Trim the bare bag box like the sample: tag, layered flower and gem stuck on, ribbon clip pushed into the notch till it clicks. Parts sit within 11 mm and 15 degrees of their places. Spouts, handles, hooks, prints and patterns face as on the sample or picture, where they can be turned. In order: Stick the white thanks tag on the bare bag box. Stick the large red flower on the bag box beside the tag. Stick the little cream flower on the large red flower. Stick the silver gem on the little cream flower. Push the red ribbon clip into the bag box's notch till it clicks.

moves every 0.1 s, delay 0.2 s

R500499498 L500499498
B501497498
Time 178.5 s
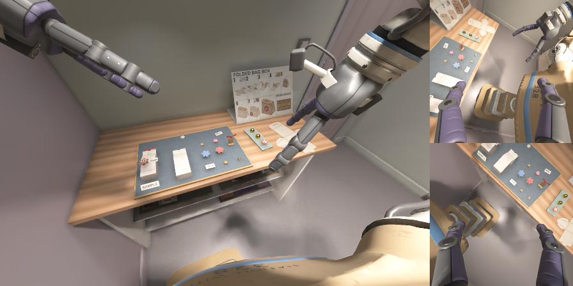C544 R537549305471594516551501586126t500426646i500574647e613485274 L472524306570571512554459427126t500575646i500426647e397502259 E481545

B503491493
B505481486
R502499501 B508471478
B510462471
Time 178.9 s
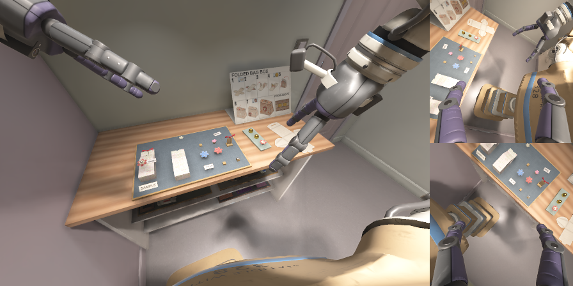C544 R537549305472595516551500586126t500426646i500574647e614485274 L472524306570570512554458427126t500575646i500426647e398503260 E481545

B513454466
B514446461
B516439455
B516435451
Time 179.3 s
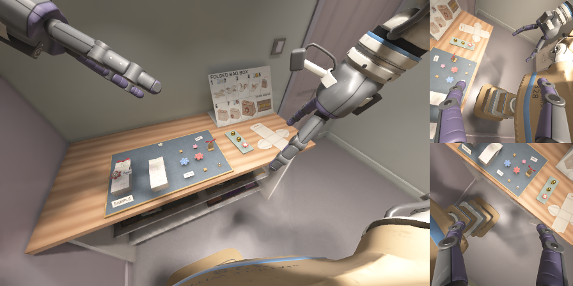C544 R537549305472595516551501586126t500426646i500574647e613485274 L472524306570570512554458427126t500575646i500426647e398502259 E481545

B517432449
B518429447
B518429447
B517431448
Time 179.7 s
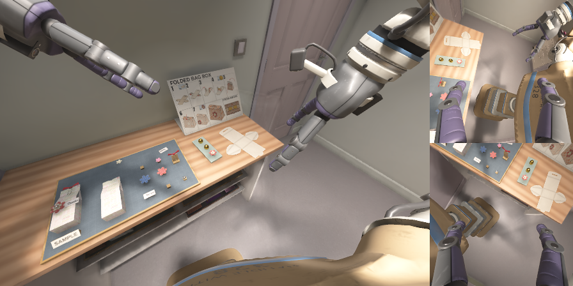C544 R537549305472595516551501586126t500426646i500574647e609485273 L472524305570571512554458427126t500575646i500426647e394502255 E481545

B516434451
B516437453
B515442457
B513450463
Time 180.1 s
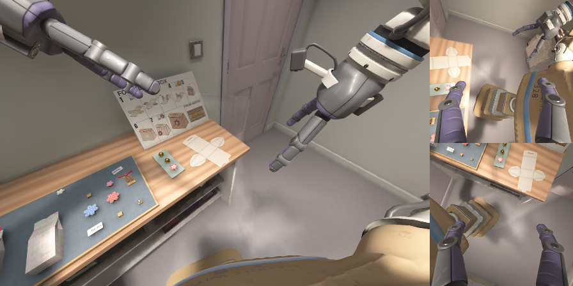C544 R537549305471594516551501586126t500426646i500574647e613485273 L472524305570571512554458427126t500575646i500426647e397502259 E481545

L496499497 B512457468
B509467475
B506476482
B504485489
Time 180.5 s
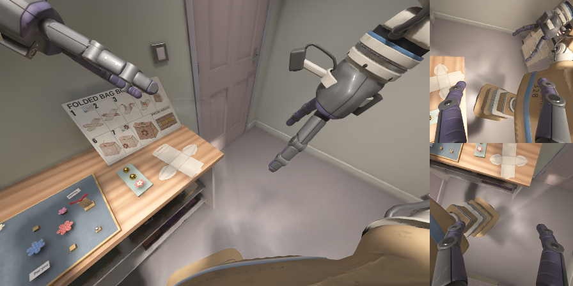C544 R537549305471594516551501586126t500426646i500574647e610485273 L472524305570571512554459427126t500575646i500426647e394503256 E481545

hold
hold
hold
hold
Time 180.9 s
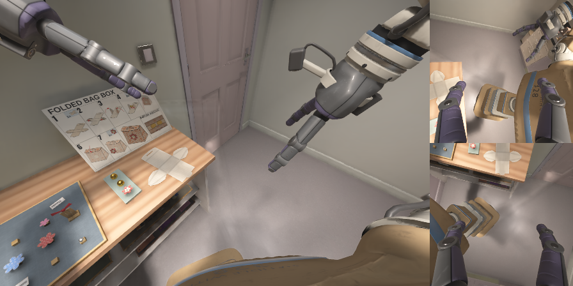C544 R536549305471594516551501586126t500426646i500574647e612484273 L471524305570571512554458427126t500575646i500426647e396503258 E481545

hold
hold
hold
hold
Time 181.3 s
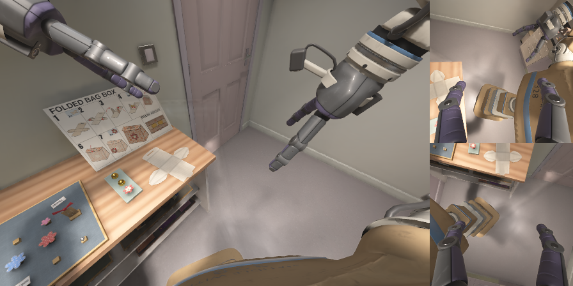C544 R537549305471594516551501586126t500426646i500574647e613485274 L472524306570571512554458427126t500575646i500426647e397502259 E481545

hold
hold
hold
hold
hold
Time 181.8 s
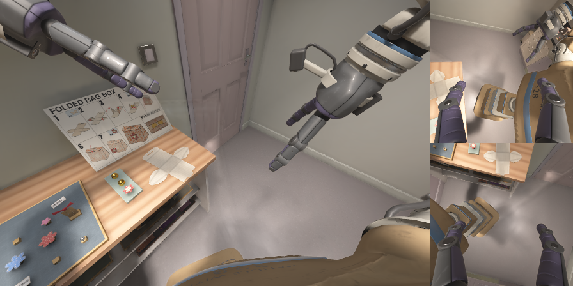C544 R537549305471594516551501586126t500426646i500574647e613485274 L472524306570571512554458427126t500575646i500426647e397502259 E481545

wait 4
R500499499494520503500t500503500i500497500 L493506498495495502500t500497500i500504500
R500499499488540507500t500512500i500488500 L485515499491490505500t500488500i500512500e497495494
R499499498485551509500t500512500 L474525499489488509500t500488500i500512500e494490488
R499498498485552509500t500510499i500490499 L467530499489489512500t500490500i500511500e494487485
R500498498484552509500t500507500i500490500 L462532499489489512500t500493500i500511500e495487485
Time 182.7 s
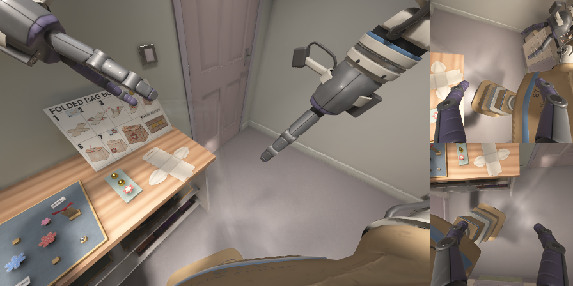C544 R537549305471594516577513563115t500434647i500566647e613485273 L468528306566575512562455436116t500566646i500434647e396502258 E481545

R500499499484552509500t500505500i500489500 L460533501490488512500t500495500i500511500e496488485
R500499499484552509500t500505500i500488500 L459532501490487510500t500495500i500511500e498489487
R499499498485551508500t500506500i500489500 L460530501490487509500t500494500i500511498e499491490
R500499498485551508500t500507500i500489500 L460531501490486508500t500493500i500511494e500493493
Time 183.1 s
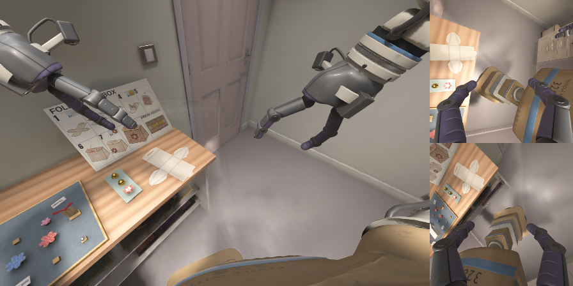C544 R537549305471594516593532482090t500444646i500551647e613485273 L450544307550586508580458456090t500556646i500449647e393496250 E481545

R500499498485551508500t500508500i500488500 L459531502490485507500t500492500i500512488e499498498
R500499499484552509500t500508500i500488500 L459532502491485506500t500492499i500512486
R499498499485551509500t500508500i500488500 L461531503491485506500t500492495i500504493
R500498499485551509500t500508500i500488500 L461533503491484506500t500492492i500503495
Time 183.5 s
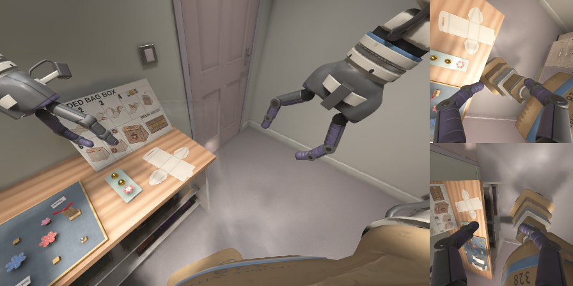C544 R537550305472595516559531425070t500452646i500539647e613485273 L435555307541591505589461477068t500548646i500464638e392495249 E481545

R500499498485551509500t500508500i500488500 L462533503492484505500t500491490
R500499498484552509500t500511500i500487500e499501503 L461534502493483505500t500490490i500500499
R500499498484551509500t500512500i500493500 L462533502494483505500t500490497i500508497
R500499499484551509500t500512500i500494500 L462534502494483505500t500503503i500501500
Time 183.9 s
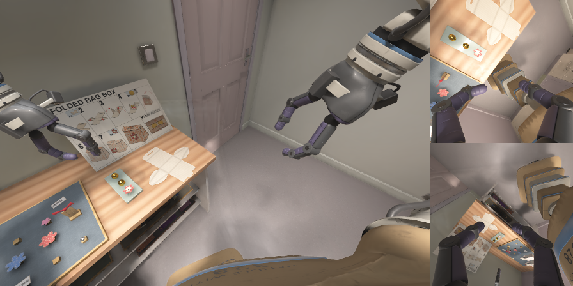C544 R537549305471594516480511403042t500464646i500523647e613484272 L417571309533594501594467506049t500534635i500468631e389502252 E481545

R500499499484551508500t500513500i500496500 L463534501495483505500t500502499
R500498499484552508500t500504499i500497499 L463535500495483505500t500498496i500502499
R500499499485549509500t500508497i500485495 L462534500496483506500t500499497i500498500
R503503502488537508500t500505500i500499500 L463533499496483506500t500499497
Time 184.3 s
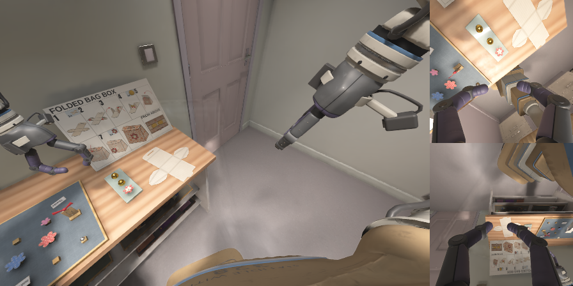C544 R537549305472595516426489434023t500478646i500517647e612484272 L403584310528596501592473528047t500534635i500471631e387507253 E481545

R507509507490525507500t500507499i500491497 L463533498496483507500
R512515512491518509500t500514495i500483492 L462534497497483507500
R515521515491515511500t500500501i500505502 L462533496498483508500t500500499
R515523515491513511500i500511504 L463532494498483508500
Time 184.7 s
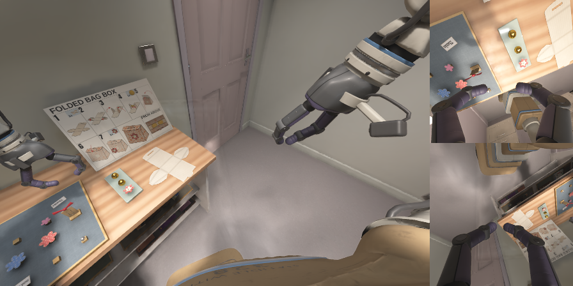C544 R539552308469594514406472479007t500485645i500509644e614486273 L387599310520598500584483551046t500532631i500469631e385515256 E481545

R513524514491513511500e523540518 L463531493498483508500
R510524513491513512500 L461531492499483509500
R508523512491513512500t500499500 L462529491499483509500
R507522511492513511500 L472521492499483507500e499522504
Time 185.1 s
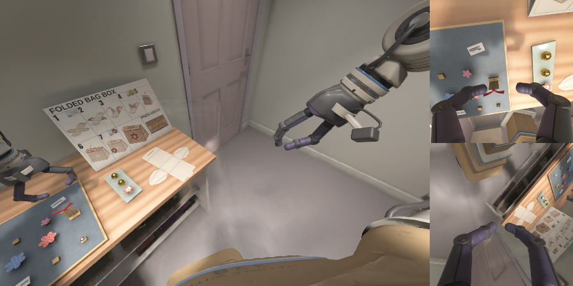C544 R544562314455589509411455502014t500484646i500515646e624501280 L371613308509600500570493571046t500532630i500469631e383524257 E481545

R505523511492513511500 L483512494500484505500e499518502
R503524511491513512500 L492505496500489503500
R501525512490513512500
R498527513489513511500
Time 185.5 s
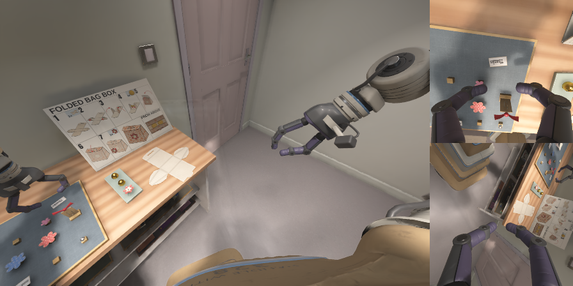C544 R546572319442581507422442524015t500484646i500516647e632522284 L360621305501600500553499585046t500532630i500469631e382533258 E481545

R496528513489512510500
R493527513489512510500
R490526513488513509500
R488526514487513507500e496511505
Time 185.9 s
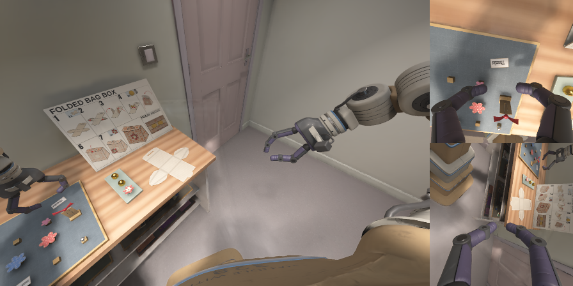C544 R543585326429570505440436549015t500484646i500516647e633548287 L360622305500600500551500586046t500532630i500469631e381534258 E481545

R487524515486513506500
R485523515485512506500
R483522515485512505500
R482520514485511503500
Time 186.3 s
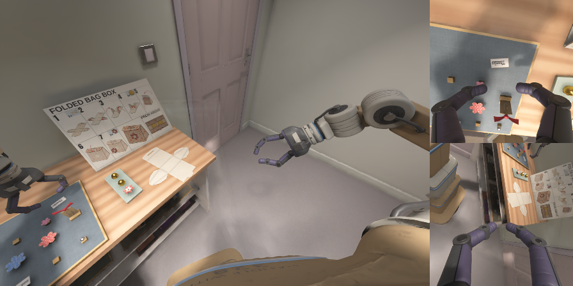C544 R539594332424565505455442568016t500484646i500516647e631552289 L360621305500600500551500586046t500532630i500469631e382533258 E481545

R479519515484512502500
R478517515484511502500
R477515516484511501500
R476512516483511500500
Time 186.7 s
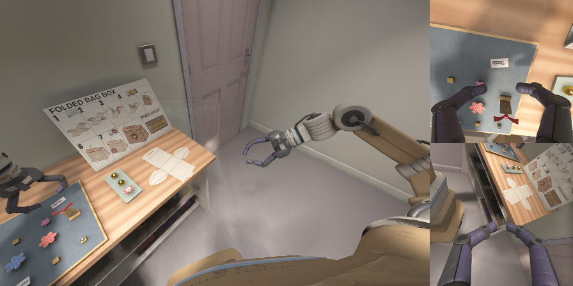C544 R530603338422562502469458585016t500484646i500516647e623565295 L360621305500600500551500586046t500532630i500469631e381533258 E481545

R475510516483511500500e471509523
R474508517483511499500e472502524
R476505517484511499500e473499523
R481502513484512499500e476500517
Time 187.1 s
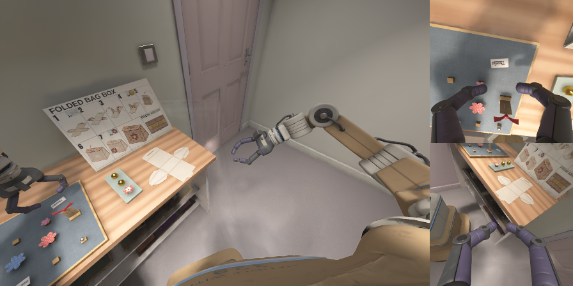C544 R520609345421562499483481597016t500484646i500516647e611572304 L360621305500600500551500586046t500532630i500469631e382533257 E481545

R488500507486511499500e485498511
R495498502491508499500
hold
hold
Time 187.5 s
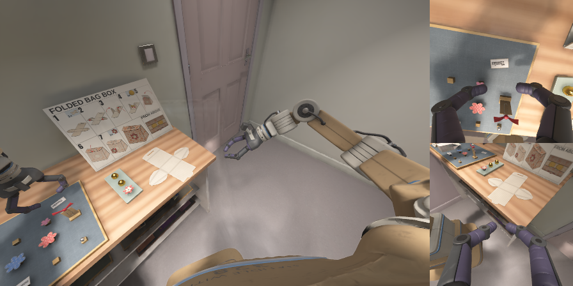C544 R513610350422563497499504600016t500484646i500516647e602571311 L360621305500600500551500586046t500532630i500469631e382533257 E481545

hold
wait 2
L502498497
R501497498
L502498497
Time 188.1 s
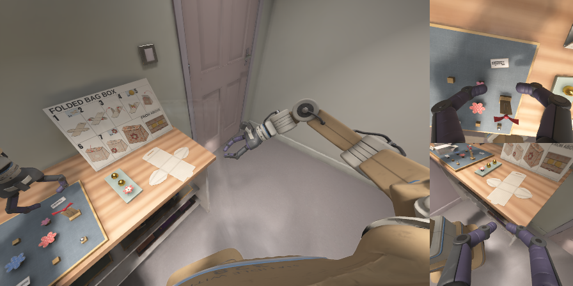C544 R513610350422563498500504600016t500484646i500516647e602571311 L360621305500600500551500586046t500532630i500469631e381533257 E481545

hold
L501498498
hold
E505500
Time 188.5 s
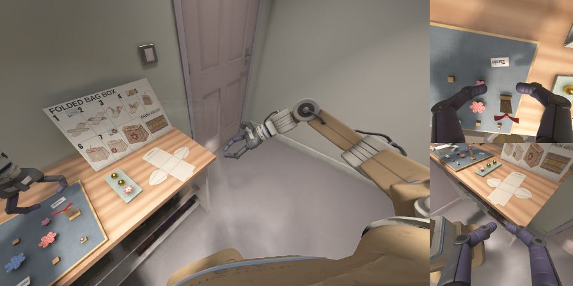C544 R514609350422563498500504600016t500484646i500516647e603571311 L361621305500600500551500586046t500532630i500469631e381533257 E481545

E526501
E558502
E593503
E618503
E625504
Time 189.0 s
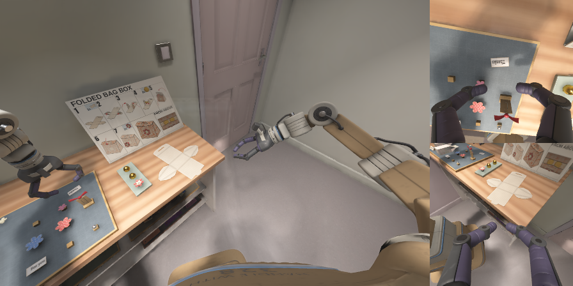C545 R528609347422563507513504599016t500484646i500516647e612571297 L371621322500600500562500579046t500532630i500469631e385533272 E488545

E614503
E585503
hold
hold
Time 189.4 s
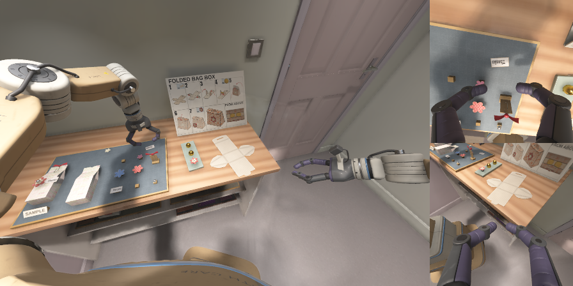C546 R580609321435563543558504582016t500484646i500516647e630571238 L429620373500600500592500540046t500532630i500469631e418532322 E516546

hold
hold
hold
hold
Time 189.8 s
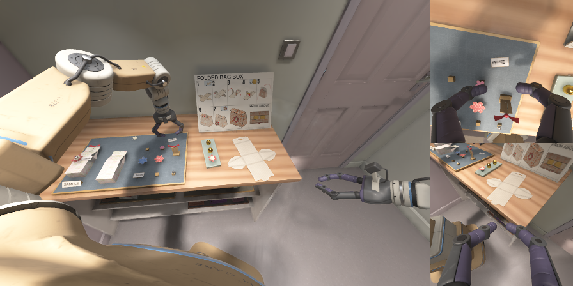C546 R590609311441563551567504574016t500484646i500516647e630571222 L447620381500600500596500529046t500532630i500469631e430532331 E523546

hold
L496504507
L493509515501500500500
L493514516505499502500
L495516510509499503500
L496511504508499502500
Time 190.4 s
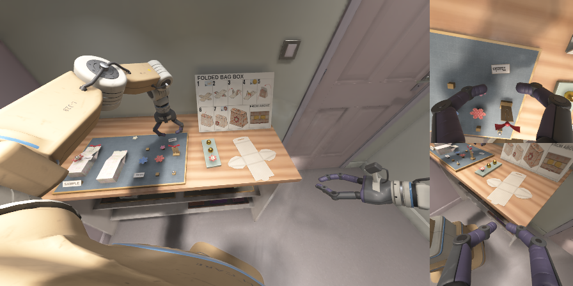C546 R590609311441563551567504574016t500484646i500516647e630571222 L445623385500600500596500529046t500532630i500469631e435536332 E523546

L498503500
hold
hold
hold
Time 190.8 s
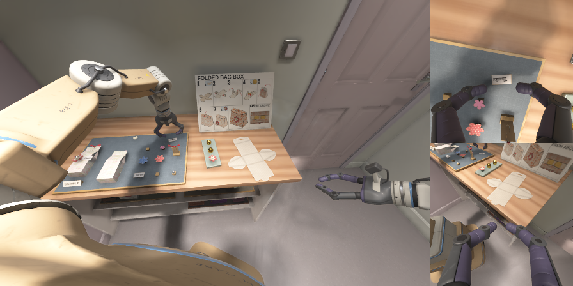C546 R590609311441563551567504574016t500484646i500516647e630571222 L444627388497600509595500530046t500532630i500469631e431538332 E523546

L500507498
L499515498
L499518497
L500514497
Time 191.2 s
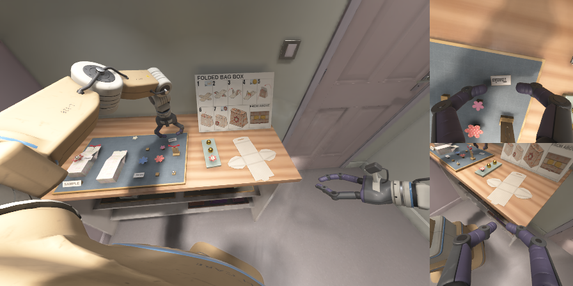C546 R590609311441563551567504574016t500484646i500516647e630571222 L444629388497600509595500530046t500532630i500469631e432538332 E523546

L500509498
L500506498
L499503498
hold
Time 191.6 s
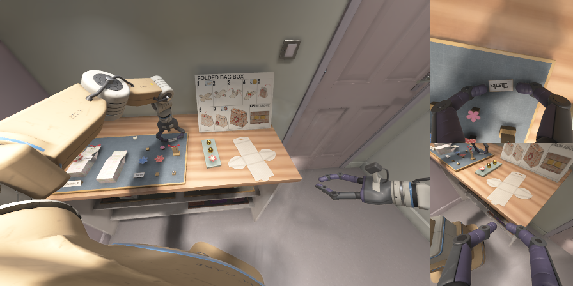C546 R590609311441563551567504574016t500484646i500516647e630571222 L444635388497600509595500530046t500532630i500469631e433543332 E523546

Lt500501501i500501500
Lt500498500i500504499
Lt500496500i500507499
Lt500495499i500506499
Li500505499
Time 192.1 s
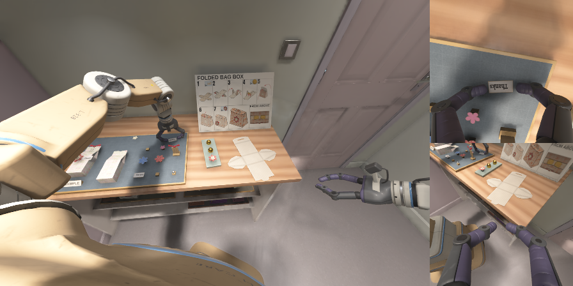C546 R590609311441563551567504574016t500484646i500516647e630571222 L445635388497600509595500530043t500531630i500471630e434544332 E523546

L499499497t500497500i500504500
hold
Lt500497500i500504500
L499499497
Lt500496499i500505499
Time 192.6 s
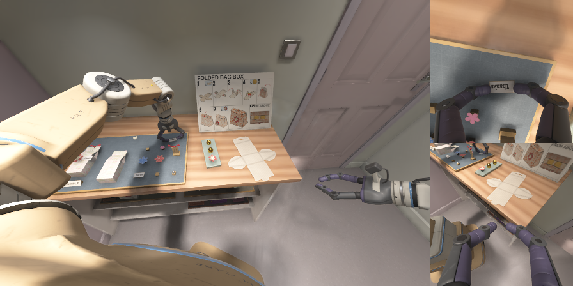C546 R590609311441563551567504574016t500484646i500516647e630571222 L445635388497600509595500530035t500527629i500476630e434543332 E523546

hold
L499499497
L499495497
L499489497499498500500
L499479498497493499500
L499470499495489498500
L500466498495487498500
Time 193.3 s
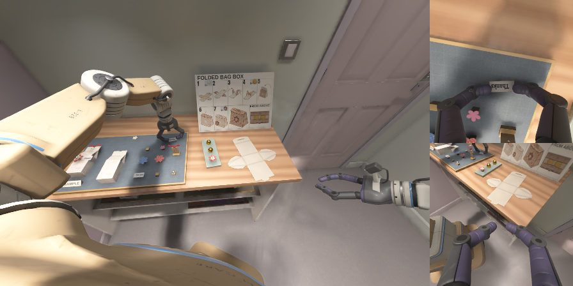C546 R590609311441563551567504574016t500484646i500516647e630571222 L444633387497600508595500532033t500526630i500476630e435542332 E523546

L500469498496487498500
L500479497497491498500
hold
L499498496
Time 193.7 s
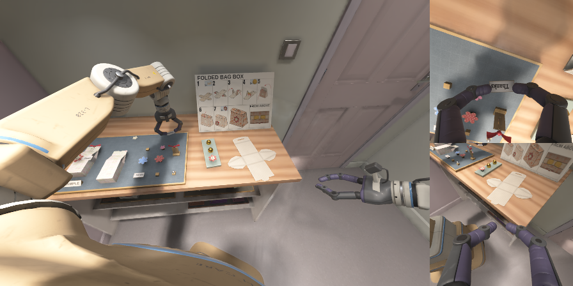C546 R590609311441563551567504574016t500484646i500516647e630571222 L444621388500600501588500548033t500526630i500476630e442539332 E523546

hold
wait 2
L499499496
L499499495
hold
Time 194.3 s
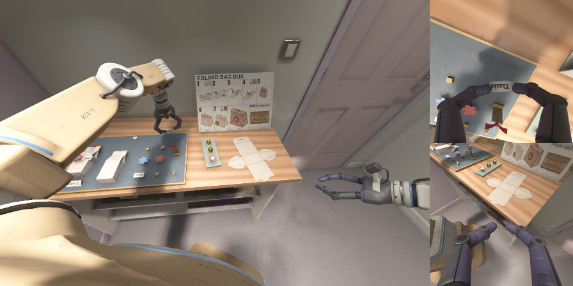C546 R590609311441563551567504574016t500484646i500516647e630571222 L444620388500600500587500549033t500526630i500476630e443539332 E523546

hold
hold
hold
B497505498
B493515494
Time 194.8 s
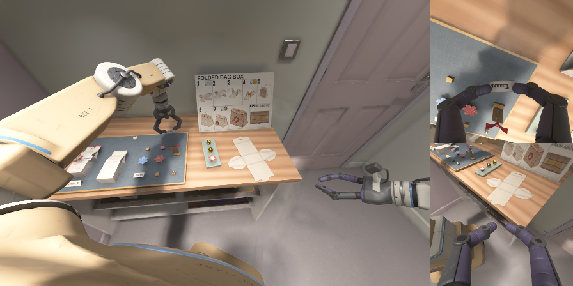C546 R590609311441563551567504574016t500484646i500516647e630571222 L444620387500600500587500549033t500526630i500476630e442539332 E523546

B487526489
B483536486
B479545483
B476551480
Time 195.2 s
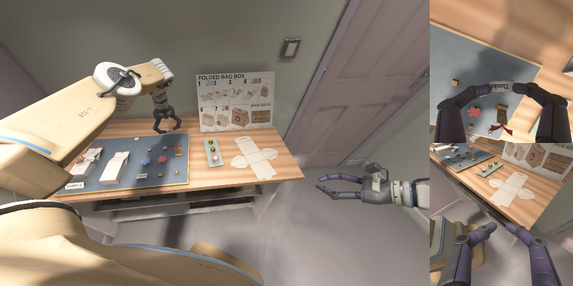C546 R590609311441563551567504574016t500484646i500516647e631571223 L443620387500600500587500549033t500526630i500476630e442539332 E523546

L499499497 B474554478
B473555478
B474555479
B475553479
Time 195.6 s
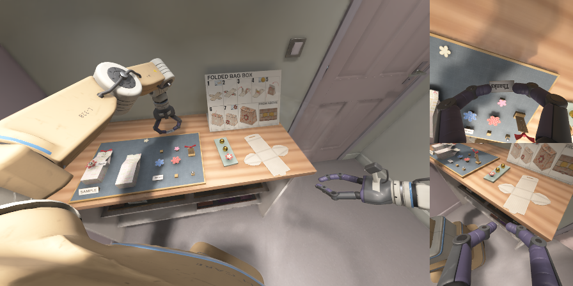C546 R590609311441563551567504574016t500484646i500516647e633571223 L444620387500600500587500549033t500526630i500476630e444539332 E523546

B478547481
B481539485
B485530489
B491519492
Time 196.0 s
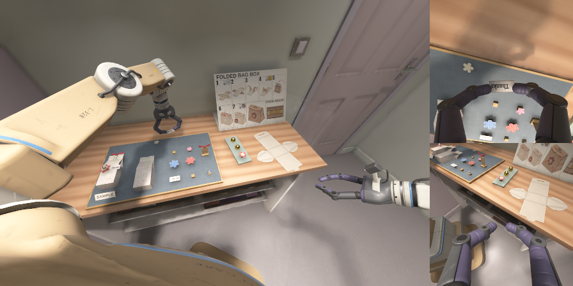C546 R591609311441563551567504574016t500484646i500516647e631571222 L445620388501600500587500549033t500526630i500476630e443539332 E523546

hold
hold
hold
hold
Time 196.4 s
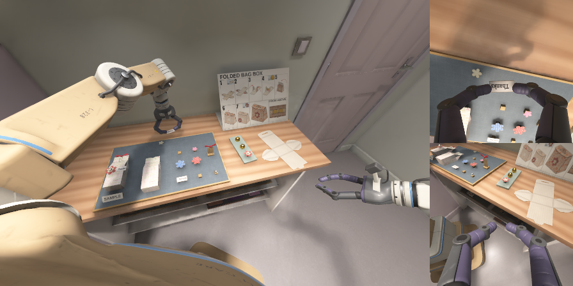C546 R591609311441563551567504574016t500484646i500516647e631571222 L445620388500600500587500549033t500526630i500476630e443539332 E523546

hold
hold
hold
hold
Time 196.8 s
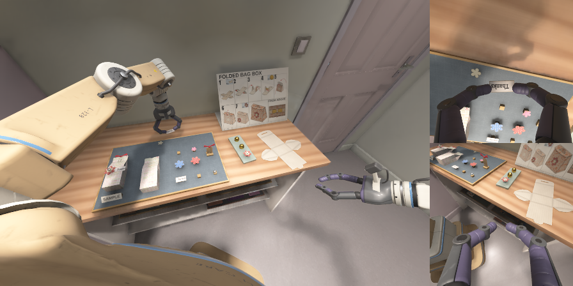C546 R590609311441563551567504574016t500484646i500516647e630571222 L444620387500600500587500549033t500526630i500476630e442539332 E523546

L497500484500498500500e475491501
L496500473500496500500e450483499
L495496463501495500500
L494499454500496500500e443489489
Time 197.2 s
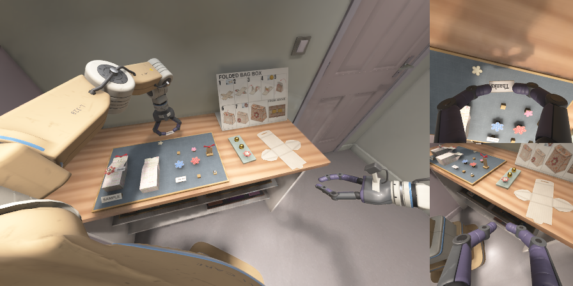C546 R590609311441563551567504574016t500484646i500516647e629571222 L443621383500600500586500552033t500526630i500476630e431535332 E523546

L495498450500497500500e450490486
L495500447499497500500e462493486
L495500447498497500500e468495486
L495500447e471498486
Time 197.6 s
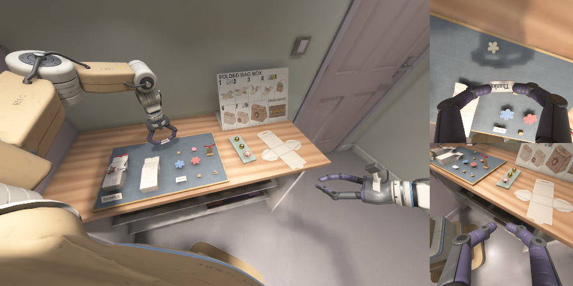C546 R590609311441563551567504574016t500484646i500516647e630570222 L442620367500600502583499556033t500526630i500476630e413531328 E523546

L494501448498499500500e474501486
L494500451498499500500
L495501456498493500500
L496500465499485500500
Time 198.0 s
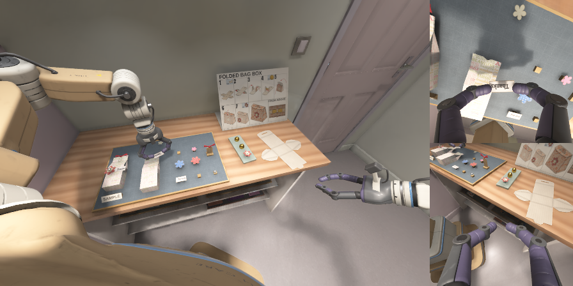C546 R590608311441563551567504574016t500484646i500516647e630571223 L440620345500600502581499559033t500526630i500476630e397530319 E523546

L497500478499470500500
L499500489499455500500
L500499497498445500500
L500499499499443500500e501499502
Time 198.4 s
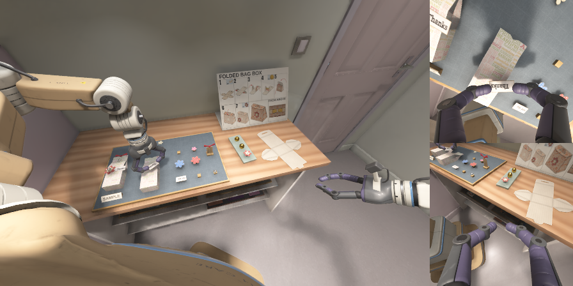C546 R591608311441563551567504574016t500484646i500516647e630571223 L439620336500600501560499580033t500526630i500476630e393531317 E523546

L500499499499442500500
L500499498500444500500e503496502
L500499498500443500500
L500498499500443500500e501496501
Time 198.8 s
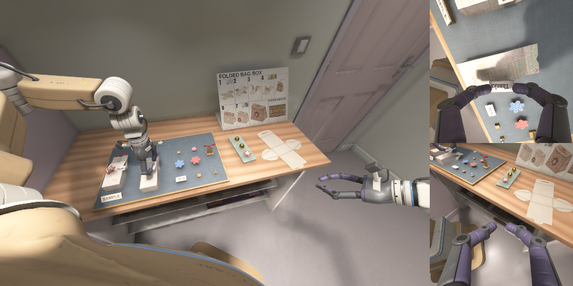C546 R591608311441563551567504574016t500484646i500516647e630571223 L439620335500600500485500599033t500526630i500476630e393532317 E523546

L499499499500443500500
L500498499500444500500
L500499499500443500500
L500499499500444500500e500500501
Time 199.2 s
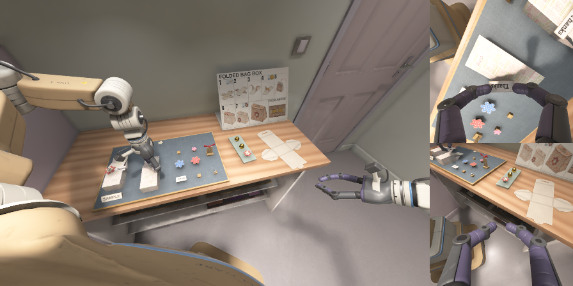C546 R591609311441563551567504574016t500484646i500516647e630571223 L439620335500600500413500550033t500526630i500476630e393531317 E523546

L500499499500453500500
L500498499500463500500
L499499499500479500500
hold
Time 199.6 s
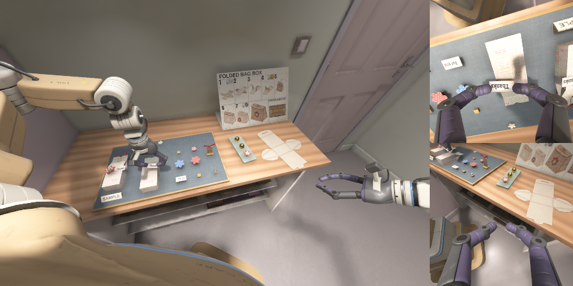C546 R591608311441563551567504574016t500484646i500516647e630570223 L439620335500600500401500485033t500526630i500476630e393532317 E523546

hold
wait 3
L500498500
L500498501
hold
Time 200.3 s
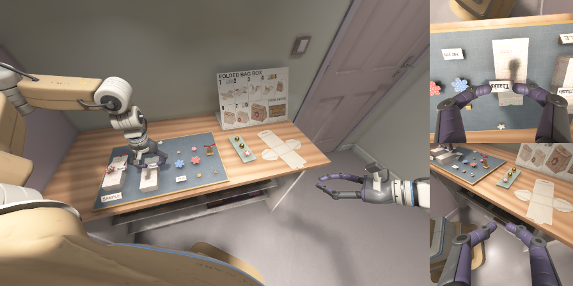C546 R591608311441563551567504574016t500484646i500516647e630570223 L439620335500600500402500478033t500526630i500476630e393532317 E523546

hold
L500500498500499500500
L501506497
L502512496501498500500
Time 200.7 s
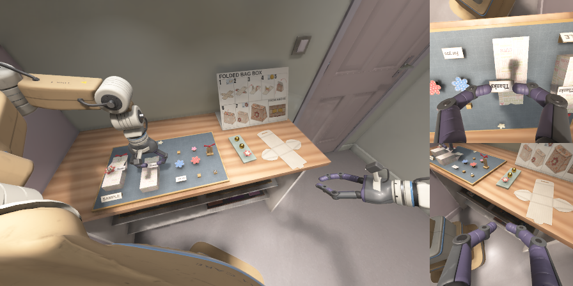C546 R591608311441563551567504574016t500484646i500516647e630570223 L439620336500600500402500478033t500526630i500476630e393532317 E523546

L502512496
L501508497
L500505499
L500504499
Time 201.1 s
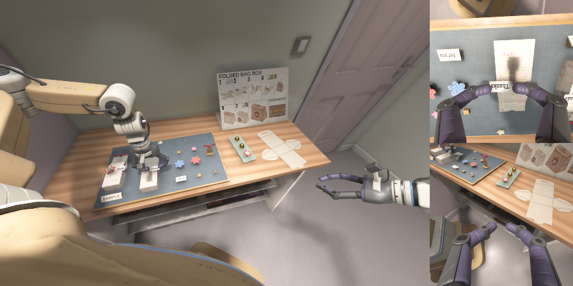C546 R591608311441563551567504574016t500484646i500516647e630570223 L439625335500600500403500476033t500526630i500476630e394534318 E523546

L500503499
hold
Lt500499500i500502500
Lt500503501i500496501
Lt500506502i500492501
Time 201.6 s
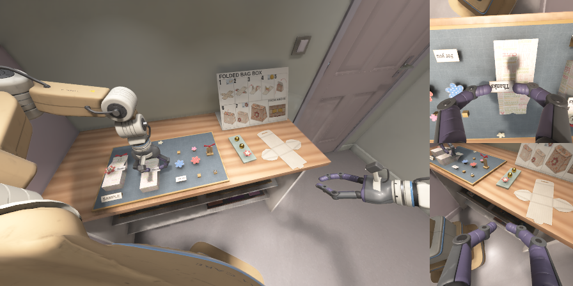C546 R591608311441563551567504574016t500484646i500516647e630570223 L439626335500600501403500476033t500526629i500477630e394535318 E523546

Lt500507502i500491501
Lt500506502i500493501
Lt500505501i500497500
Lt500505501
hold
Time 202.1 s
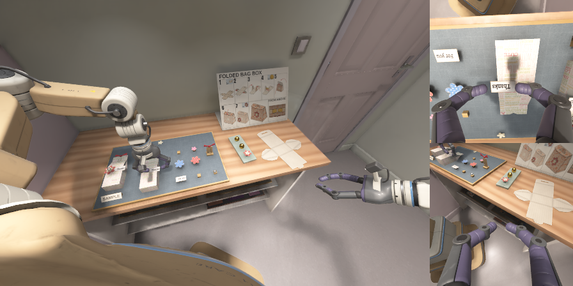C546 R590608311441563551567504574016t500484646i500516647e630570223 L440626335500600501403500476046t500531630i500469631e394535318 E523546

hold
L499495499t500502501
L499491499
L503490500t500499500
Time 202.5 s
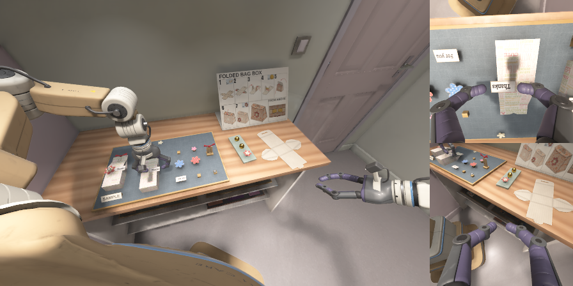C546 R590608311441563551567504574016t500484646i500516647e630570223 L439626335500600500403500476050t500534630i500468631e394534318 E523546

L509493501t500498500
L515497502t500498500
L518500503t500498500
L513502502
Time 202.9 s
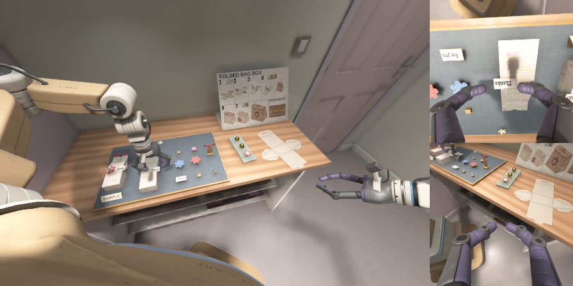C546 R591608311441563551567504574016t500484646i500516647e630570223 L441624335500600501403500476050t500534630i500468631e395533319 E523546

L506504501
L502504500e505500503
L500503499e505500502
L500502499e504498502
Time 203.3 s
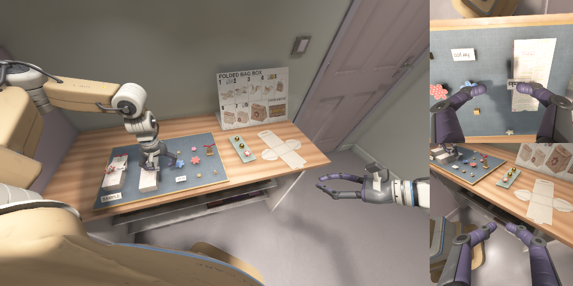C546 R590608311441563551567504574016t500484646i500516647e630570222 L446625336500600500403500476048t500532631i500468631e400534322 E523546

Le502502501
hold
Lt500501501
hold
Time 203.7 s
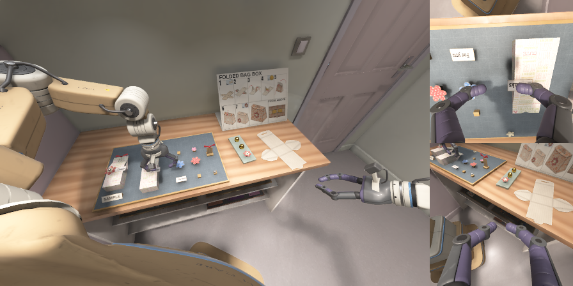C546 R591609311441563551567504574016t500484646i500516647e630571223 L446627337500600501403500476048t500532630i500468631e401534323 E523546

hold
Lt500501501
hold
hold
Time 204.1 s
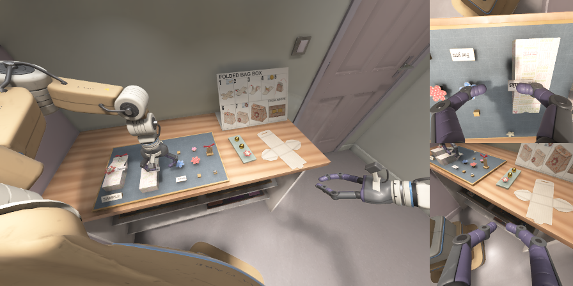C546 R591609311441563551567504574016t500484646i500516647e630571223 L446626337500600501403500476048t500532629i500468631e401534323 E523546

hold
hold
hold
L499495499500503499500t500499501i500502500
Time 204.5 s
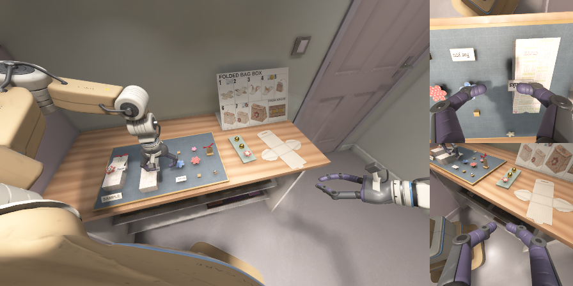C546 R591609311441563551567504574016t500484646i500516647e630571223 L446626337500600501403500476048t500533629i500468631e401534323 E523546

L501491499500506500500i500503499
L510491503500508500500t500497500i500506498
L519495508500508500500t500497499
L525497511500509500500t500501500i500501500
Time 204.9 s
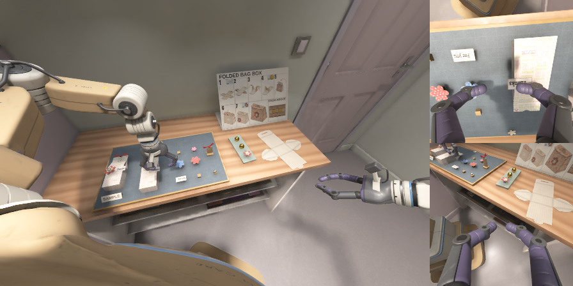C546 R591609311441563551567504574016t500484646i500516647e630571223 L447624337500600500402500481045t500532630i500470630e402533323 E523546

L526498511500509500500t500501500i500497502
L527498511500510500500
L526498511500510499500t500499500i500498501
L526498511501510499500e528496508
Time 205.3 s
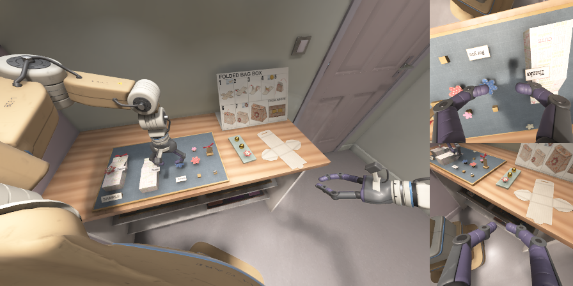C546 R590609311441563551567504574016t500484646i500516647e630571222 L456624341500600500400500492043t500531630i500472630e410532327 E523546

L525498511501511500500
L526498512501512500500
L525499511500512500500
L524498511500512500500
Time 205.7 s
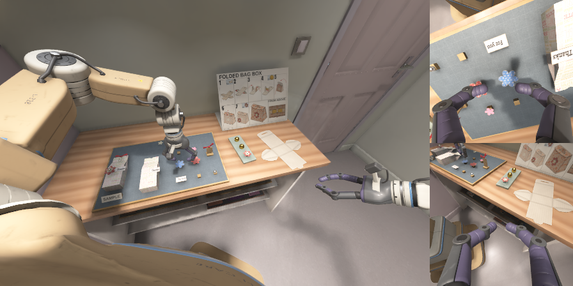C546 R590609311441563551567504574016t500484646i500516647e630571222 L468624347500600500400500509044t500530630i500470631e424531331 E523546

L522498509500511500500
L515498506501508499500
hold
hold
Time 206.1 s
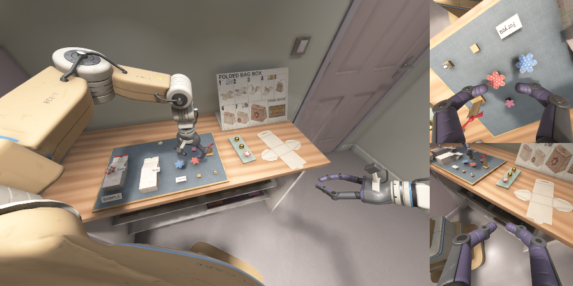C546 R590609311441563551567504574016t500484646i500516647e630571222 L478624351499600500403500525044t500530630i500470631e433531332 E523546

hold
hold
hold
L498499499
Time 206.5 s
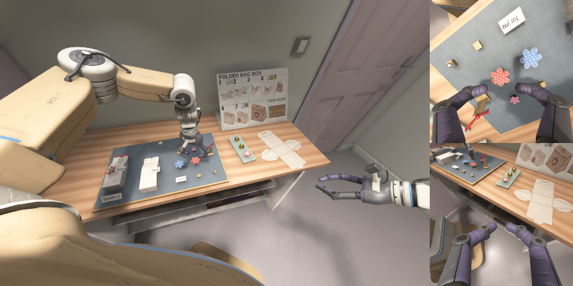C546 R590609311441563551567504574016t500484646i500516647e630571222 L478624352500600501404500527044t500530630i500470631e433531332 E523546

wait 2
L499499499
hold
L499500499
L500508498500499500500
L502515498499498500500
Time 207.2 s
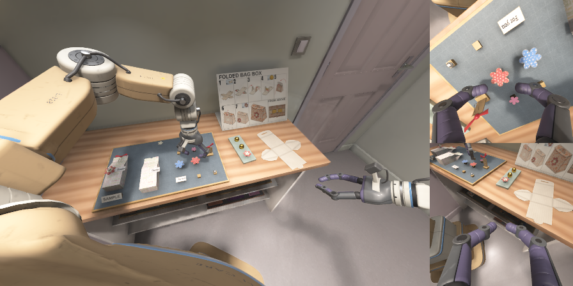C546 R590609311441563551567504574016t500484646i500516647e630571222 L478624352500600501404500527044t500530630i500470631e433531332 E523546

L501517498
L500514499
L499510499
L499507499
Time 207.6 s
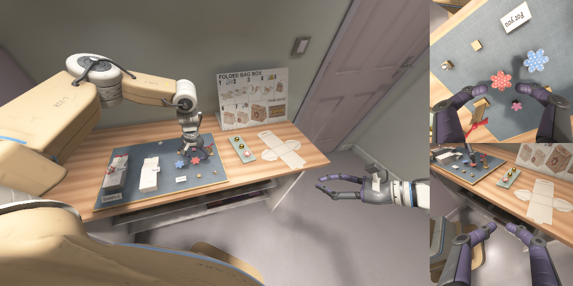C546 R590609311441563551567504574016t500484646i500516647e630571222 L479630351500600499403500525044t500530630i500470631e435535332 E523546

hold
hold
hold
Lt500494500i500505500
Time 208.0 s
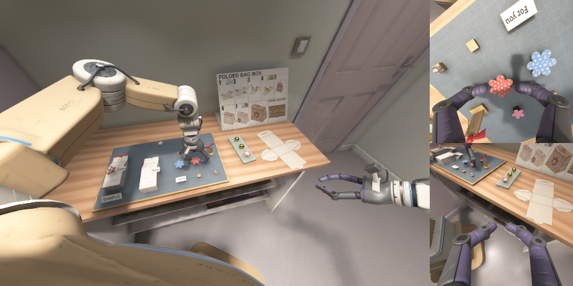C546 R590609311441563551567504574016t500484646i500516647e630571222 L479633351500600500403500525044t500530630i500470631e435537332 E523546

hold
Lt500495500i500505500
Lt500497500i500505500
Li500505500
Lt500503500i500505500
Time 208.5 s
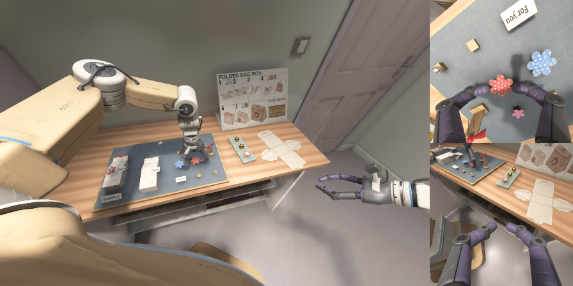C546 R590609311441563551567504574016t500484646i500516647e630571222 L479633351500600500403500525033t500524630i500475631e435537332 E523546

Li500505500
Lt500500499i500502499
Lt500495499i500505498
Lt500494499
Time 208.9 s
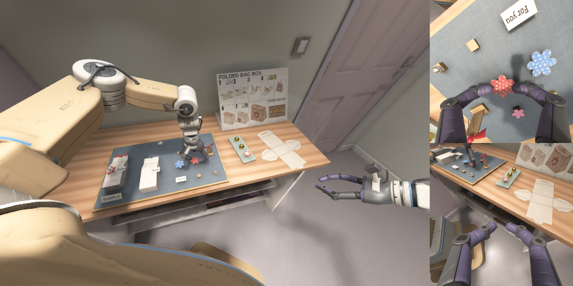C546 R590609311441563551567504574016t500484646i500516647e630571222 L479633351500600500403500525029t500526630i500481631e435537332 E523546

hold
Lt500496499i500504499
hold
hold
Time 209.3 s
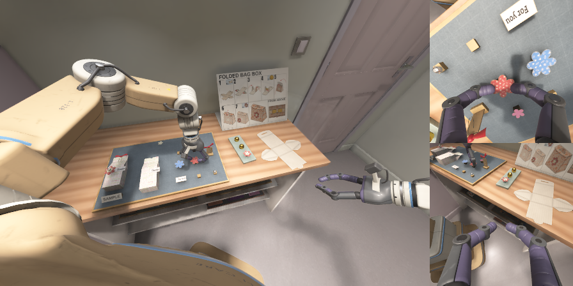C546 R590609311441563551567504574016t500484646i500516647e630571222 L479632351500600500403500525024t500522630i500482630e435537332 E523546

Lt500496499i500505498
L499497498
L499493498500501500500
L497485498500504500500
L494474497500508500500
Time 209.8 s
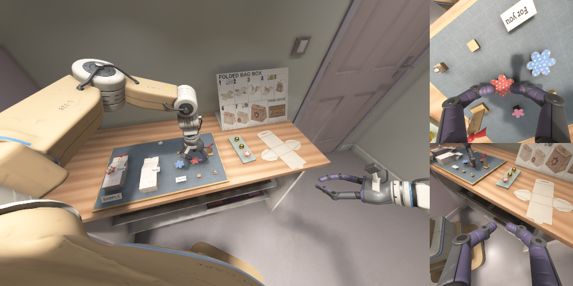C546 R590609311441563551567504574016t500484646i500516647e630571222 L479632351500600500403500525023t500522630i500482630e435537332 E523546

L483471493500511500500
L467478487500513500500e468481494
L454487482500513500500e456486491
L448494480500513500500e452495488
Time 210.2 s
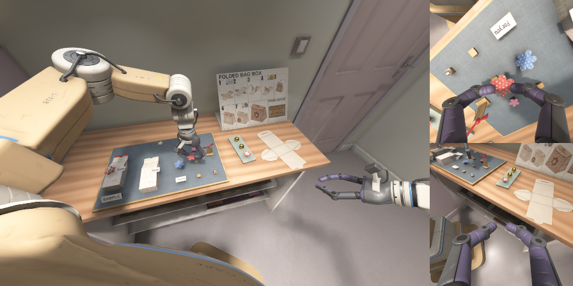C546 R590609311441563551567504574016t500484646i500516647e630571222 L472622349500600500408500539023t500522630i500482630e426529331 E523546

L448497480500512501500
L447500479499513501500
L447499479499513500500
L449499480500512500500
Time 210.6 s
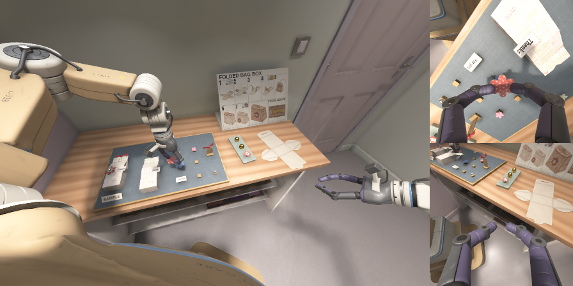C546 R590609311441563551567504574016t500484646i500516647e630571222 L454621342500600501415500553023t500522630i500482630e411528326 E523546

L455499481500512501500
L462499484499513501500
L475499490499510501500
L488499495500505501500
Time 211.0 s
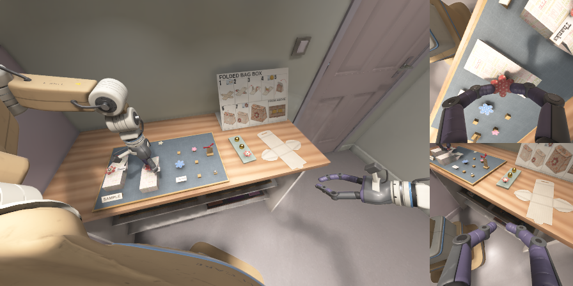C546 R591609311441563551567504574016t500484646i500516647e630571223 L433621333500600500428500569023t500522630i500482630e388531313 E523546

hold
hold
hold
hold
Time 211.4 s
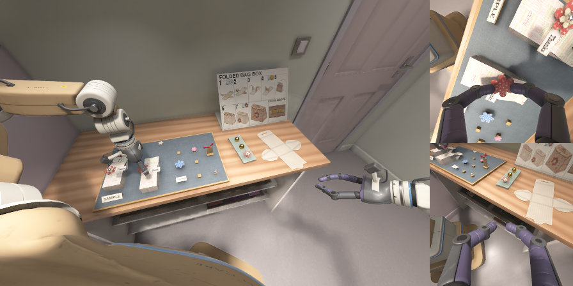C546 R591609311441563551567504574016t500484646i500516647e630571223 L430621332500600500431500572023t500522630i500482630e386532310 E523546

hold
hold
L501498499
hold
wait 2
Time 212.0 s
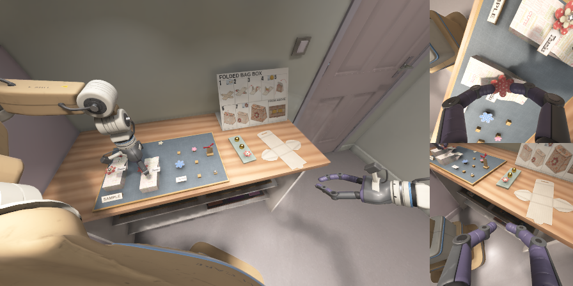C546 R591609311441563551567504574016t500484646i500516647e630571223 L430621332500600500431500572023t500522630i500482630e386532311 E523546

L500505498
L500511497
L500511497
L500507498
L500504499500500499500
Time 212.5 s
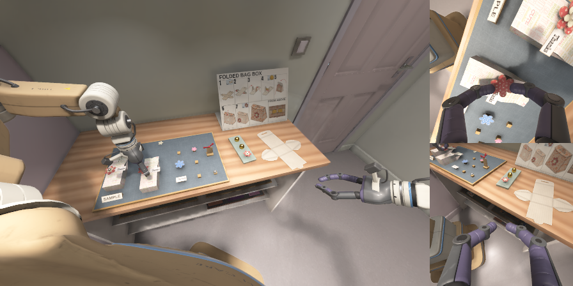C546 R591609311441563551567504574016t500484646i500516647e630571223 L430623332499600500431500572023t500522630i500482630e386533311 E523546

L500503499
L500502499
hold
hold
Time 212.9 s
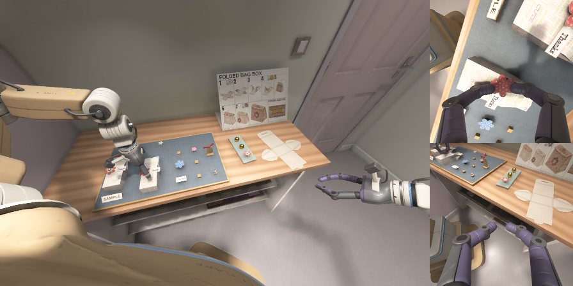C546 R591609311441563551567504574016t500484646i500516647e630571223 L430626332500600500431500572023t500522630i500482630e386534311 E523546

hold
L500499499
Lt500500499i500501499
Lt500506500i500492501
Lt500511502i500486501
Lt500511501
Lt500506500
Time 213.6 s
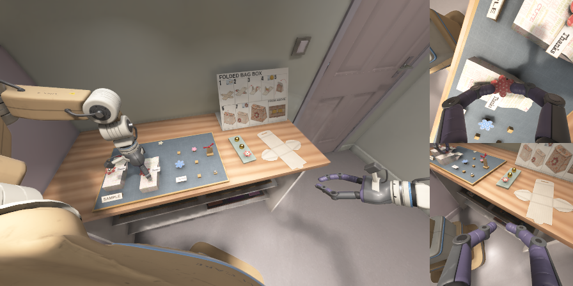C546 R591609311441563551567504574016t500484646i500516647e630571223 L430626332500600500431500572029t500525630i500479630e386534311 E523546

hold
hold
L499493499t500496500i500505500
L499488501501498500500t500495500
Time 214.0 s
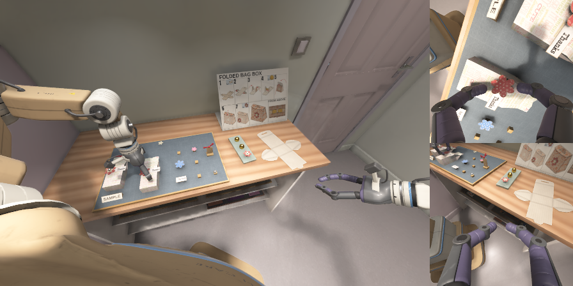C546 R591609311441563551567504574016t500484646i500516647e630571223 L430626332500600500431500572048t500533630i500469631e386534311 E523546

L500487509500497500500i500505500
L501490520500496500500t500496500i500502500e510490508
L501493535500496500500t500497499i500503499e517490514
L501496544500496500500t500496500i500503500
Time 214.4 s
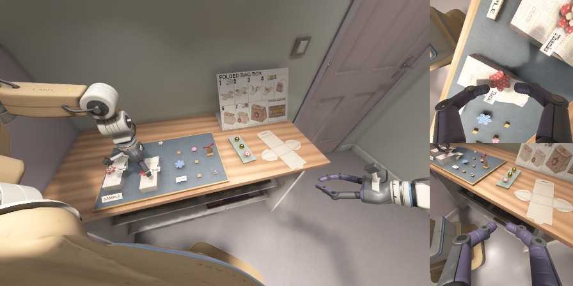C546 R591609311441563551567504574016t500484646i500516647e630571223 L430623334500600500429500570038t500528630i500474631e386533311 E523546

L501498548500496500500t500499499i500503499
L501499548501496501500t500498500i500501500
L501499548501496501500t500500499i500503499
L501499548501496500500t500501500i500500501
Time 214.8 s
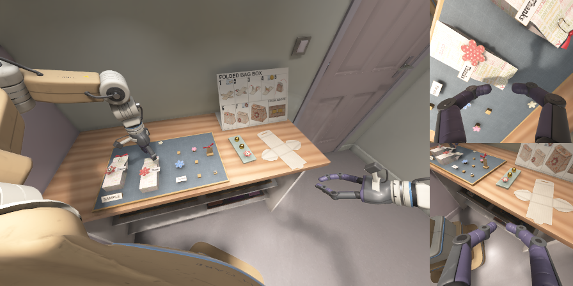C546 R591609311441563551567504574016t500484646i500516647e630571223 L430621352500600499425501566032t500525630i500477630e394530317 E523546

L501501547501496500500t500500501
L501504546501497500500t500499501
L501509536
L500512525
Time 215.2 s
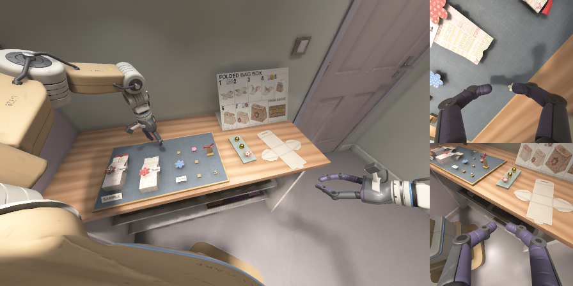C546 R591609311441563551567504574016t500484646i500516647e630571222 L431622372501600499421501561032t500525630i500477631e408530326 E523546

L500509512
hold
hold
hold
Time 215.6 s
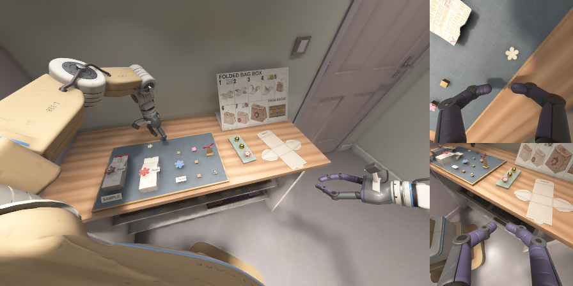C546 R590609311441563551567504574016t500484646i500516647e630571222 L431626382500600499421501561031t500524630i500477631e423536331 E523546

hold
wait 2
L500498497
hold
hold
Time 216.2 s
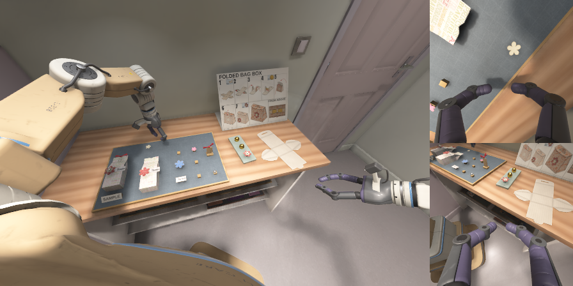C546 R590609311441563551567504574016t500484646i500516647e630571222 L431626382500600500421500561031t500524630i500477631e423536331 E523546

hold
L485499491
L471499484501499500500
L465499481501497500500
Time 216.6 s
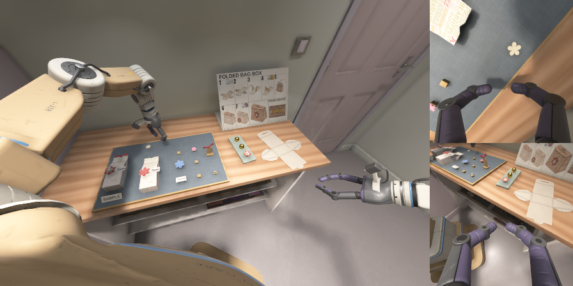C546 R590609311441563551567504574016t500484646i500516647e630571222 L431626382500600500421500561031t500524630i500477631e422536331 E523546

L469498484500495500500
L481499490499496500500
hold
hold
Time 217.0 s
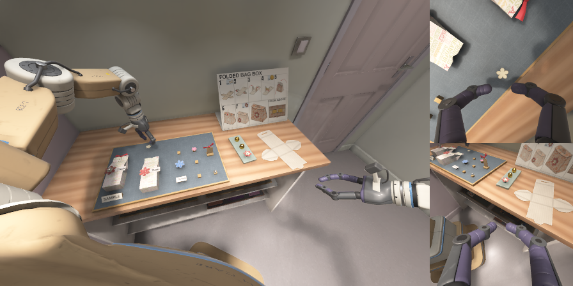C546 R591609311441563551567504574016t500484646i500516647e630571222 L417626375500600500418500557031t500524630i500477631e408535326 E523546

L500498498
L500499497
L501507498
L502515499500501500500
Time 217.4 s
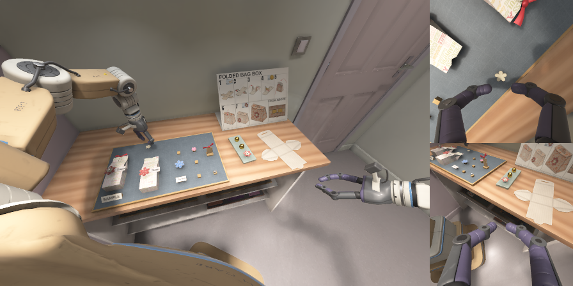C546 R590609311441563551567504574016t500484646i500516647e630571222 L417626375500600500418500557031t500524630i500477631e407535326 E523546

L501517499
L501513498
L501509498
L500506498
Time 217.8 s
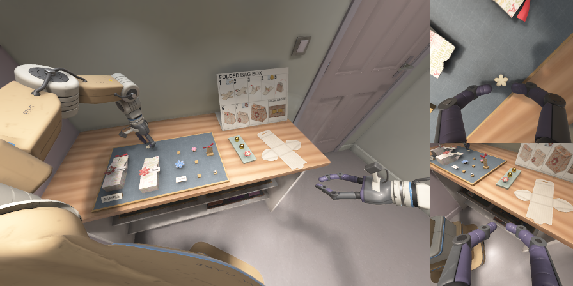C546 R591609311441563551567504574016t500484646i500516647e630571222 L417633375500600500418500557031t500524630i500477631e409538326 E523546

L500502499
L500500499
hold
Lt500495500i500505500
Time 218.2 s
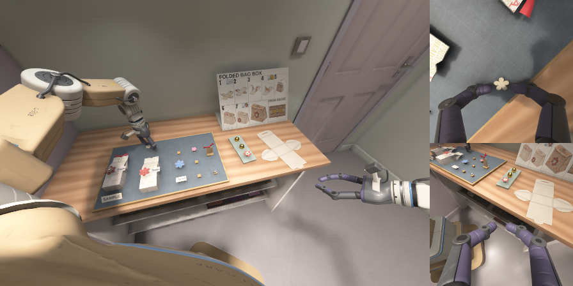C546 R591609311441563551567504574016t500484646i500516647e630571222 L417635375500600500418500557031t500524630i500477631e409540327 E523546

hold
Lt500496500i500506500
Lt500497500i500506500
Li500505500
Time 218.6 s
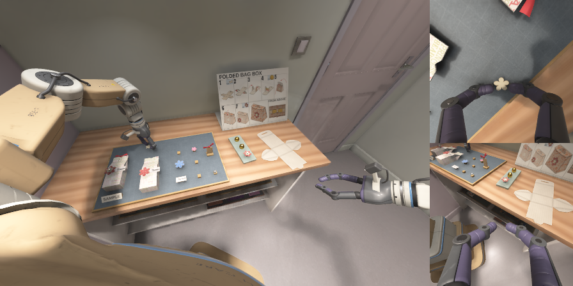C546 R591609311441563551567504574016t500484646i500516647e630571222 L417635375500600500418500557022t500520630i500481631e409540327 E523546

Lt500497500i500506500
Lt500497500i500506500
Lt500496500i500503500
Lt500499499i500503498
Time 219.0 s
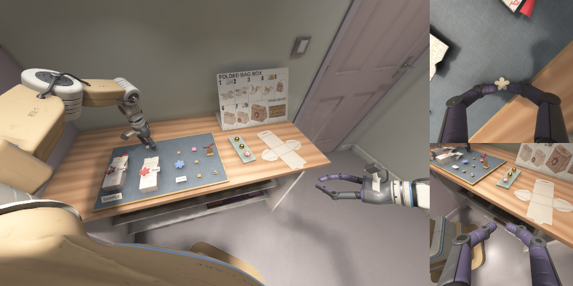C546 R591609311441563551567504574016t500484646i500516647e630571222 L417635375500600500418500557013t500517631i500487631e409540327 E523546

Lt500498497i500505496
hold
Lt500497499i500506498
Lt500498500i500504499
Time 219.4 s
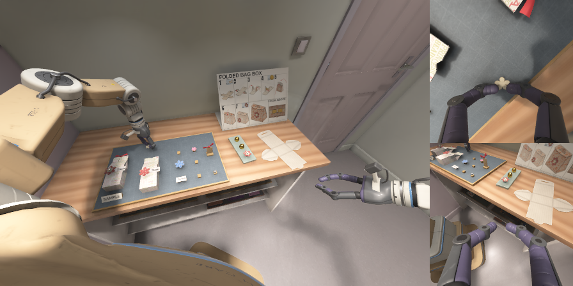C546 R591609311441563551567504574016t500484646i500516647e630571222 L417635375500600500418500557011t500516629i500488630e409540327 E523546

Lt500499500i500503499
Lt500498500
L500498499t500498499i500504498
L500495499500501500500i500505498
L500489498501503500500
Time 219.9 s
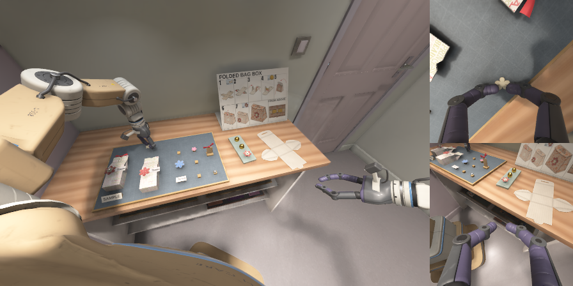C546 R591609311441563551567504574016t500484646i500516647e630571222 L417635375500600500418500557010t500515629i500489630e409540327 E523546

L500478496501510500500i500503499
L501469494500516500500i500503499
L504468485500520500500
L507473476499520500500
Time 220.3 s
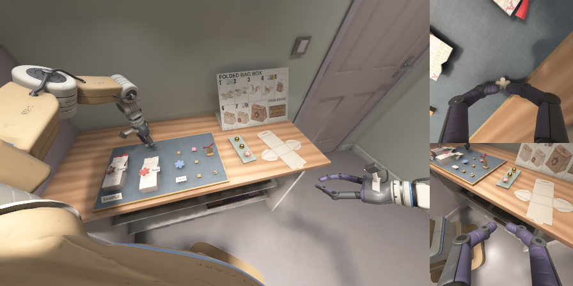C546 R591609311441563551567504574016t500484646i500516647e630571222 L418629375500600501424500565010t500516630i500489630e406535325 E523546

L509481468500521500500i500504498
L510489464500520501500t500497499
L511495461499520500500i500505498
L512498461499520500500
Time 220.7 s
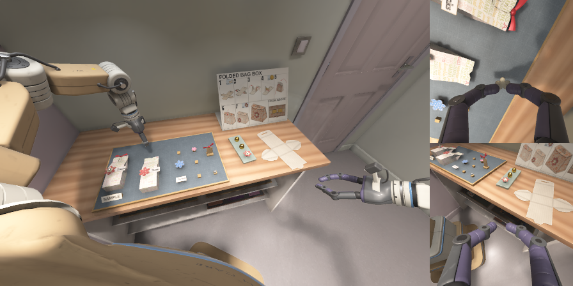C546 R591609311441563551567504574016t500484646i500516647e630571222 L420620365500600501445499584010t500516630i500490630e397529319 E523546

L511499462499520500500t500496498
L511499461499520500500
L511499461499520500500
L511499462499520500500
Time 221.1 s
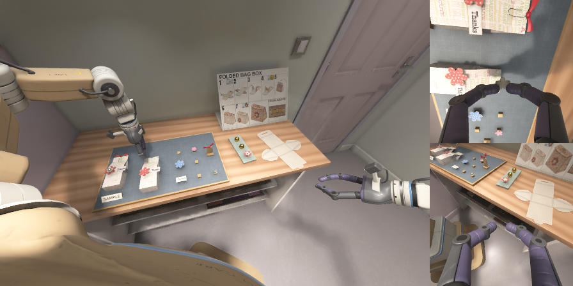C546 R591609311441563551567504574016t500484646i500516647e630571223 L425619350500600501471499596009t500515630i500490631e390530314 E523546

L511499464499521500500
L509499468499519499500e496498496
L505499480499512499500
hold
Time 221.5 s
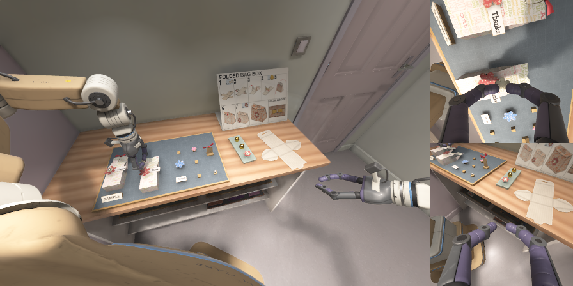C546 R591609311441563551567504574016t500484646i500516647e630571223 L429620337499600501497499600009t500515630i500490631e387531312 E523546

L500499498
hold
hold
hold
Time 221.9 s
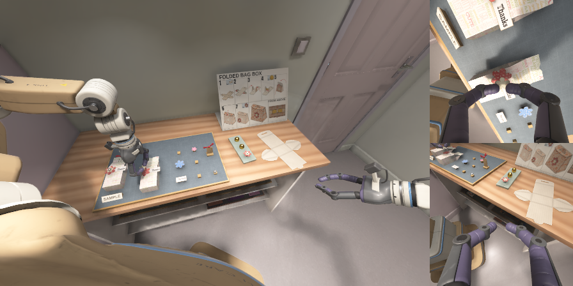C546 R591609311441563551567504574016t500484646i500516647e630571223 L431620332500600500507500600009t500515630i500490631e386530311 E523546

hold
L500498500
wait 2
L500499499
hold
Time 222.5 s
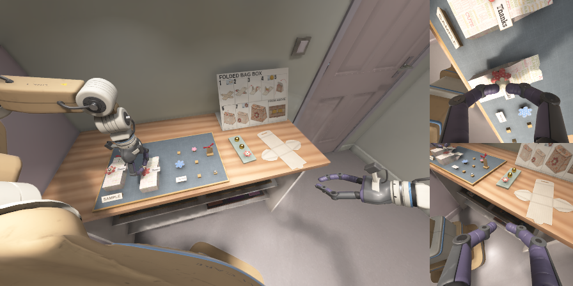C546 R591609311441563551567504574016t500484646i500516647e630571223 L431620332500600500507500600009t500515630i500489631e386530311 E523546

L500503498
L500509497
L500512497
L500509498i500506497
L500506499
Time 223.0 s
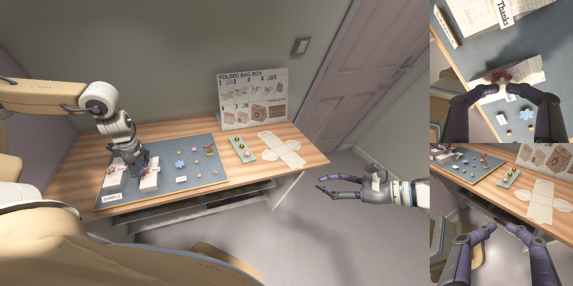C546 R591609311441563551567504574016t500484646i500516647e630571223 L431622332500600500507500600009t500515630i500489631e387531311 E523546

L500504499
L500502499
L500500499
hold
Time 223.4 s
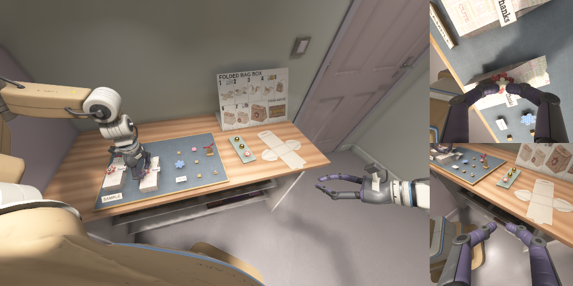C546 R591609311441563551567504574016t500484646i500516647e630571223 L431625332500600500507500600009t500515630i500490631e387532312 E523546

hold
Lt500497499i500504498
Lt500502500i500497499
Lt500508502i500489500
Lt500510501i500487500
Li500487501
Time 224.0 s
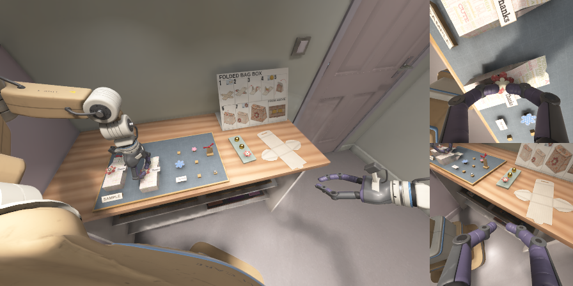C546 R591609311441563551567504574016t500484646i500516647e630571223 L431626332500600500507500600014t500517630i500487630e387532312 E523546

Lt500506501i500493500
Lt500504501
hold
Lt500502500
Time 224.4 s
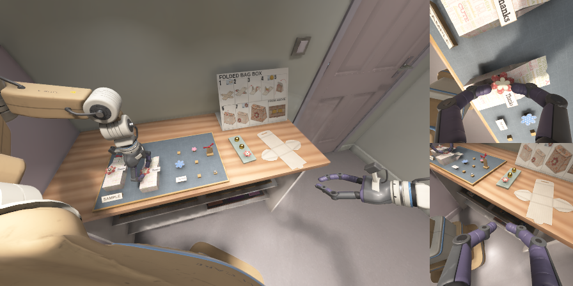C546 R591609311441563551567504574016t500484646i500516647e630571223 L431626332500600500507500600032t500525630i500476630e387532312 E523546

Lt500501500
Li500501501
Li500501500
Lt500499500i500501500
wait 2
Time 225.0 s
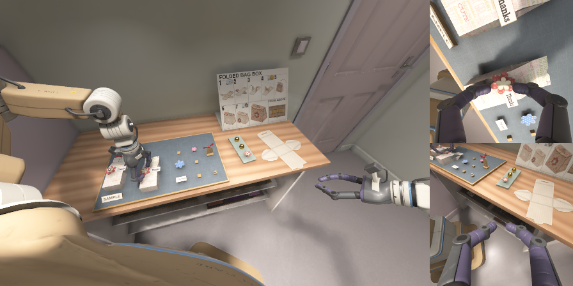C546 R591609311441563551567504574016t500484646i500516647e630571223 L431626332500600500507500600033t500526630i500476631e387532312 E523546

L500494498500503500500t500495500i500505500
L502489499500506500500
L515490500501508500500t500496500
L529495501501508500500t500502500i500501500
L543499501500508501500t500500499i500504499
L551499502500507500500t500498500i500501500e548490530
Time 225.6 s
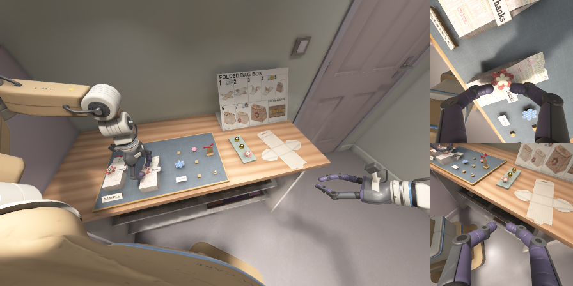C546 R591609311441563551567504574016t500484646i500516647e630571223 L433623332500600500514500599024t500521630i500480631e388531313 E523546

L555499502500507500500t500498499i500503499e553491528
L556498501500508499500t500498500i500499500e555494523
L555498501500508499500
L555499502500508500500
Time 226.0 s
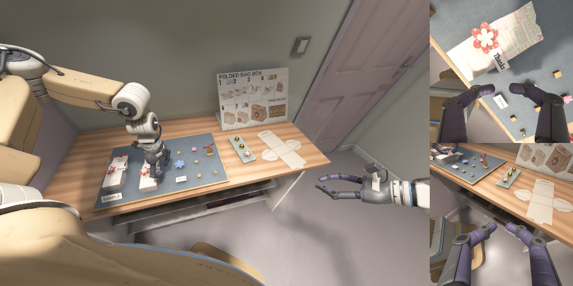C546 R590609311441563551567504574016t500484646i500516647e630571223 L452623333499600501525500597022t500520630i500482630e407527325 E523546

L555499503500507500500
L555499502500507499500
L554499502500507499500
L552499502500506499500
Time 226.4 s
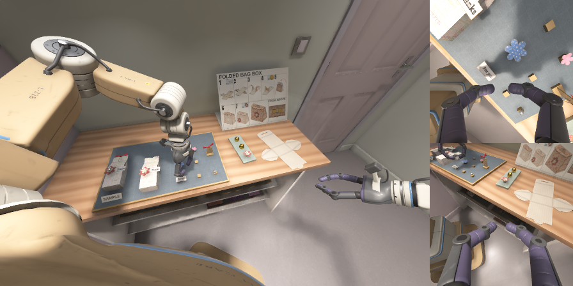C546 R590609311441563551567504574016t500484646i500516647e630571222 L478623335499600500536500593022t500519630i500481630e434527331 E523546

L544501501501504499500
L534502501501504499500
L518501501501516499500e522498495
L505499500500530500500
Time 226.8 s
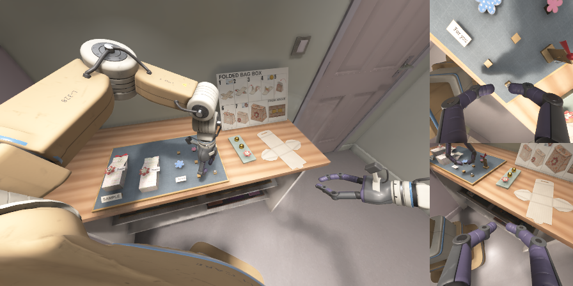C546 R590609311441563551567504574016t500484646i500516647e630571222 L496623335499600500543501590022t500519630i500481630e449528331 E523546

L499498499500538499500
L498499499500539499500
L498499499500532500500
L499499500500524500500
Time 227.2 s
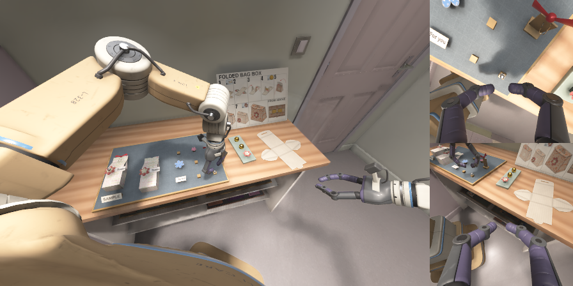C546 R590609311441563551567504574016t500484646i500516647e630571222 L501624336500600500576500565022t500519630i500481630e454526329 E523546

L499499500500513500500
hold
hold
hold
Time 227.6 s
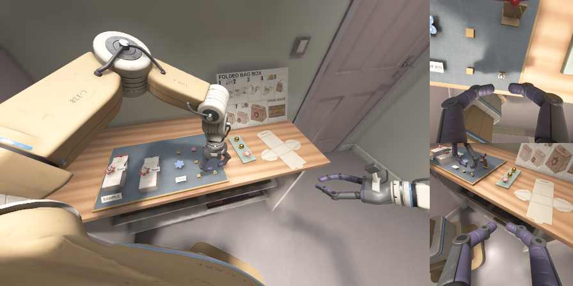C546 R590609311441563551567504574016t500484646i500516647e629571222 L501624336500600500591500541022t500519630i500481630e455525329 E523546

hold
hold
L498499499
L497499499
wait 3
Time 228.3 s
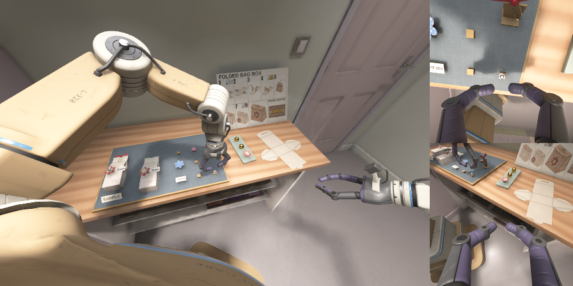C546 R590609311441563551567504574016t500484646i500516647e630571222 L500624336499600500591500541022t500519630i500481630e455525329 E523546

L499507501
L499515502
L499518502
L499514501
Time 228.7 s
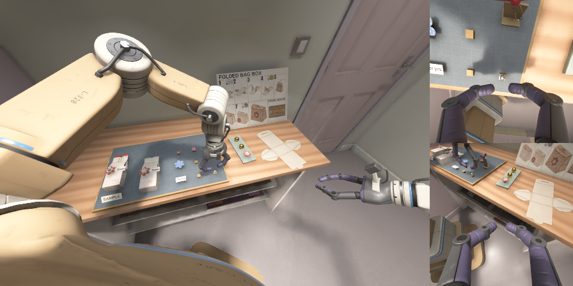C546 R590609311441563551567504574016t500484646i500516647e630571222 L500627336499600500591501541022t500519630i500481630e456527329 E523546

L499510499500501499500
L499507499
hold
hold
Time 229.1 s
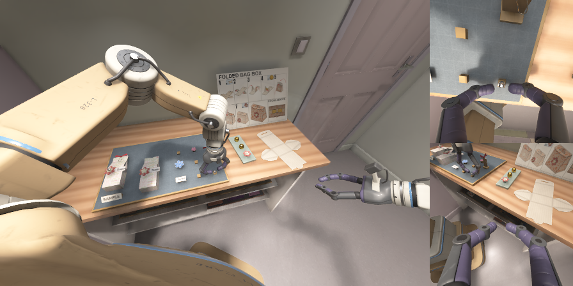C546 R590609311441563551567504574016t500484646i500516647e630571222 L501632337500600500592500540022t500519630i500481630e456531329 E523546

hold
Lt500496500i500504500
hold
Lt500496500i500504500
Lt500497500i500504500
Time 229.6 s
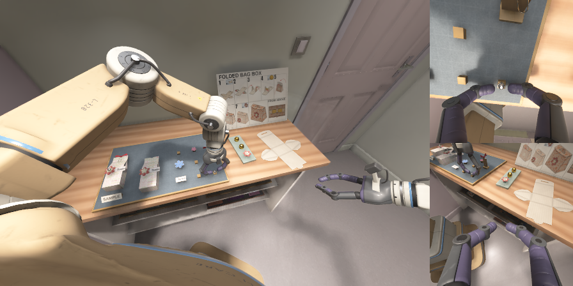C546 R590609311441563551567504574016t500484646i500516647e630571222 L501633337500600500592500540016t500516630i500484630e456531329 E523546

Lt500497500i500504500
Lt500497500i500504500
Lt500497500i500504500
Lt500497500i500504500
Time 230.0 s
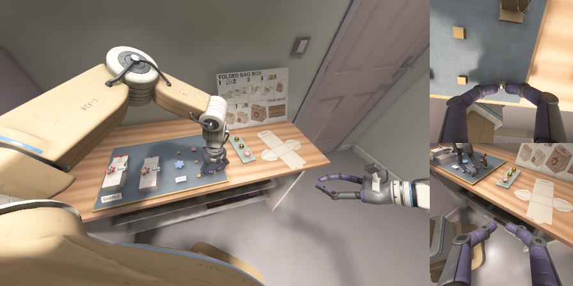C546 R590609311441563551567504574016t500484646i500516647e630571222 L501633337500600500592500540008t500513630i500488630e456531329 E523546

Lt500501500i500501500
Lt500499499i500504498
Lt500498498i500505497
Lt500497498i500505497
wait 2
L499495499
L499490499501502500500
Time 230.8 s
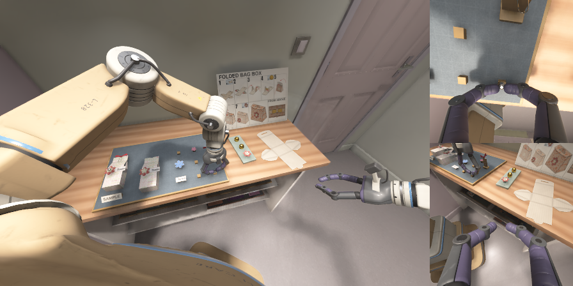C546 R590609311441563551567504574016t500484646i500516647e630571222 L501632337500600500592500540006t500512630i500489630e456531329 E523546

L498482499501506500500
L498476499500511500500
L498474500499513500500
L499476499499514500500
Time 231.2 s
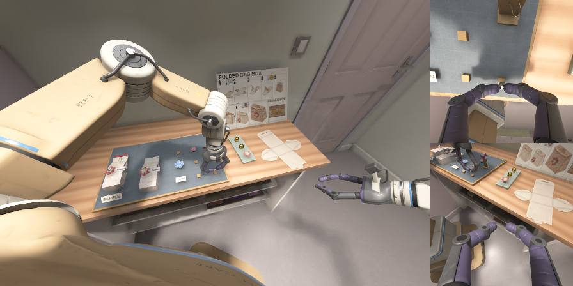C546 R590609311441563551567504574016t500484646i500516647e630571222 L501627337500600501594500533006t500512630i500490630e455526329 E523546

L499485499500509500500
hold
hold
hold
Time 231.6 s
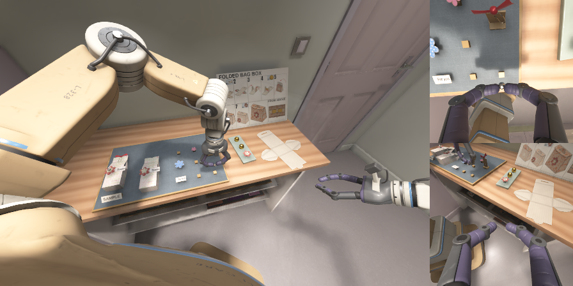C546 R590609311441563551567504574016t500484646i500516647e630571222 L501620337500600500598500520006t500512630i500490630e454522328 E523546

B500500503
B501499510
B501497522
B502496534
B503494546
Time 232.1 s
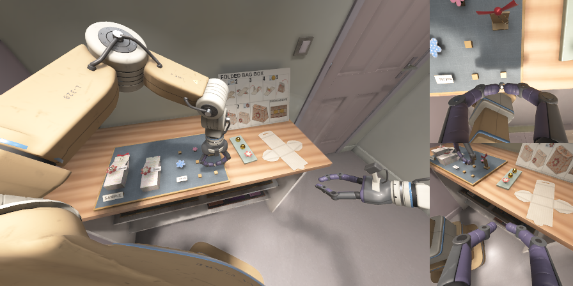C546 R590609311441563551567504574016t500484646i500516647e630571222 L501620337500600500598500520006t500512630i500490630e455522328 E523546

B504493556
B504492564
B505492572
B506491578
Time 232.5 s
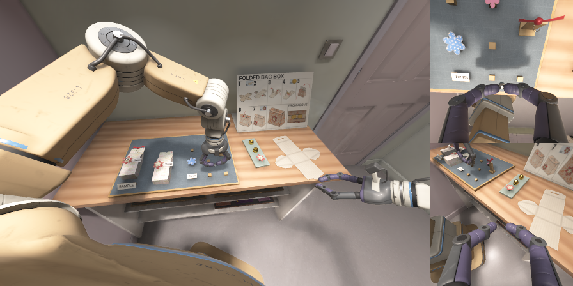C546 R590609311441563551567504574016t500484646i500516647e629571220 L501620337500600500598500520006t500512630i500490630e456522329 E523546

B506490582
B506490582
B506490584
B506490582
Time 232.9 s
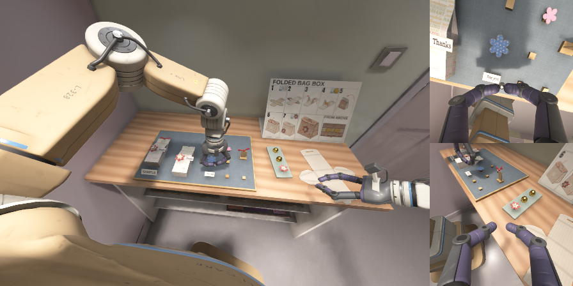C546 R590609311441563551567504574016t500484646i500516647e629571222 L501620337500600500598500520006t500512630i500490630e454522328 E523546

B505491577
B505492572
B504492566
B504493557
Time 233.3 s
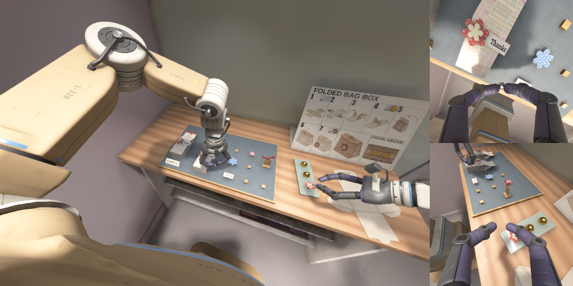C546 R590609311441563551567504574016t500484646i500516647e629571219 L501620337500600500598500520006t500512630i500490630e456522329 E523546

B503494546
B502496536
B501497523
B501499511
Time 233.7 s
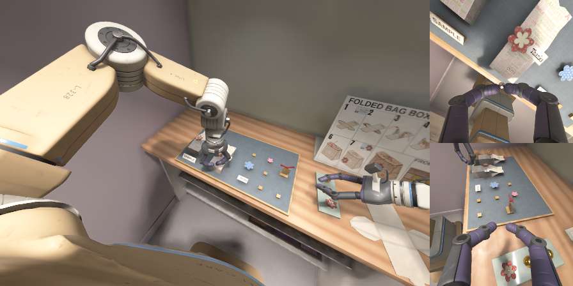C546 R590609311441563551567504574016t500484646i500516647e629571221 L501620337500600500598500520006t500512630i500490630e455522329 E523546

hold
hold
hold
R498500507501497500500 L501496504500505500500
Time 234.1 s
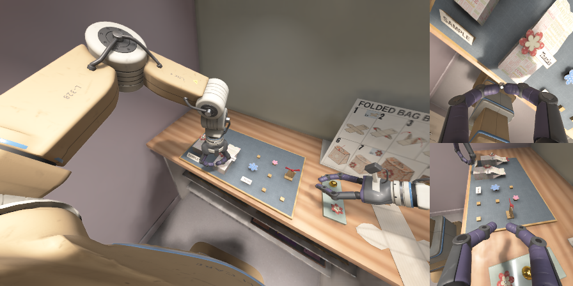C546 R590609311441563551567504574016t500484646i500516647e630571222 L501620337500600500598500520006t500512630i500490630e454522328 E523546

R497501516501493499500e497489526 L503493509500511500500
R496503524502490499500e494484539 L504494513500514500500
R496503527502489499500e490480545 L505497515500514500500
R496503524502490499500e487480542 L506498516500513500500
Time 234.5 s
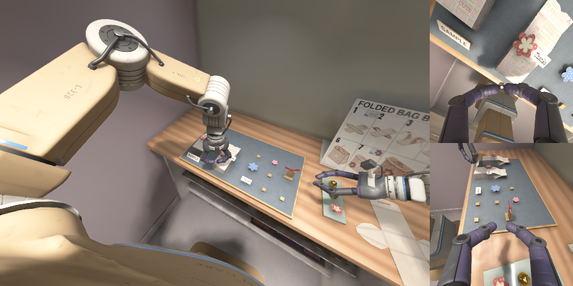C546 R590610316438562547562503578016t500484646i500516647e629569227 L502619339500600500599500511006t500512630i500490630e455521328 E523546

R498501519502492499500e487481536 L506498516500514500500
R499500509501496499500 L505499515500514499500e509509499
L506499516501514499500e510511499
L506499516501513500500e512511498
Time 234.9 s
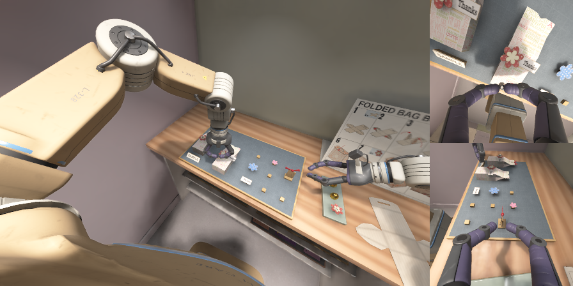C546 R589612324432561541552500586016t500484646i500516647e625562242 L505619346500600500600500491006t500512630i500490630e460520326 E523546

L506498515500513500500e516511496
L505499516500513500500e516513496
L505499515501512500500e518513494
L503499509501508500500
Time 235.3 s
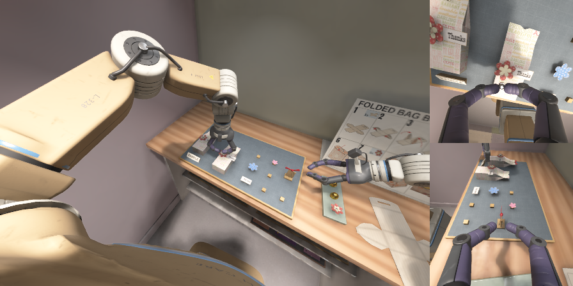C546 R589612325432562540551500586016t500484646i500516647e624561244 L508618353500600500596500472006t500512630i500490630e464524325 E523546

hold
hold
hold
hold
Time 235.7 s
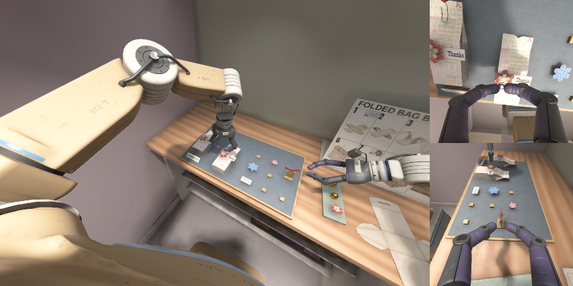C546 R589612325432562540551500586016t500484646i500516647e624561244 L509619356500600500593500463006t500512630i500490630e468527324 E523546

R498498499
R496498499
hold
hold
hold
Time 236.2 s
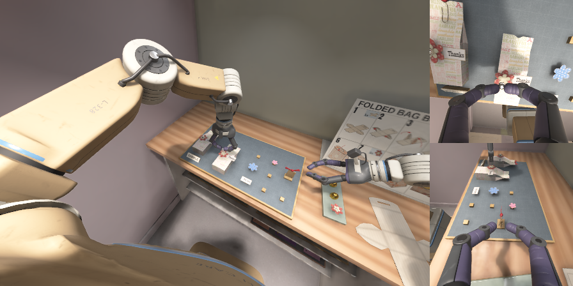C546 R589612325432562540551500586016t500484646i500516647e624561244 L509619356500600501593500464006t500512630i500490630e468527324 E523546

R496497500498500497500 L499506497499501500500
R494496501496500493500 L500512496
R491496503495500490500e497486512 L500512497
R491496504494500489500 L500508498
R492496503494500490500 L499505498500500499500
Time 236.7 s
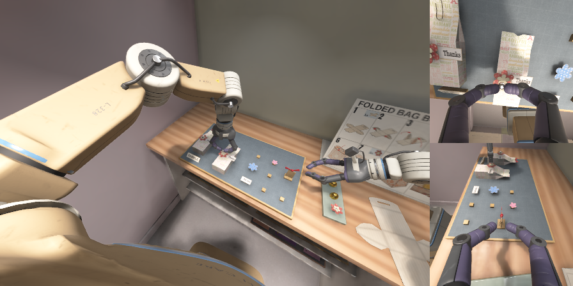C546 R588611325436567538551500586016t500484646i500516647e623559246 L509622356500600499593500463006t500512630i500490630e469530324 E523546

R493496502495500492500 L498504498
hold
R497498499
hold
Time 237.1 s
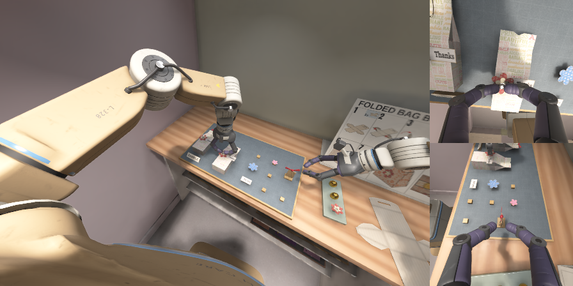C546 R585611327445577533551500586016t500484646i500516647e621554250 L510624356500600499593499463006t500512630i500490630e469531324 E523546

hold
R495504501 Li500504499
R492510503501500501500 L498499498t500499500i500501500
R491511503 L498498499t500501500i500499500
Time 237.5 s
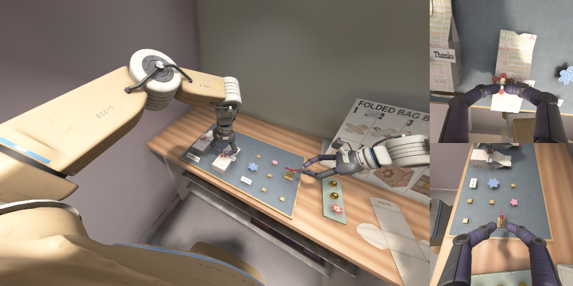C546 R585611327445577533551500586016t500484646i500516647e621554250 L510624356500600499593499463006t500512630i500490630e469531324 E523546

R493509502 L498497499t500504500i500497500
R493506502 L498490499t500506500i500494500
R493505501t500505500i500495500 L499484498501500500500t500515501i500483500
R495502500 L500481499502501499500t500519506i500473512
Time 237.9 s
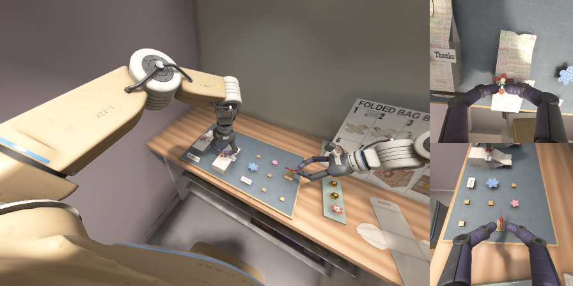C546 R582615329445576533551500586016t500484646i500516647e620557251 L510624356500600499593500463010t500515630i500488630e469531324 E523546

Rt500505500i500495500 L501484500504502498500t500522514i500476515
Rt500505500i500495500 L503490501508504496500t500518514
Rt500505500i500495500 L507495502511507494500i500490506
Rt500505500i500495500 L509498503514509492500
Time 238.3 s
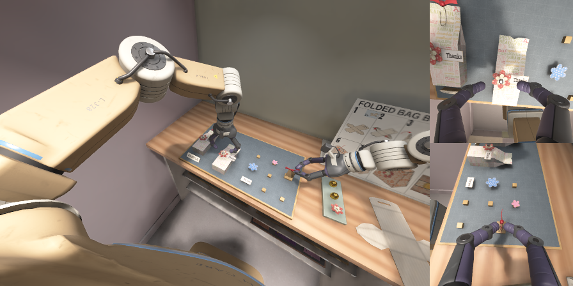C546 R581617329445576533551500586004t500490646i500510647e619558252 L511617356503600506592499460065t500541643i500460644e465525325 E523546

Rt500501499i500498499 L510498503515509492500
Rt500508496i500487494 L509498502514507493500
Rt500515492i500477487 L507499501510506494500t500501500
Rt500520489i500471482 L503499500506504496500
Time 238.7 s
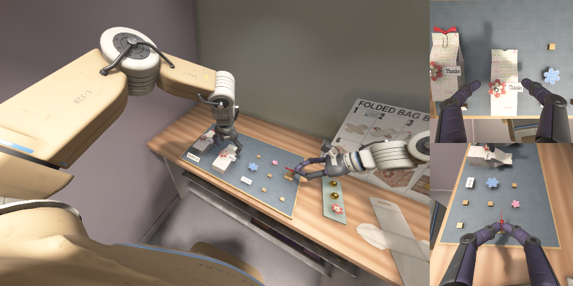C546 R581617329445576533551500586000t500493646i500507646e619558252 L516617358514596524586500449075t500545646i500454647e459523327 E523546

L500499500t500501500
hold
hold
R499490499 L500507501i500502500
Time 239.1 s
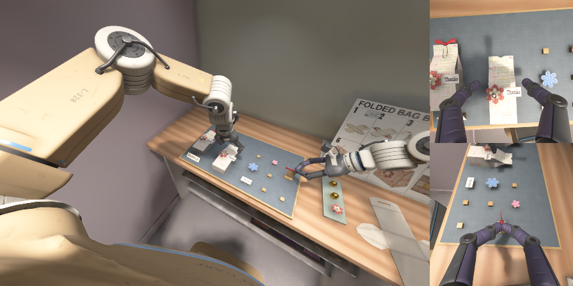C546 R581617329445576533551500586000t500494645i500506646e619558252 L517617359519594529584500446076t500546646i500454647e458523327 E523546

R499482499 L501516503t500495500i500508500
R499478499500501501500 L502520504t500497498i500503498
R499479498501501502500e504490499 L502518504t500492499i500511499
R499483498503500505500 L501516502t500500499i500499500
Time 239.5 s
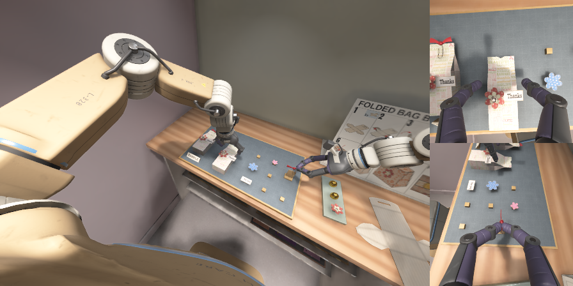C546 R581613329445576533551500586000t500494645i500506646e619556252 L517621360518594528584500446069t500544646i500458647e459525328 E523546

R499488498505499508500 L500514500i500497499e503518501
R499493498507500512500 L499514499t500503499e502518501
R499493498509500514500 L499513499e502516501
R499493498509500514500 L499507500e503510501
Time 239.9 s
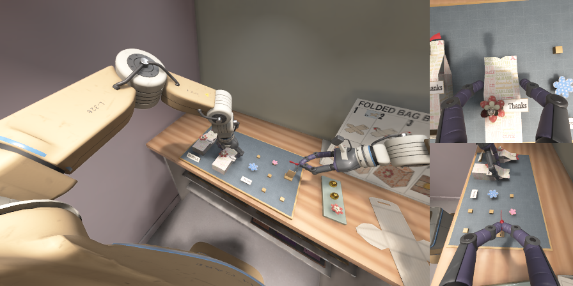C546 R581607329439570537552500586000t500494645i500506646e622555250 L518628361519594528584500446067t500542645i500459645e461531328 E523546

R499493497509500514500 Le502506500
R499494498508500512500
R499495498506500510500 L498499499
hold
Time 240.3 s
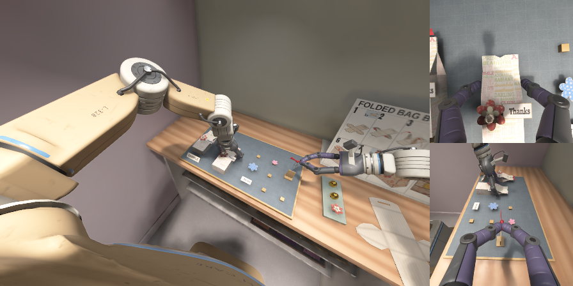C546 R581604329427552545552500586000t500494645i500506646e624561244 L518631361518594528584500446069t500543644i500457645e461536328 E523546

hold
R498498499
hold
Lt500497496i500505493
Lt500495493
Lt500495493i500505493
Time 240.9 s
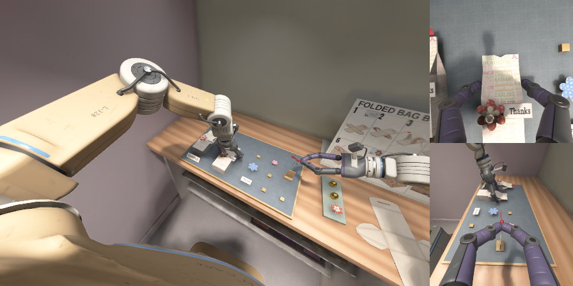C546 R581603329424545546552500586000t500494645i500506646e624563242 L518632361519594529584500446069t500543644i500458644e461536328 E523546

Lt500496495i500504493
Lt500500503i500501501
Lt500502505
hold
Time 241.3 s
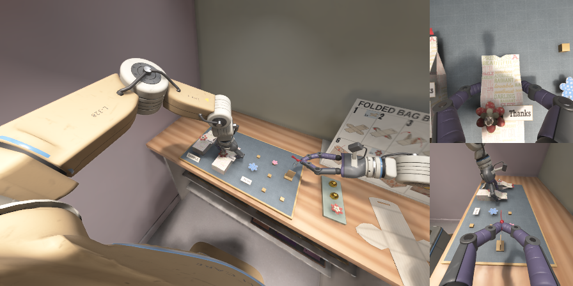C546 R581603329424545546552500586000t500494645i500506646e624563242 L518632361519594529584500446059t500538636i500463635e461536328 E523546

Lt500498499i500503499
hold
R496497499 L499496499t500498498
R485492502499501501500 L501485500
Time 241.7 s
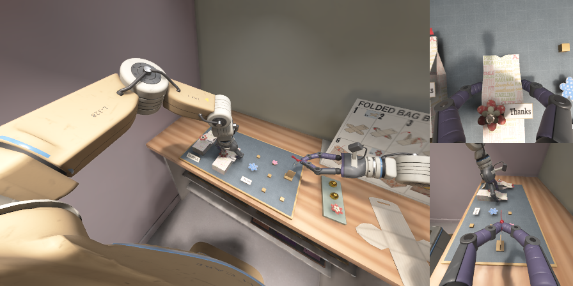C546 R581603329424545546552500586000t500494645i500506646e624563242 L518632361519594528584500446060t500539640i500463638e461536328 E523546

R473485506498502502500 L502473501
R463480509497503503500 L502465500
R458478510496503503500 L500464497501500500500
R456478510496503503500 L498467493504500498500
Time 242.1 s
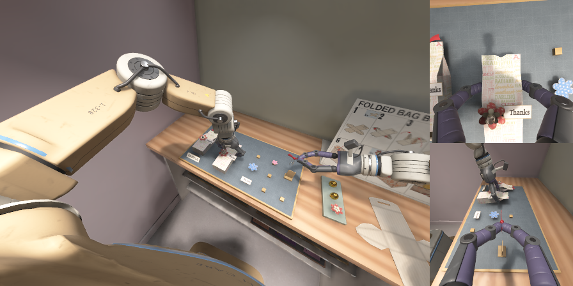C546 R576601331424545547553502585000t500494645i500506646e623565243 L519626361519594529584500446059t500539639i500463637e460532328 E523546

R456477510496503503500 L495472489507500496500
R456478511496503503500 L491481485511500493500
R455480511497503503500 L488488482514500491500
R457483511498503502500 L487493481516500489500
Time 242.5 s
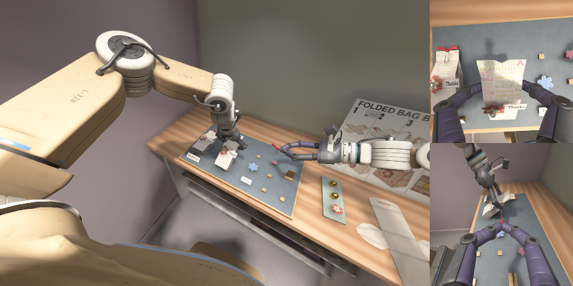C546 R560592335424544547556509582000t500494645i500506646e618567248 L519613359521592534584500446059t500539639i500463637e456524328 E523546

R458484510498502502500e481496520 L487494481517500489500
R458486510498502502500e480494521 L487496479518500489500
R461489510 L488498480517500490500
R461491510 L490500483514500491500
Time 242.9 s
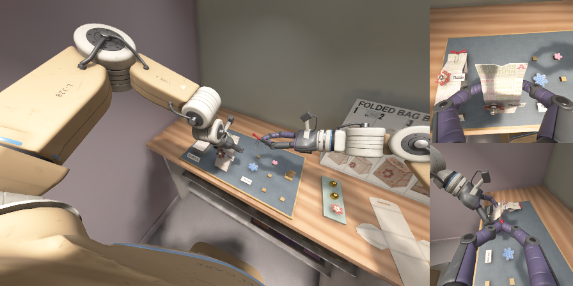C546 R540585341424544548559515579000t500494645i500506646e609566258 L514609352535576555584500446059t500539639i500463637e449523329 E523546

R461493510500501500500 L492500486511500493500
R463494508 L496500491507500496500
R468495507
R481496503500500500500 L500499499501499500500
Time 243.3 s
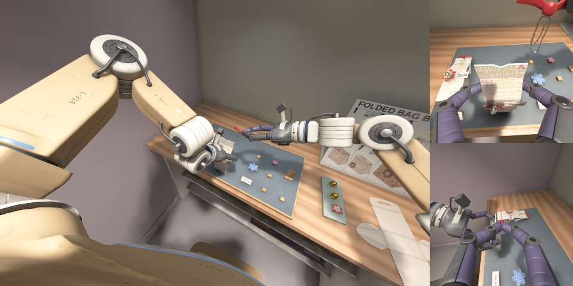C546 R526582345424543548560516579000t500494645i500506646e602565263 L511609347543561566584499446059t500539639i500463637e453527329 E523546

R493498501
hold
R501499498
R500499497501500500500
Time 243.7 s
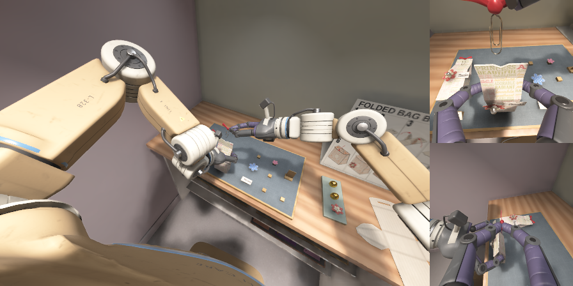C546 R517581347424544548560517578000t500494645i500506646e596564267 L511609346544559568584499446059t500539639i500463637e456528329 E523546

R497501493504500498500
R495503489507501496500
R494505489507501496500 L500498497
R496505491506501497500
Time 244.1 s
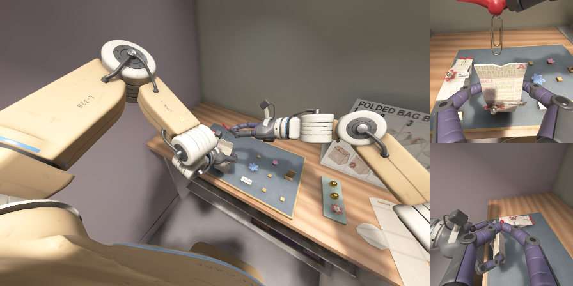C546 R516582346425543550560513579000t500494645i500506646e596567265 L511609346543559568584500446059t500539639i500463637e456528329 E523546

R498507495
R500508498501500499500
R500508500
R500508500
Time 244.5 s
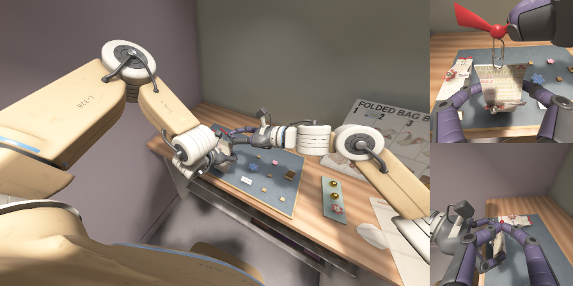C546 R515584343427542554562505579000t500494645i500506646e597570263 L511609346543559568584500446059t500539639i500463637e456528329 E523546

R500509499
R500508498
R499505497
R499502498
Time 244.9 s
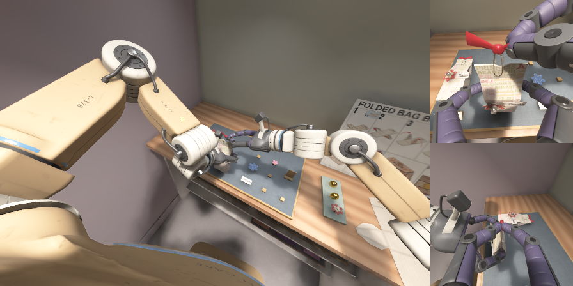C546 R515589344427543554561505579000t500494645i500506646e597573262 L511609346543559568584500447059t500539639i500463637e456528329 E523546

hold
hold
hold
hold
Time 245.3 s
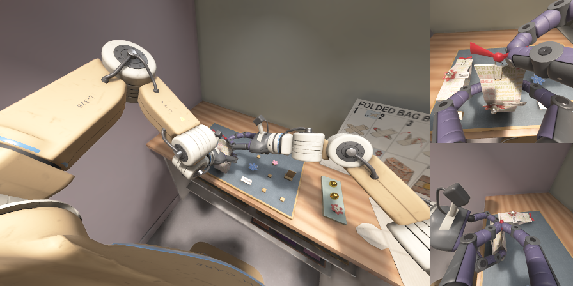C546 R515590343427543554561505579000t500494645i500506646e596573262 L511609346543559568584500447059t500539639i500463637e456528329 E523546

hold
R501499498
hold
R501499499
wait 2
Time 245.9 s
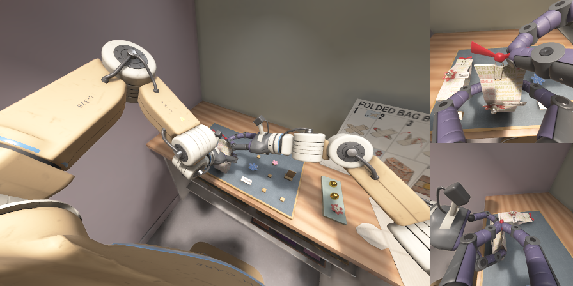C546 R515590343427543554561505579000t500494645i500506646e597573262 L511609346543559568584500447059t500539639i500463637e456528329 E523546

R500498499498499496500
R500498499495499492500
R499498499494499490500
R499499499495499491500
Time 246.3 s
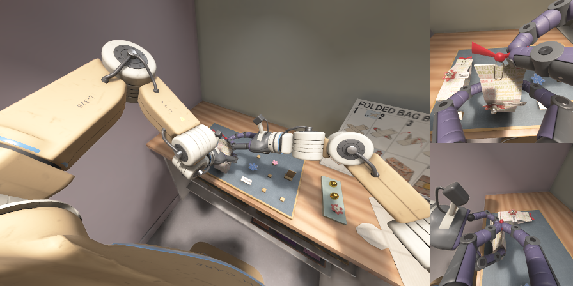C546 R515590343428546552561505579000t500494645i500506646e596572263 L511609346543559568585500447059t500539639i500463637e456528329 E523546

R499500498497499494500
R500503498498500498500
R500504498
R500504498
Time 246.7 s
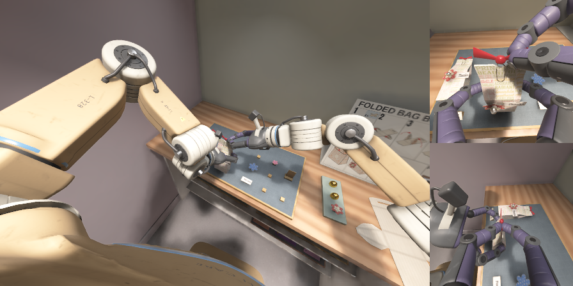C546 R515591343433556548560504580000t500494645i500506646e594565268 L511609346543559568584500447059t500539639i500463637e456528329 E523546

R500502498
hold
hold
R500499499
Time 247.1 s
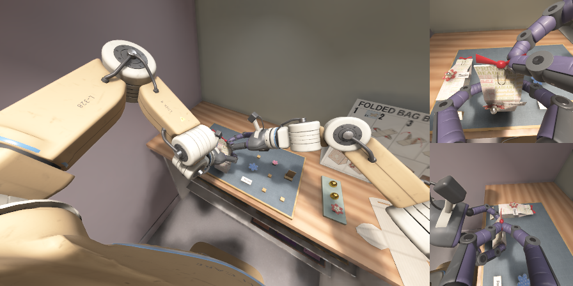C546 R515592343433556548560504580000t500494645i500506646e594566267 L511609346543559568584500446059t500539639i500463637e456528329 E523546

R501497499
Ri500471482
hold
hold
hold
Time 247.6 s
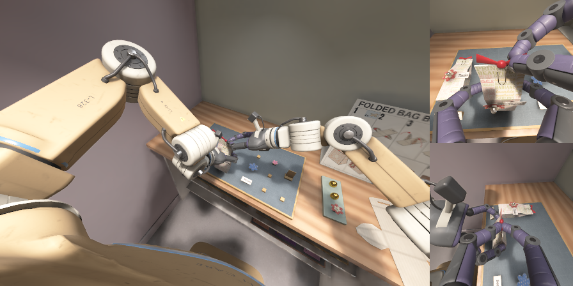C546 R516592343433556548560504580000t500494645i500506646e594566267 L511609346543559568584500447060t500540639i500464637e456528329 E523546

hold
R500499499t500509495i500484492
Rt500501500i500499500
Rt500498500i500502500
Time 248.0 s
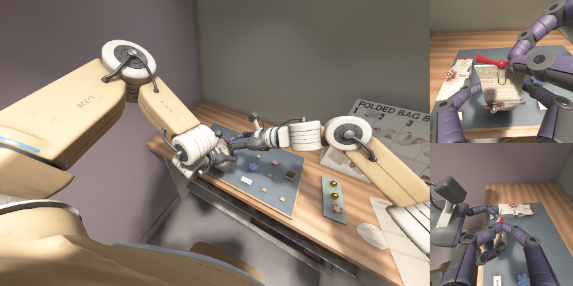C546 R515592343433556548560504580000t500494645i500506646e594566267 L511609346543559568585500447060t500539639i500464637e456528329 E523546

R501497497t500496500i500504500
R507491493t500489500i500510500
R514484488t500484500i500515500e516492496
R518481485t500488500i500512500
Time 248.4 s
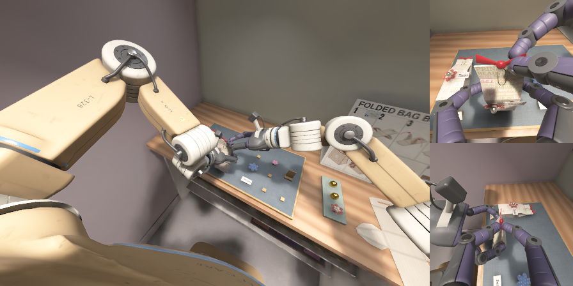C546 R516592343433556548560504580002t500490645i500509646e594566267 L511609346543559568585500447059t500539639i500463637e456528329 E523546

R517482486t500494500
R511488491
hold
R500499498
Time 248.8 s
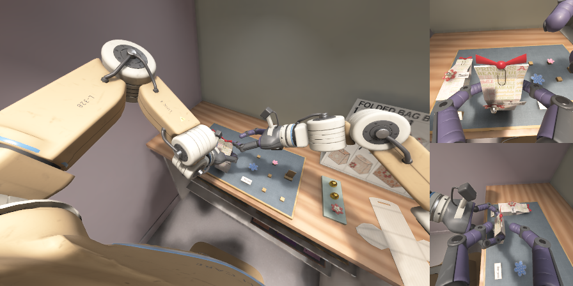C546 R523584338433556549561504579029t500477646i500523646e601563265 L511609346543559568584500446059t500539639i500464637e456528329 E523546

hold
R501499497t500493500i500507500 L500498498499500501500
R511501492502500501500t500485500i500515500 L502498503496500503500
R522503485503499502500 L506498508491500506500
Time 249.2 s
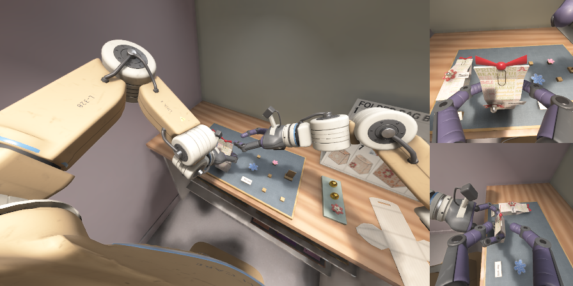C546 R523584338433556548560504580030t500476646i500523646e602563264 L511609346543559568584500446059t500539639i500463637e456528329 E523546

R529505481504499503500t500492500 L511499514487500508500
R530506480504499503500 L515500518484500510500
R530506480504499503500 L516504522483501511500
R530506481504499503500 L516507524482501511500
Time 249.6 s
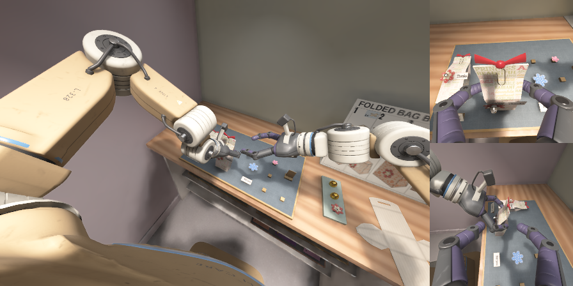C546 R533587331431551550560502580059t500462646i500537646e611569255 L514609352535574558585500447059t500539639i500463637e450524330 E523546

R528505482504500503500 L515511523483500510500
R525505483503500502500 L514515521484500509500
R515503488502499501500 L507522513488500507500
R505500495 L500527506492500505500
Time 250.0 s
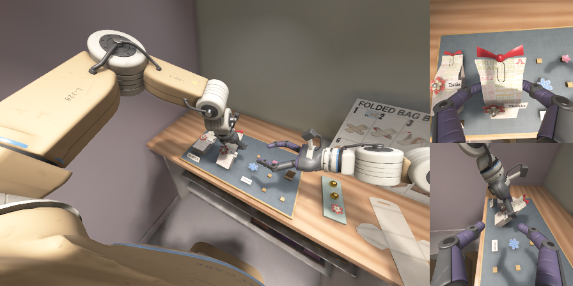C546 R544589325429547553560500580059t500462646i500537646e617573245 L520614361525588540585500447059t500539639i500463637e453524329 E523546

L495526499495500503500
L494524496
L493522495499500501500
L493519494
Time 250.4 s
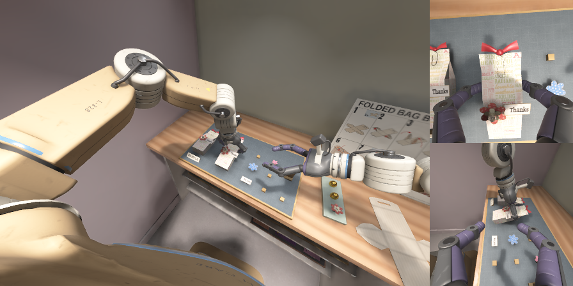C546 R546589323428545553559499581059t500462646i500537646e620574240 L520626362519594529584500446059t500539639i500463637e461533328 E523546

L495511495
hold
L499499499
hold
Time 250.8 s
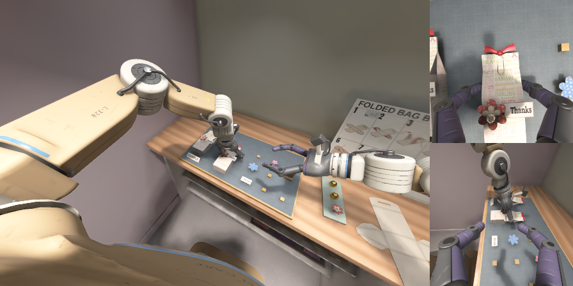C546 R546589323428546553559500581059t500462646i500537646e620574240 L519631361518594529584500446059t500539639i500463637e461536328 E523546

hold
hold
hold
R499499500
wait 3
Lt500499500i500501500
Lt500501500i500501500
Lt500502503i500498503
Lt500503505i500495506
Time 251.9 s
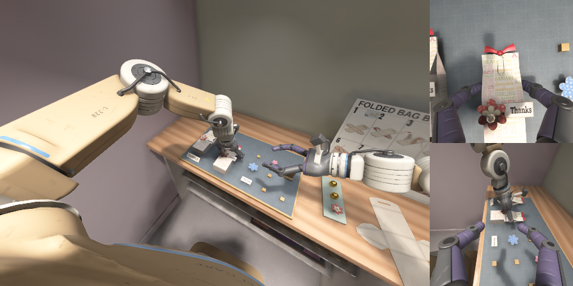C546 R546589324428546553559500581059t500462646i500537646e620574241 L519631361518594529584500446060t500540639i500463637e461536328 E523546

Lt500504506i500493509
Lt500502504
Lt500501502
Lt500502501
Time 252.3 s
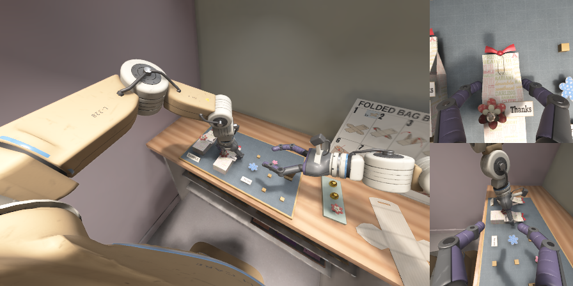C546 R546590324428546553559500581059t500462646i500537646e620574241 L519631361518594529584500446071t500543645i500456645e461536328 E523546

Lt500507500i500502500
Lt500501500i500500501
L499493499t500507500i500490500
L499481499i500488500
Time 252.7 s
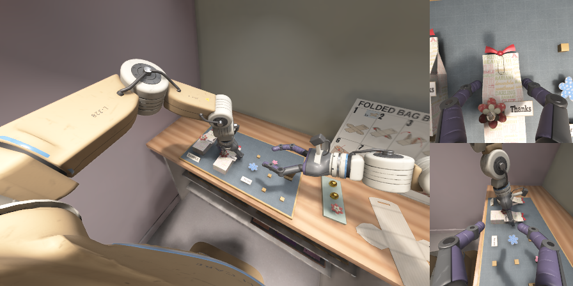C546 R546590324428546553559500581059t500462646i500537646e620574241 L519631361518594529584500446076t500548646i500456646e461536328 E523546

L498469498501500498500i500492500
L496463495503500497500i500498500e488474501
L494461491507500496500
L491460487511500493500i500501500
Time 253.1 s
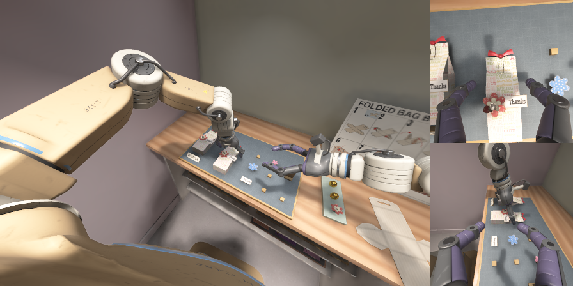C546 R546590324428545553559500581059t500462646i500537646e620574240 L518621360520593531584500446091t500553646i500446647e457529328 E523546

L490462486513500492500
L491468486512500492500
L494479490508500495500
L497490495
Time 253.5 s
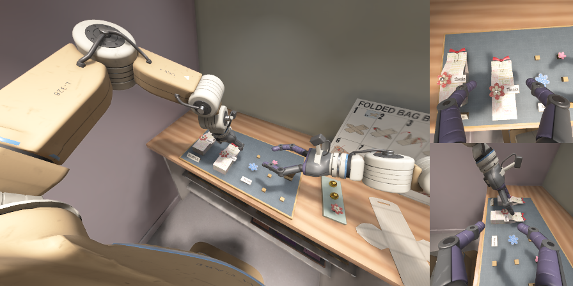C546 R546590324428545553559500581059t500462646i500537646e620574241 L516607356528585544584500446090t500553646i500446647e450521329 E523546

hold
L500499499500500500500
hold
hold
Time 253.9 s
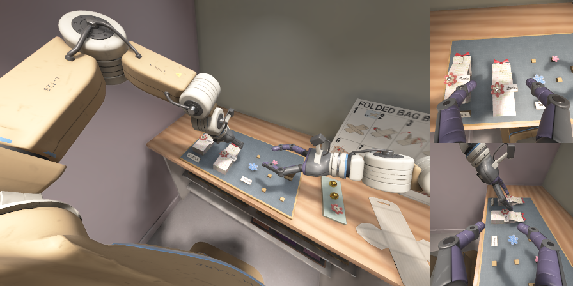C546 R546590324428546553559500581059t500462646i500537646e620574241 L515604355531582548584500446090t500553646i500446647e447518328 E523546

hold
hold
hold
hold
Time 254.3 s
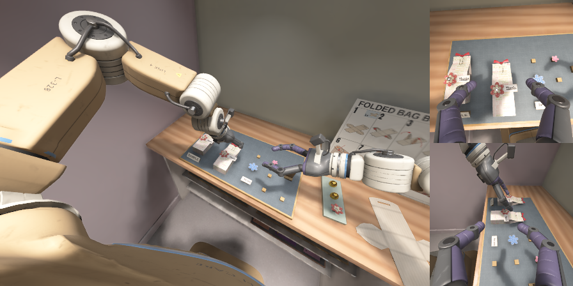C546 R546590324428546553559500581059t500462646i500537646e620574241 L515604355531582548584500446090t500553646i500446647e447518328 E523546

hold
hold
hold
hold
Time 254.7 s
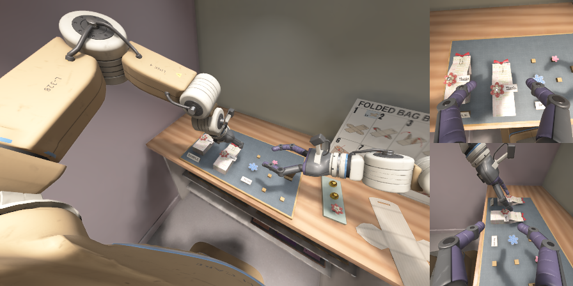C546 R546590324428546553559500581059t500462646i500537646e620574241 L515604355531582548584500446090t500553646i500446647e447518328 E523546

done
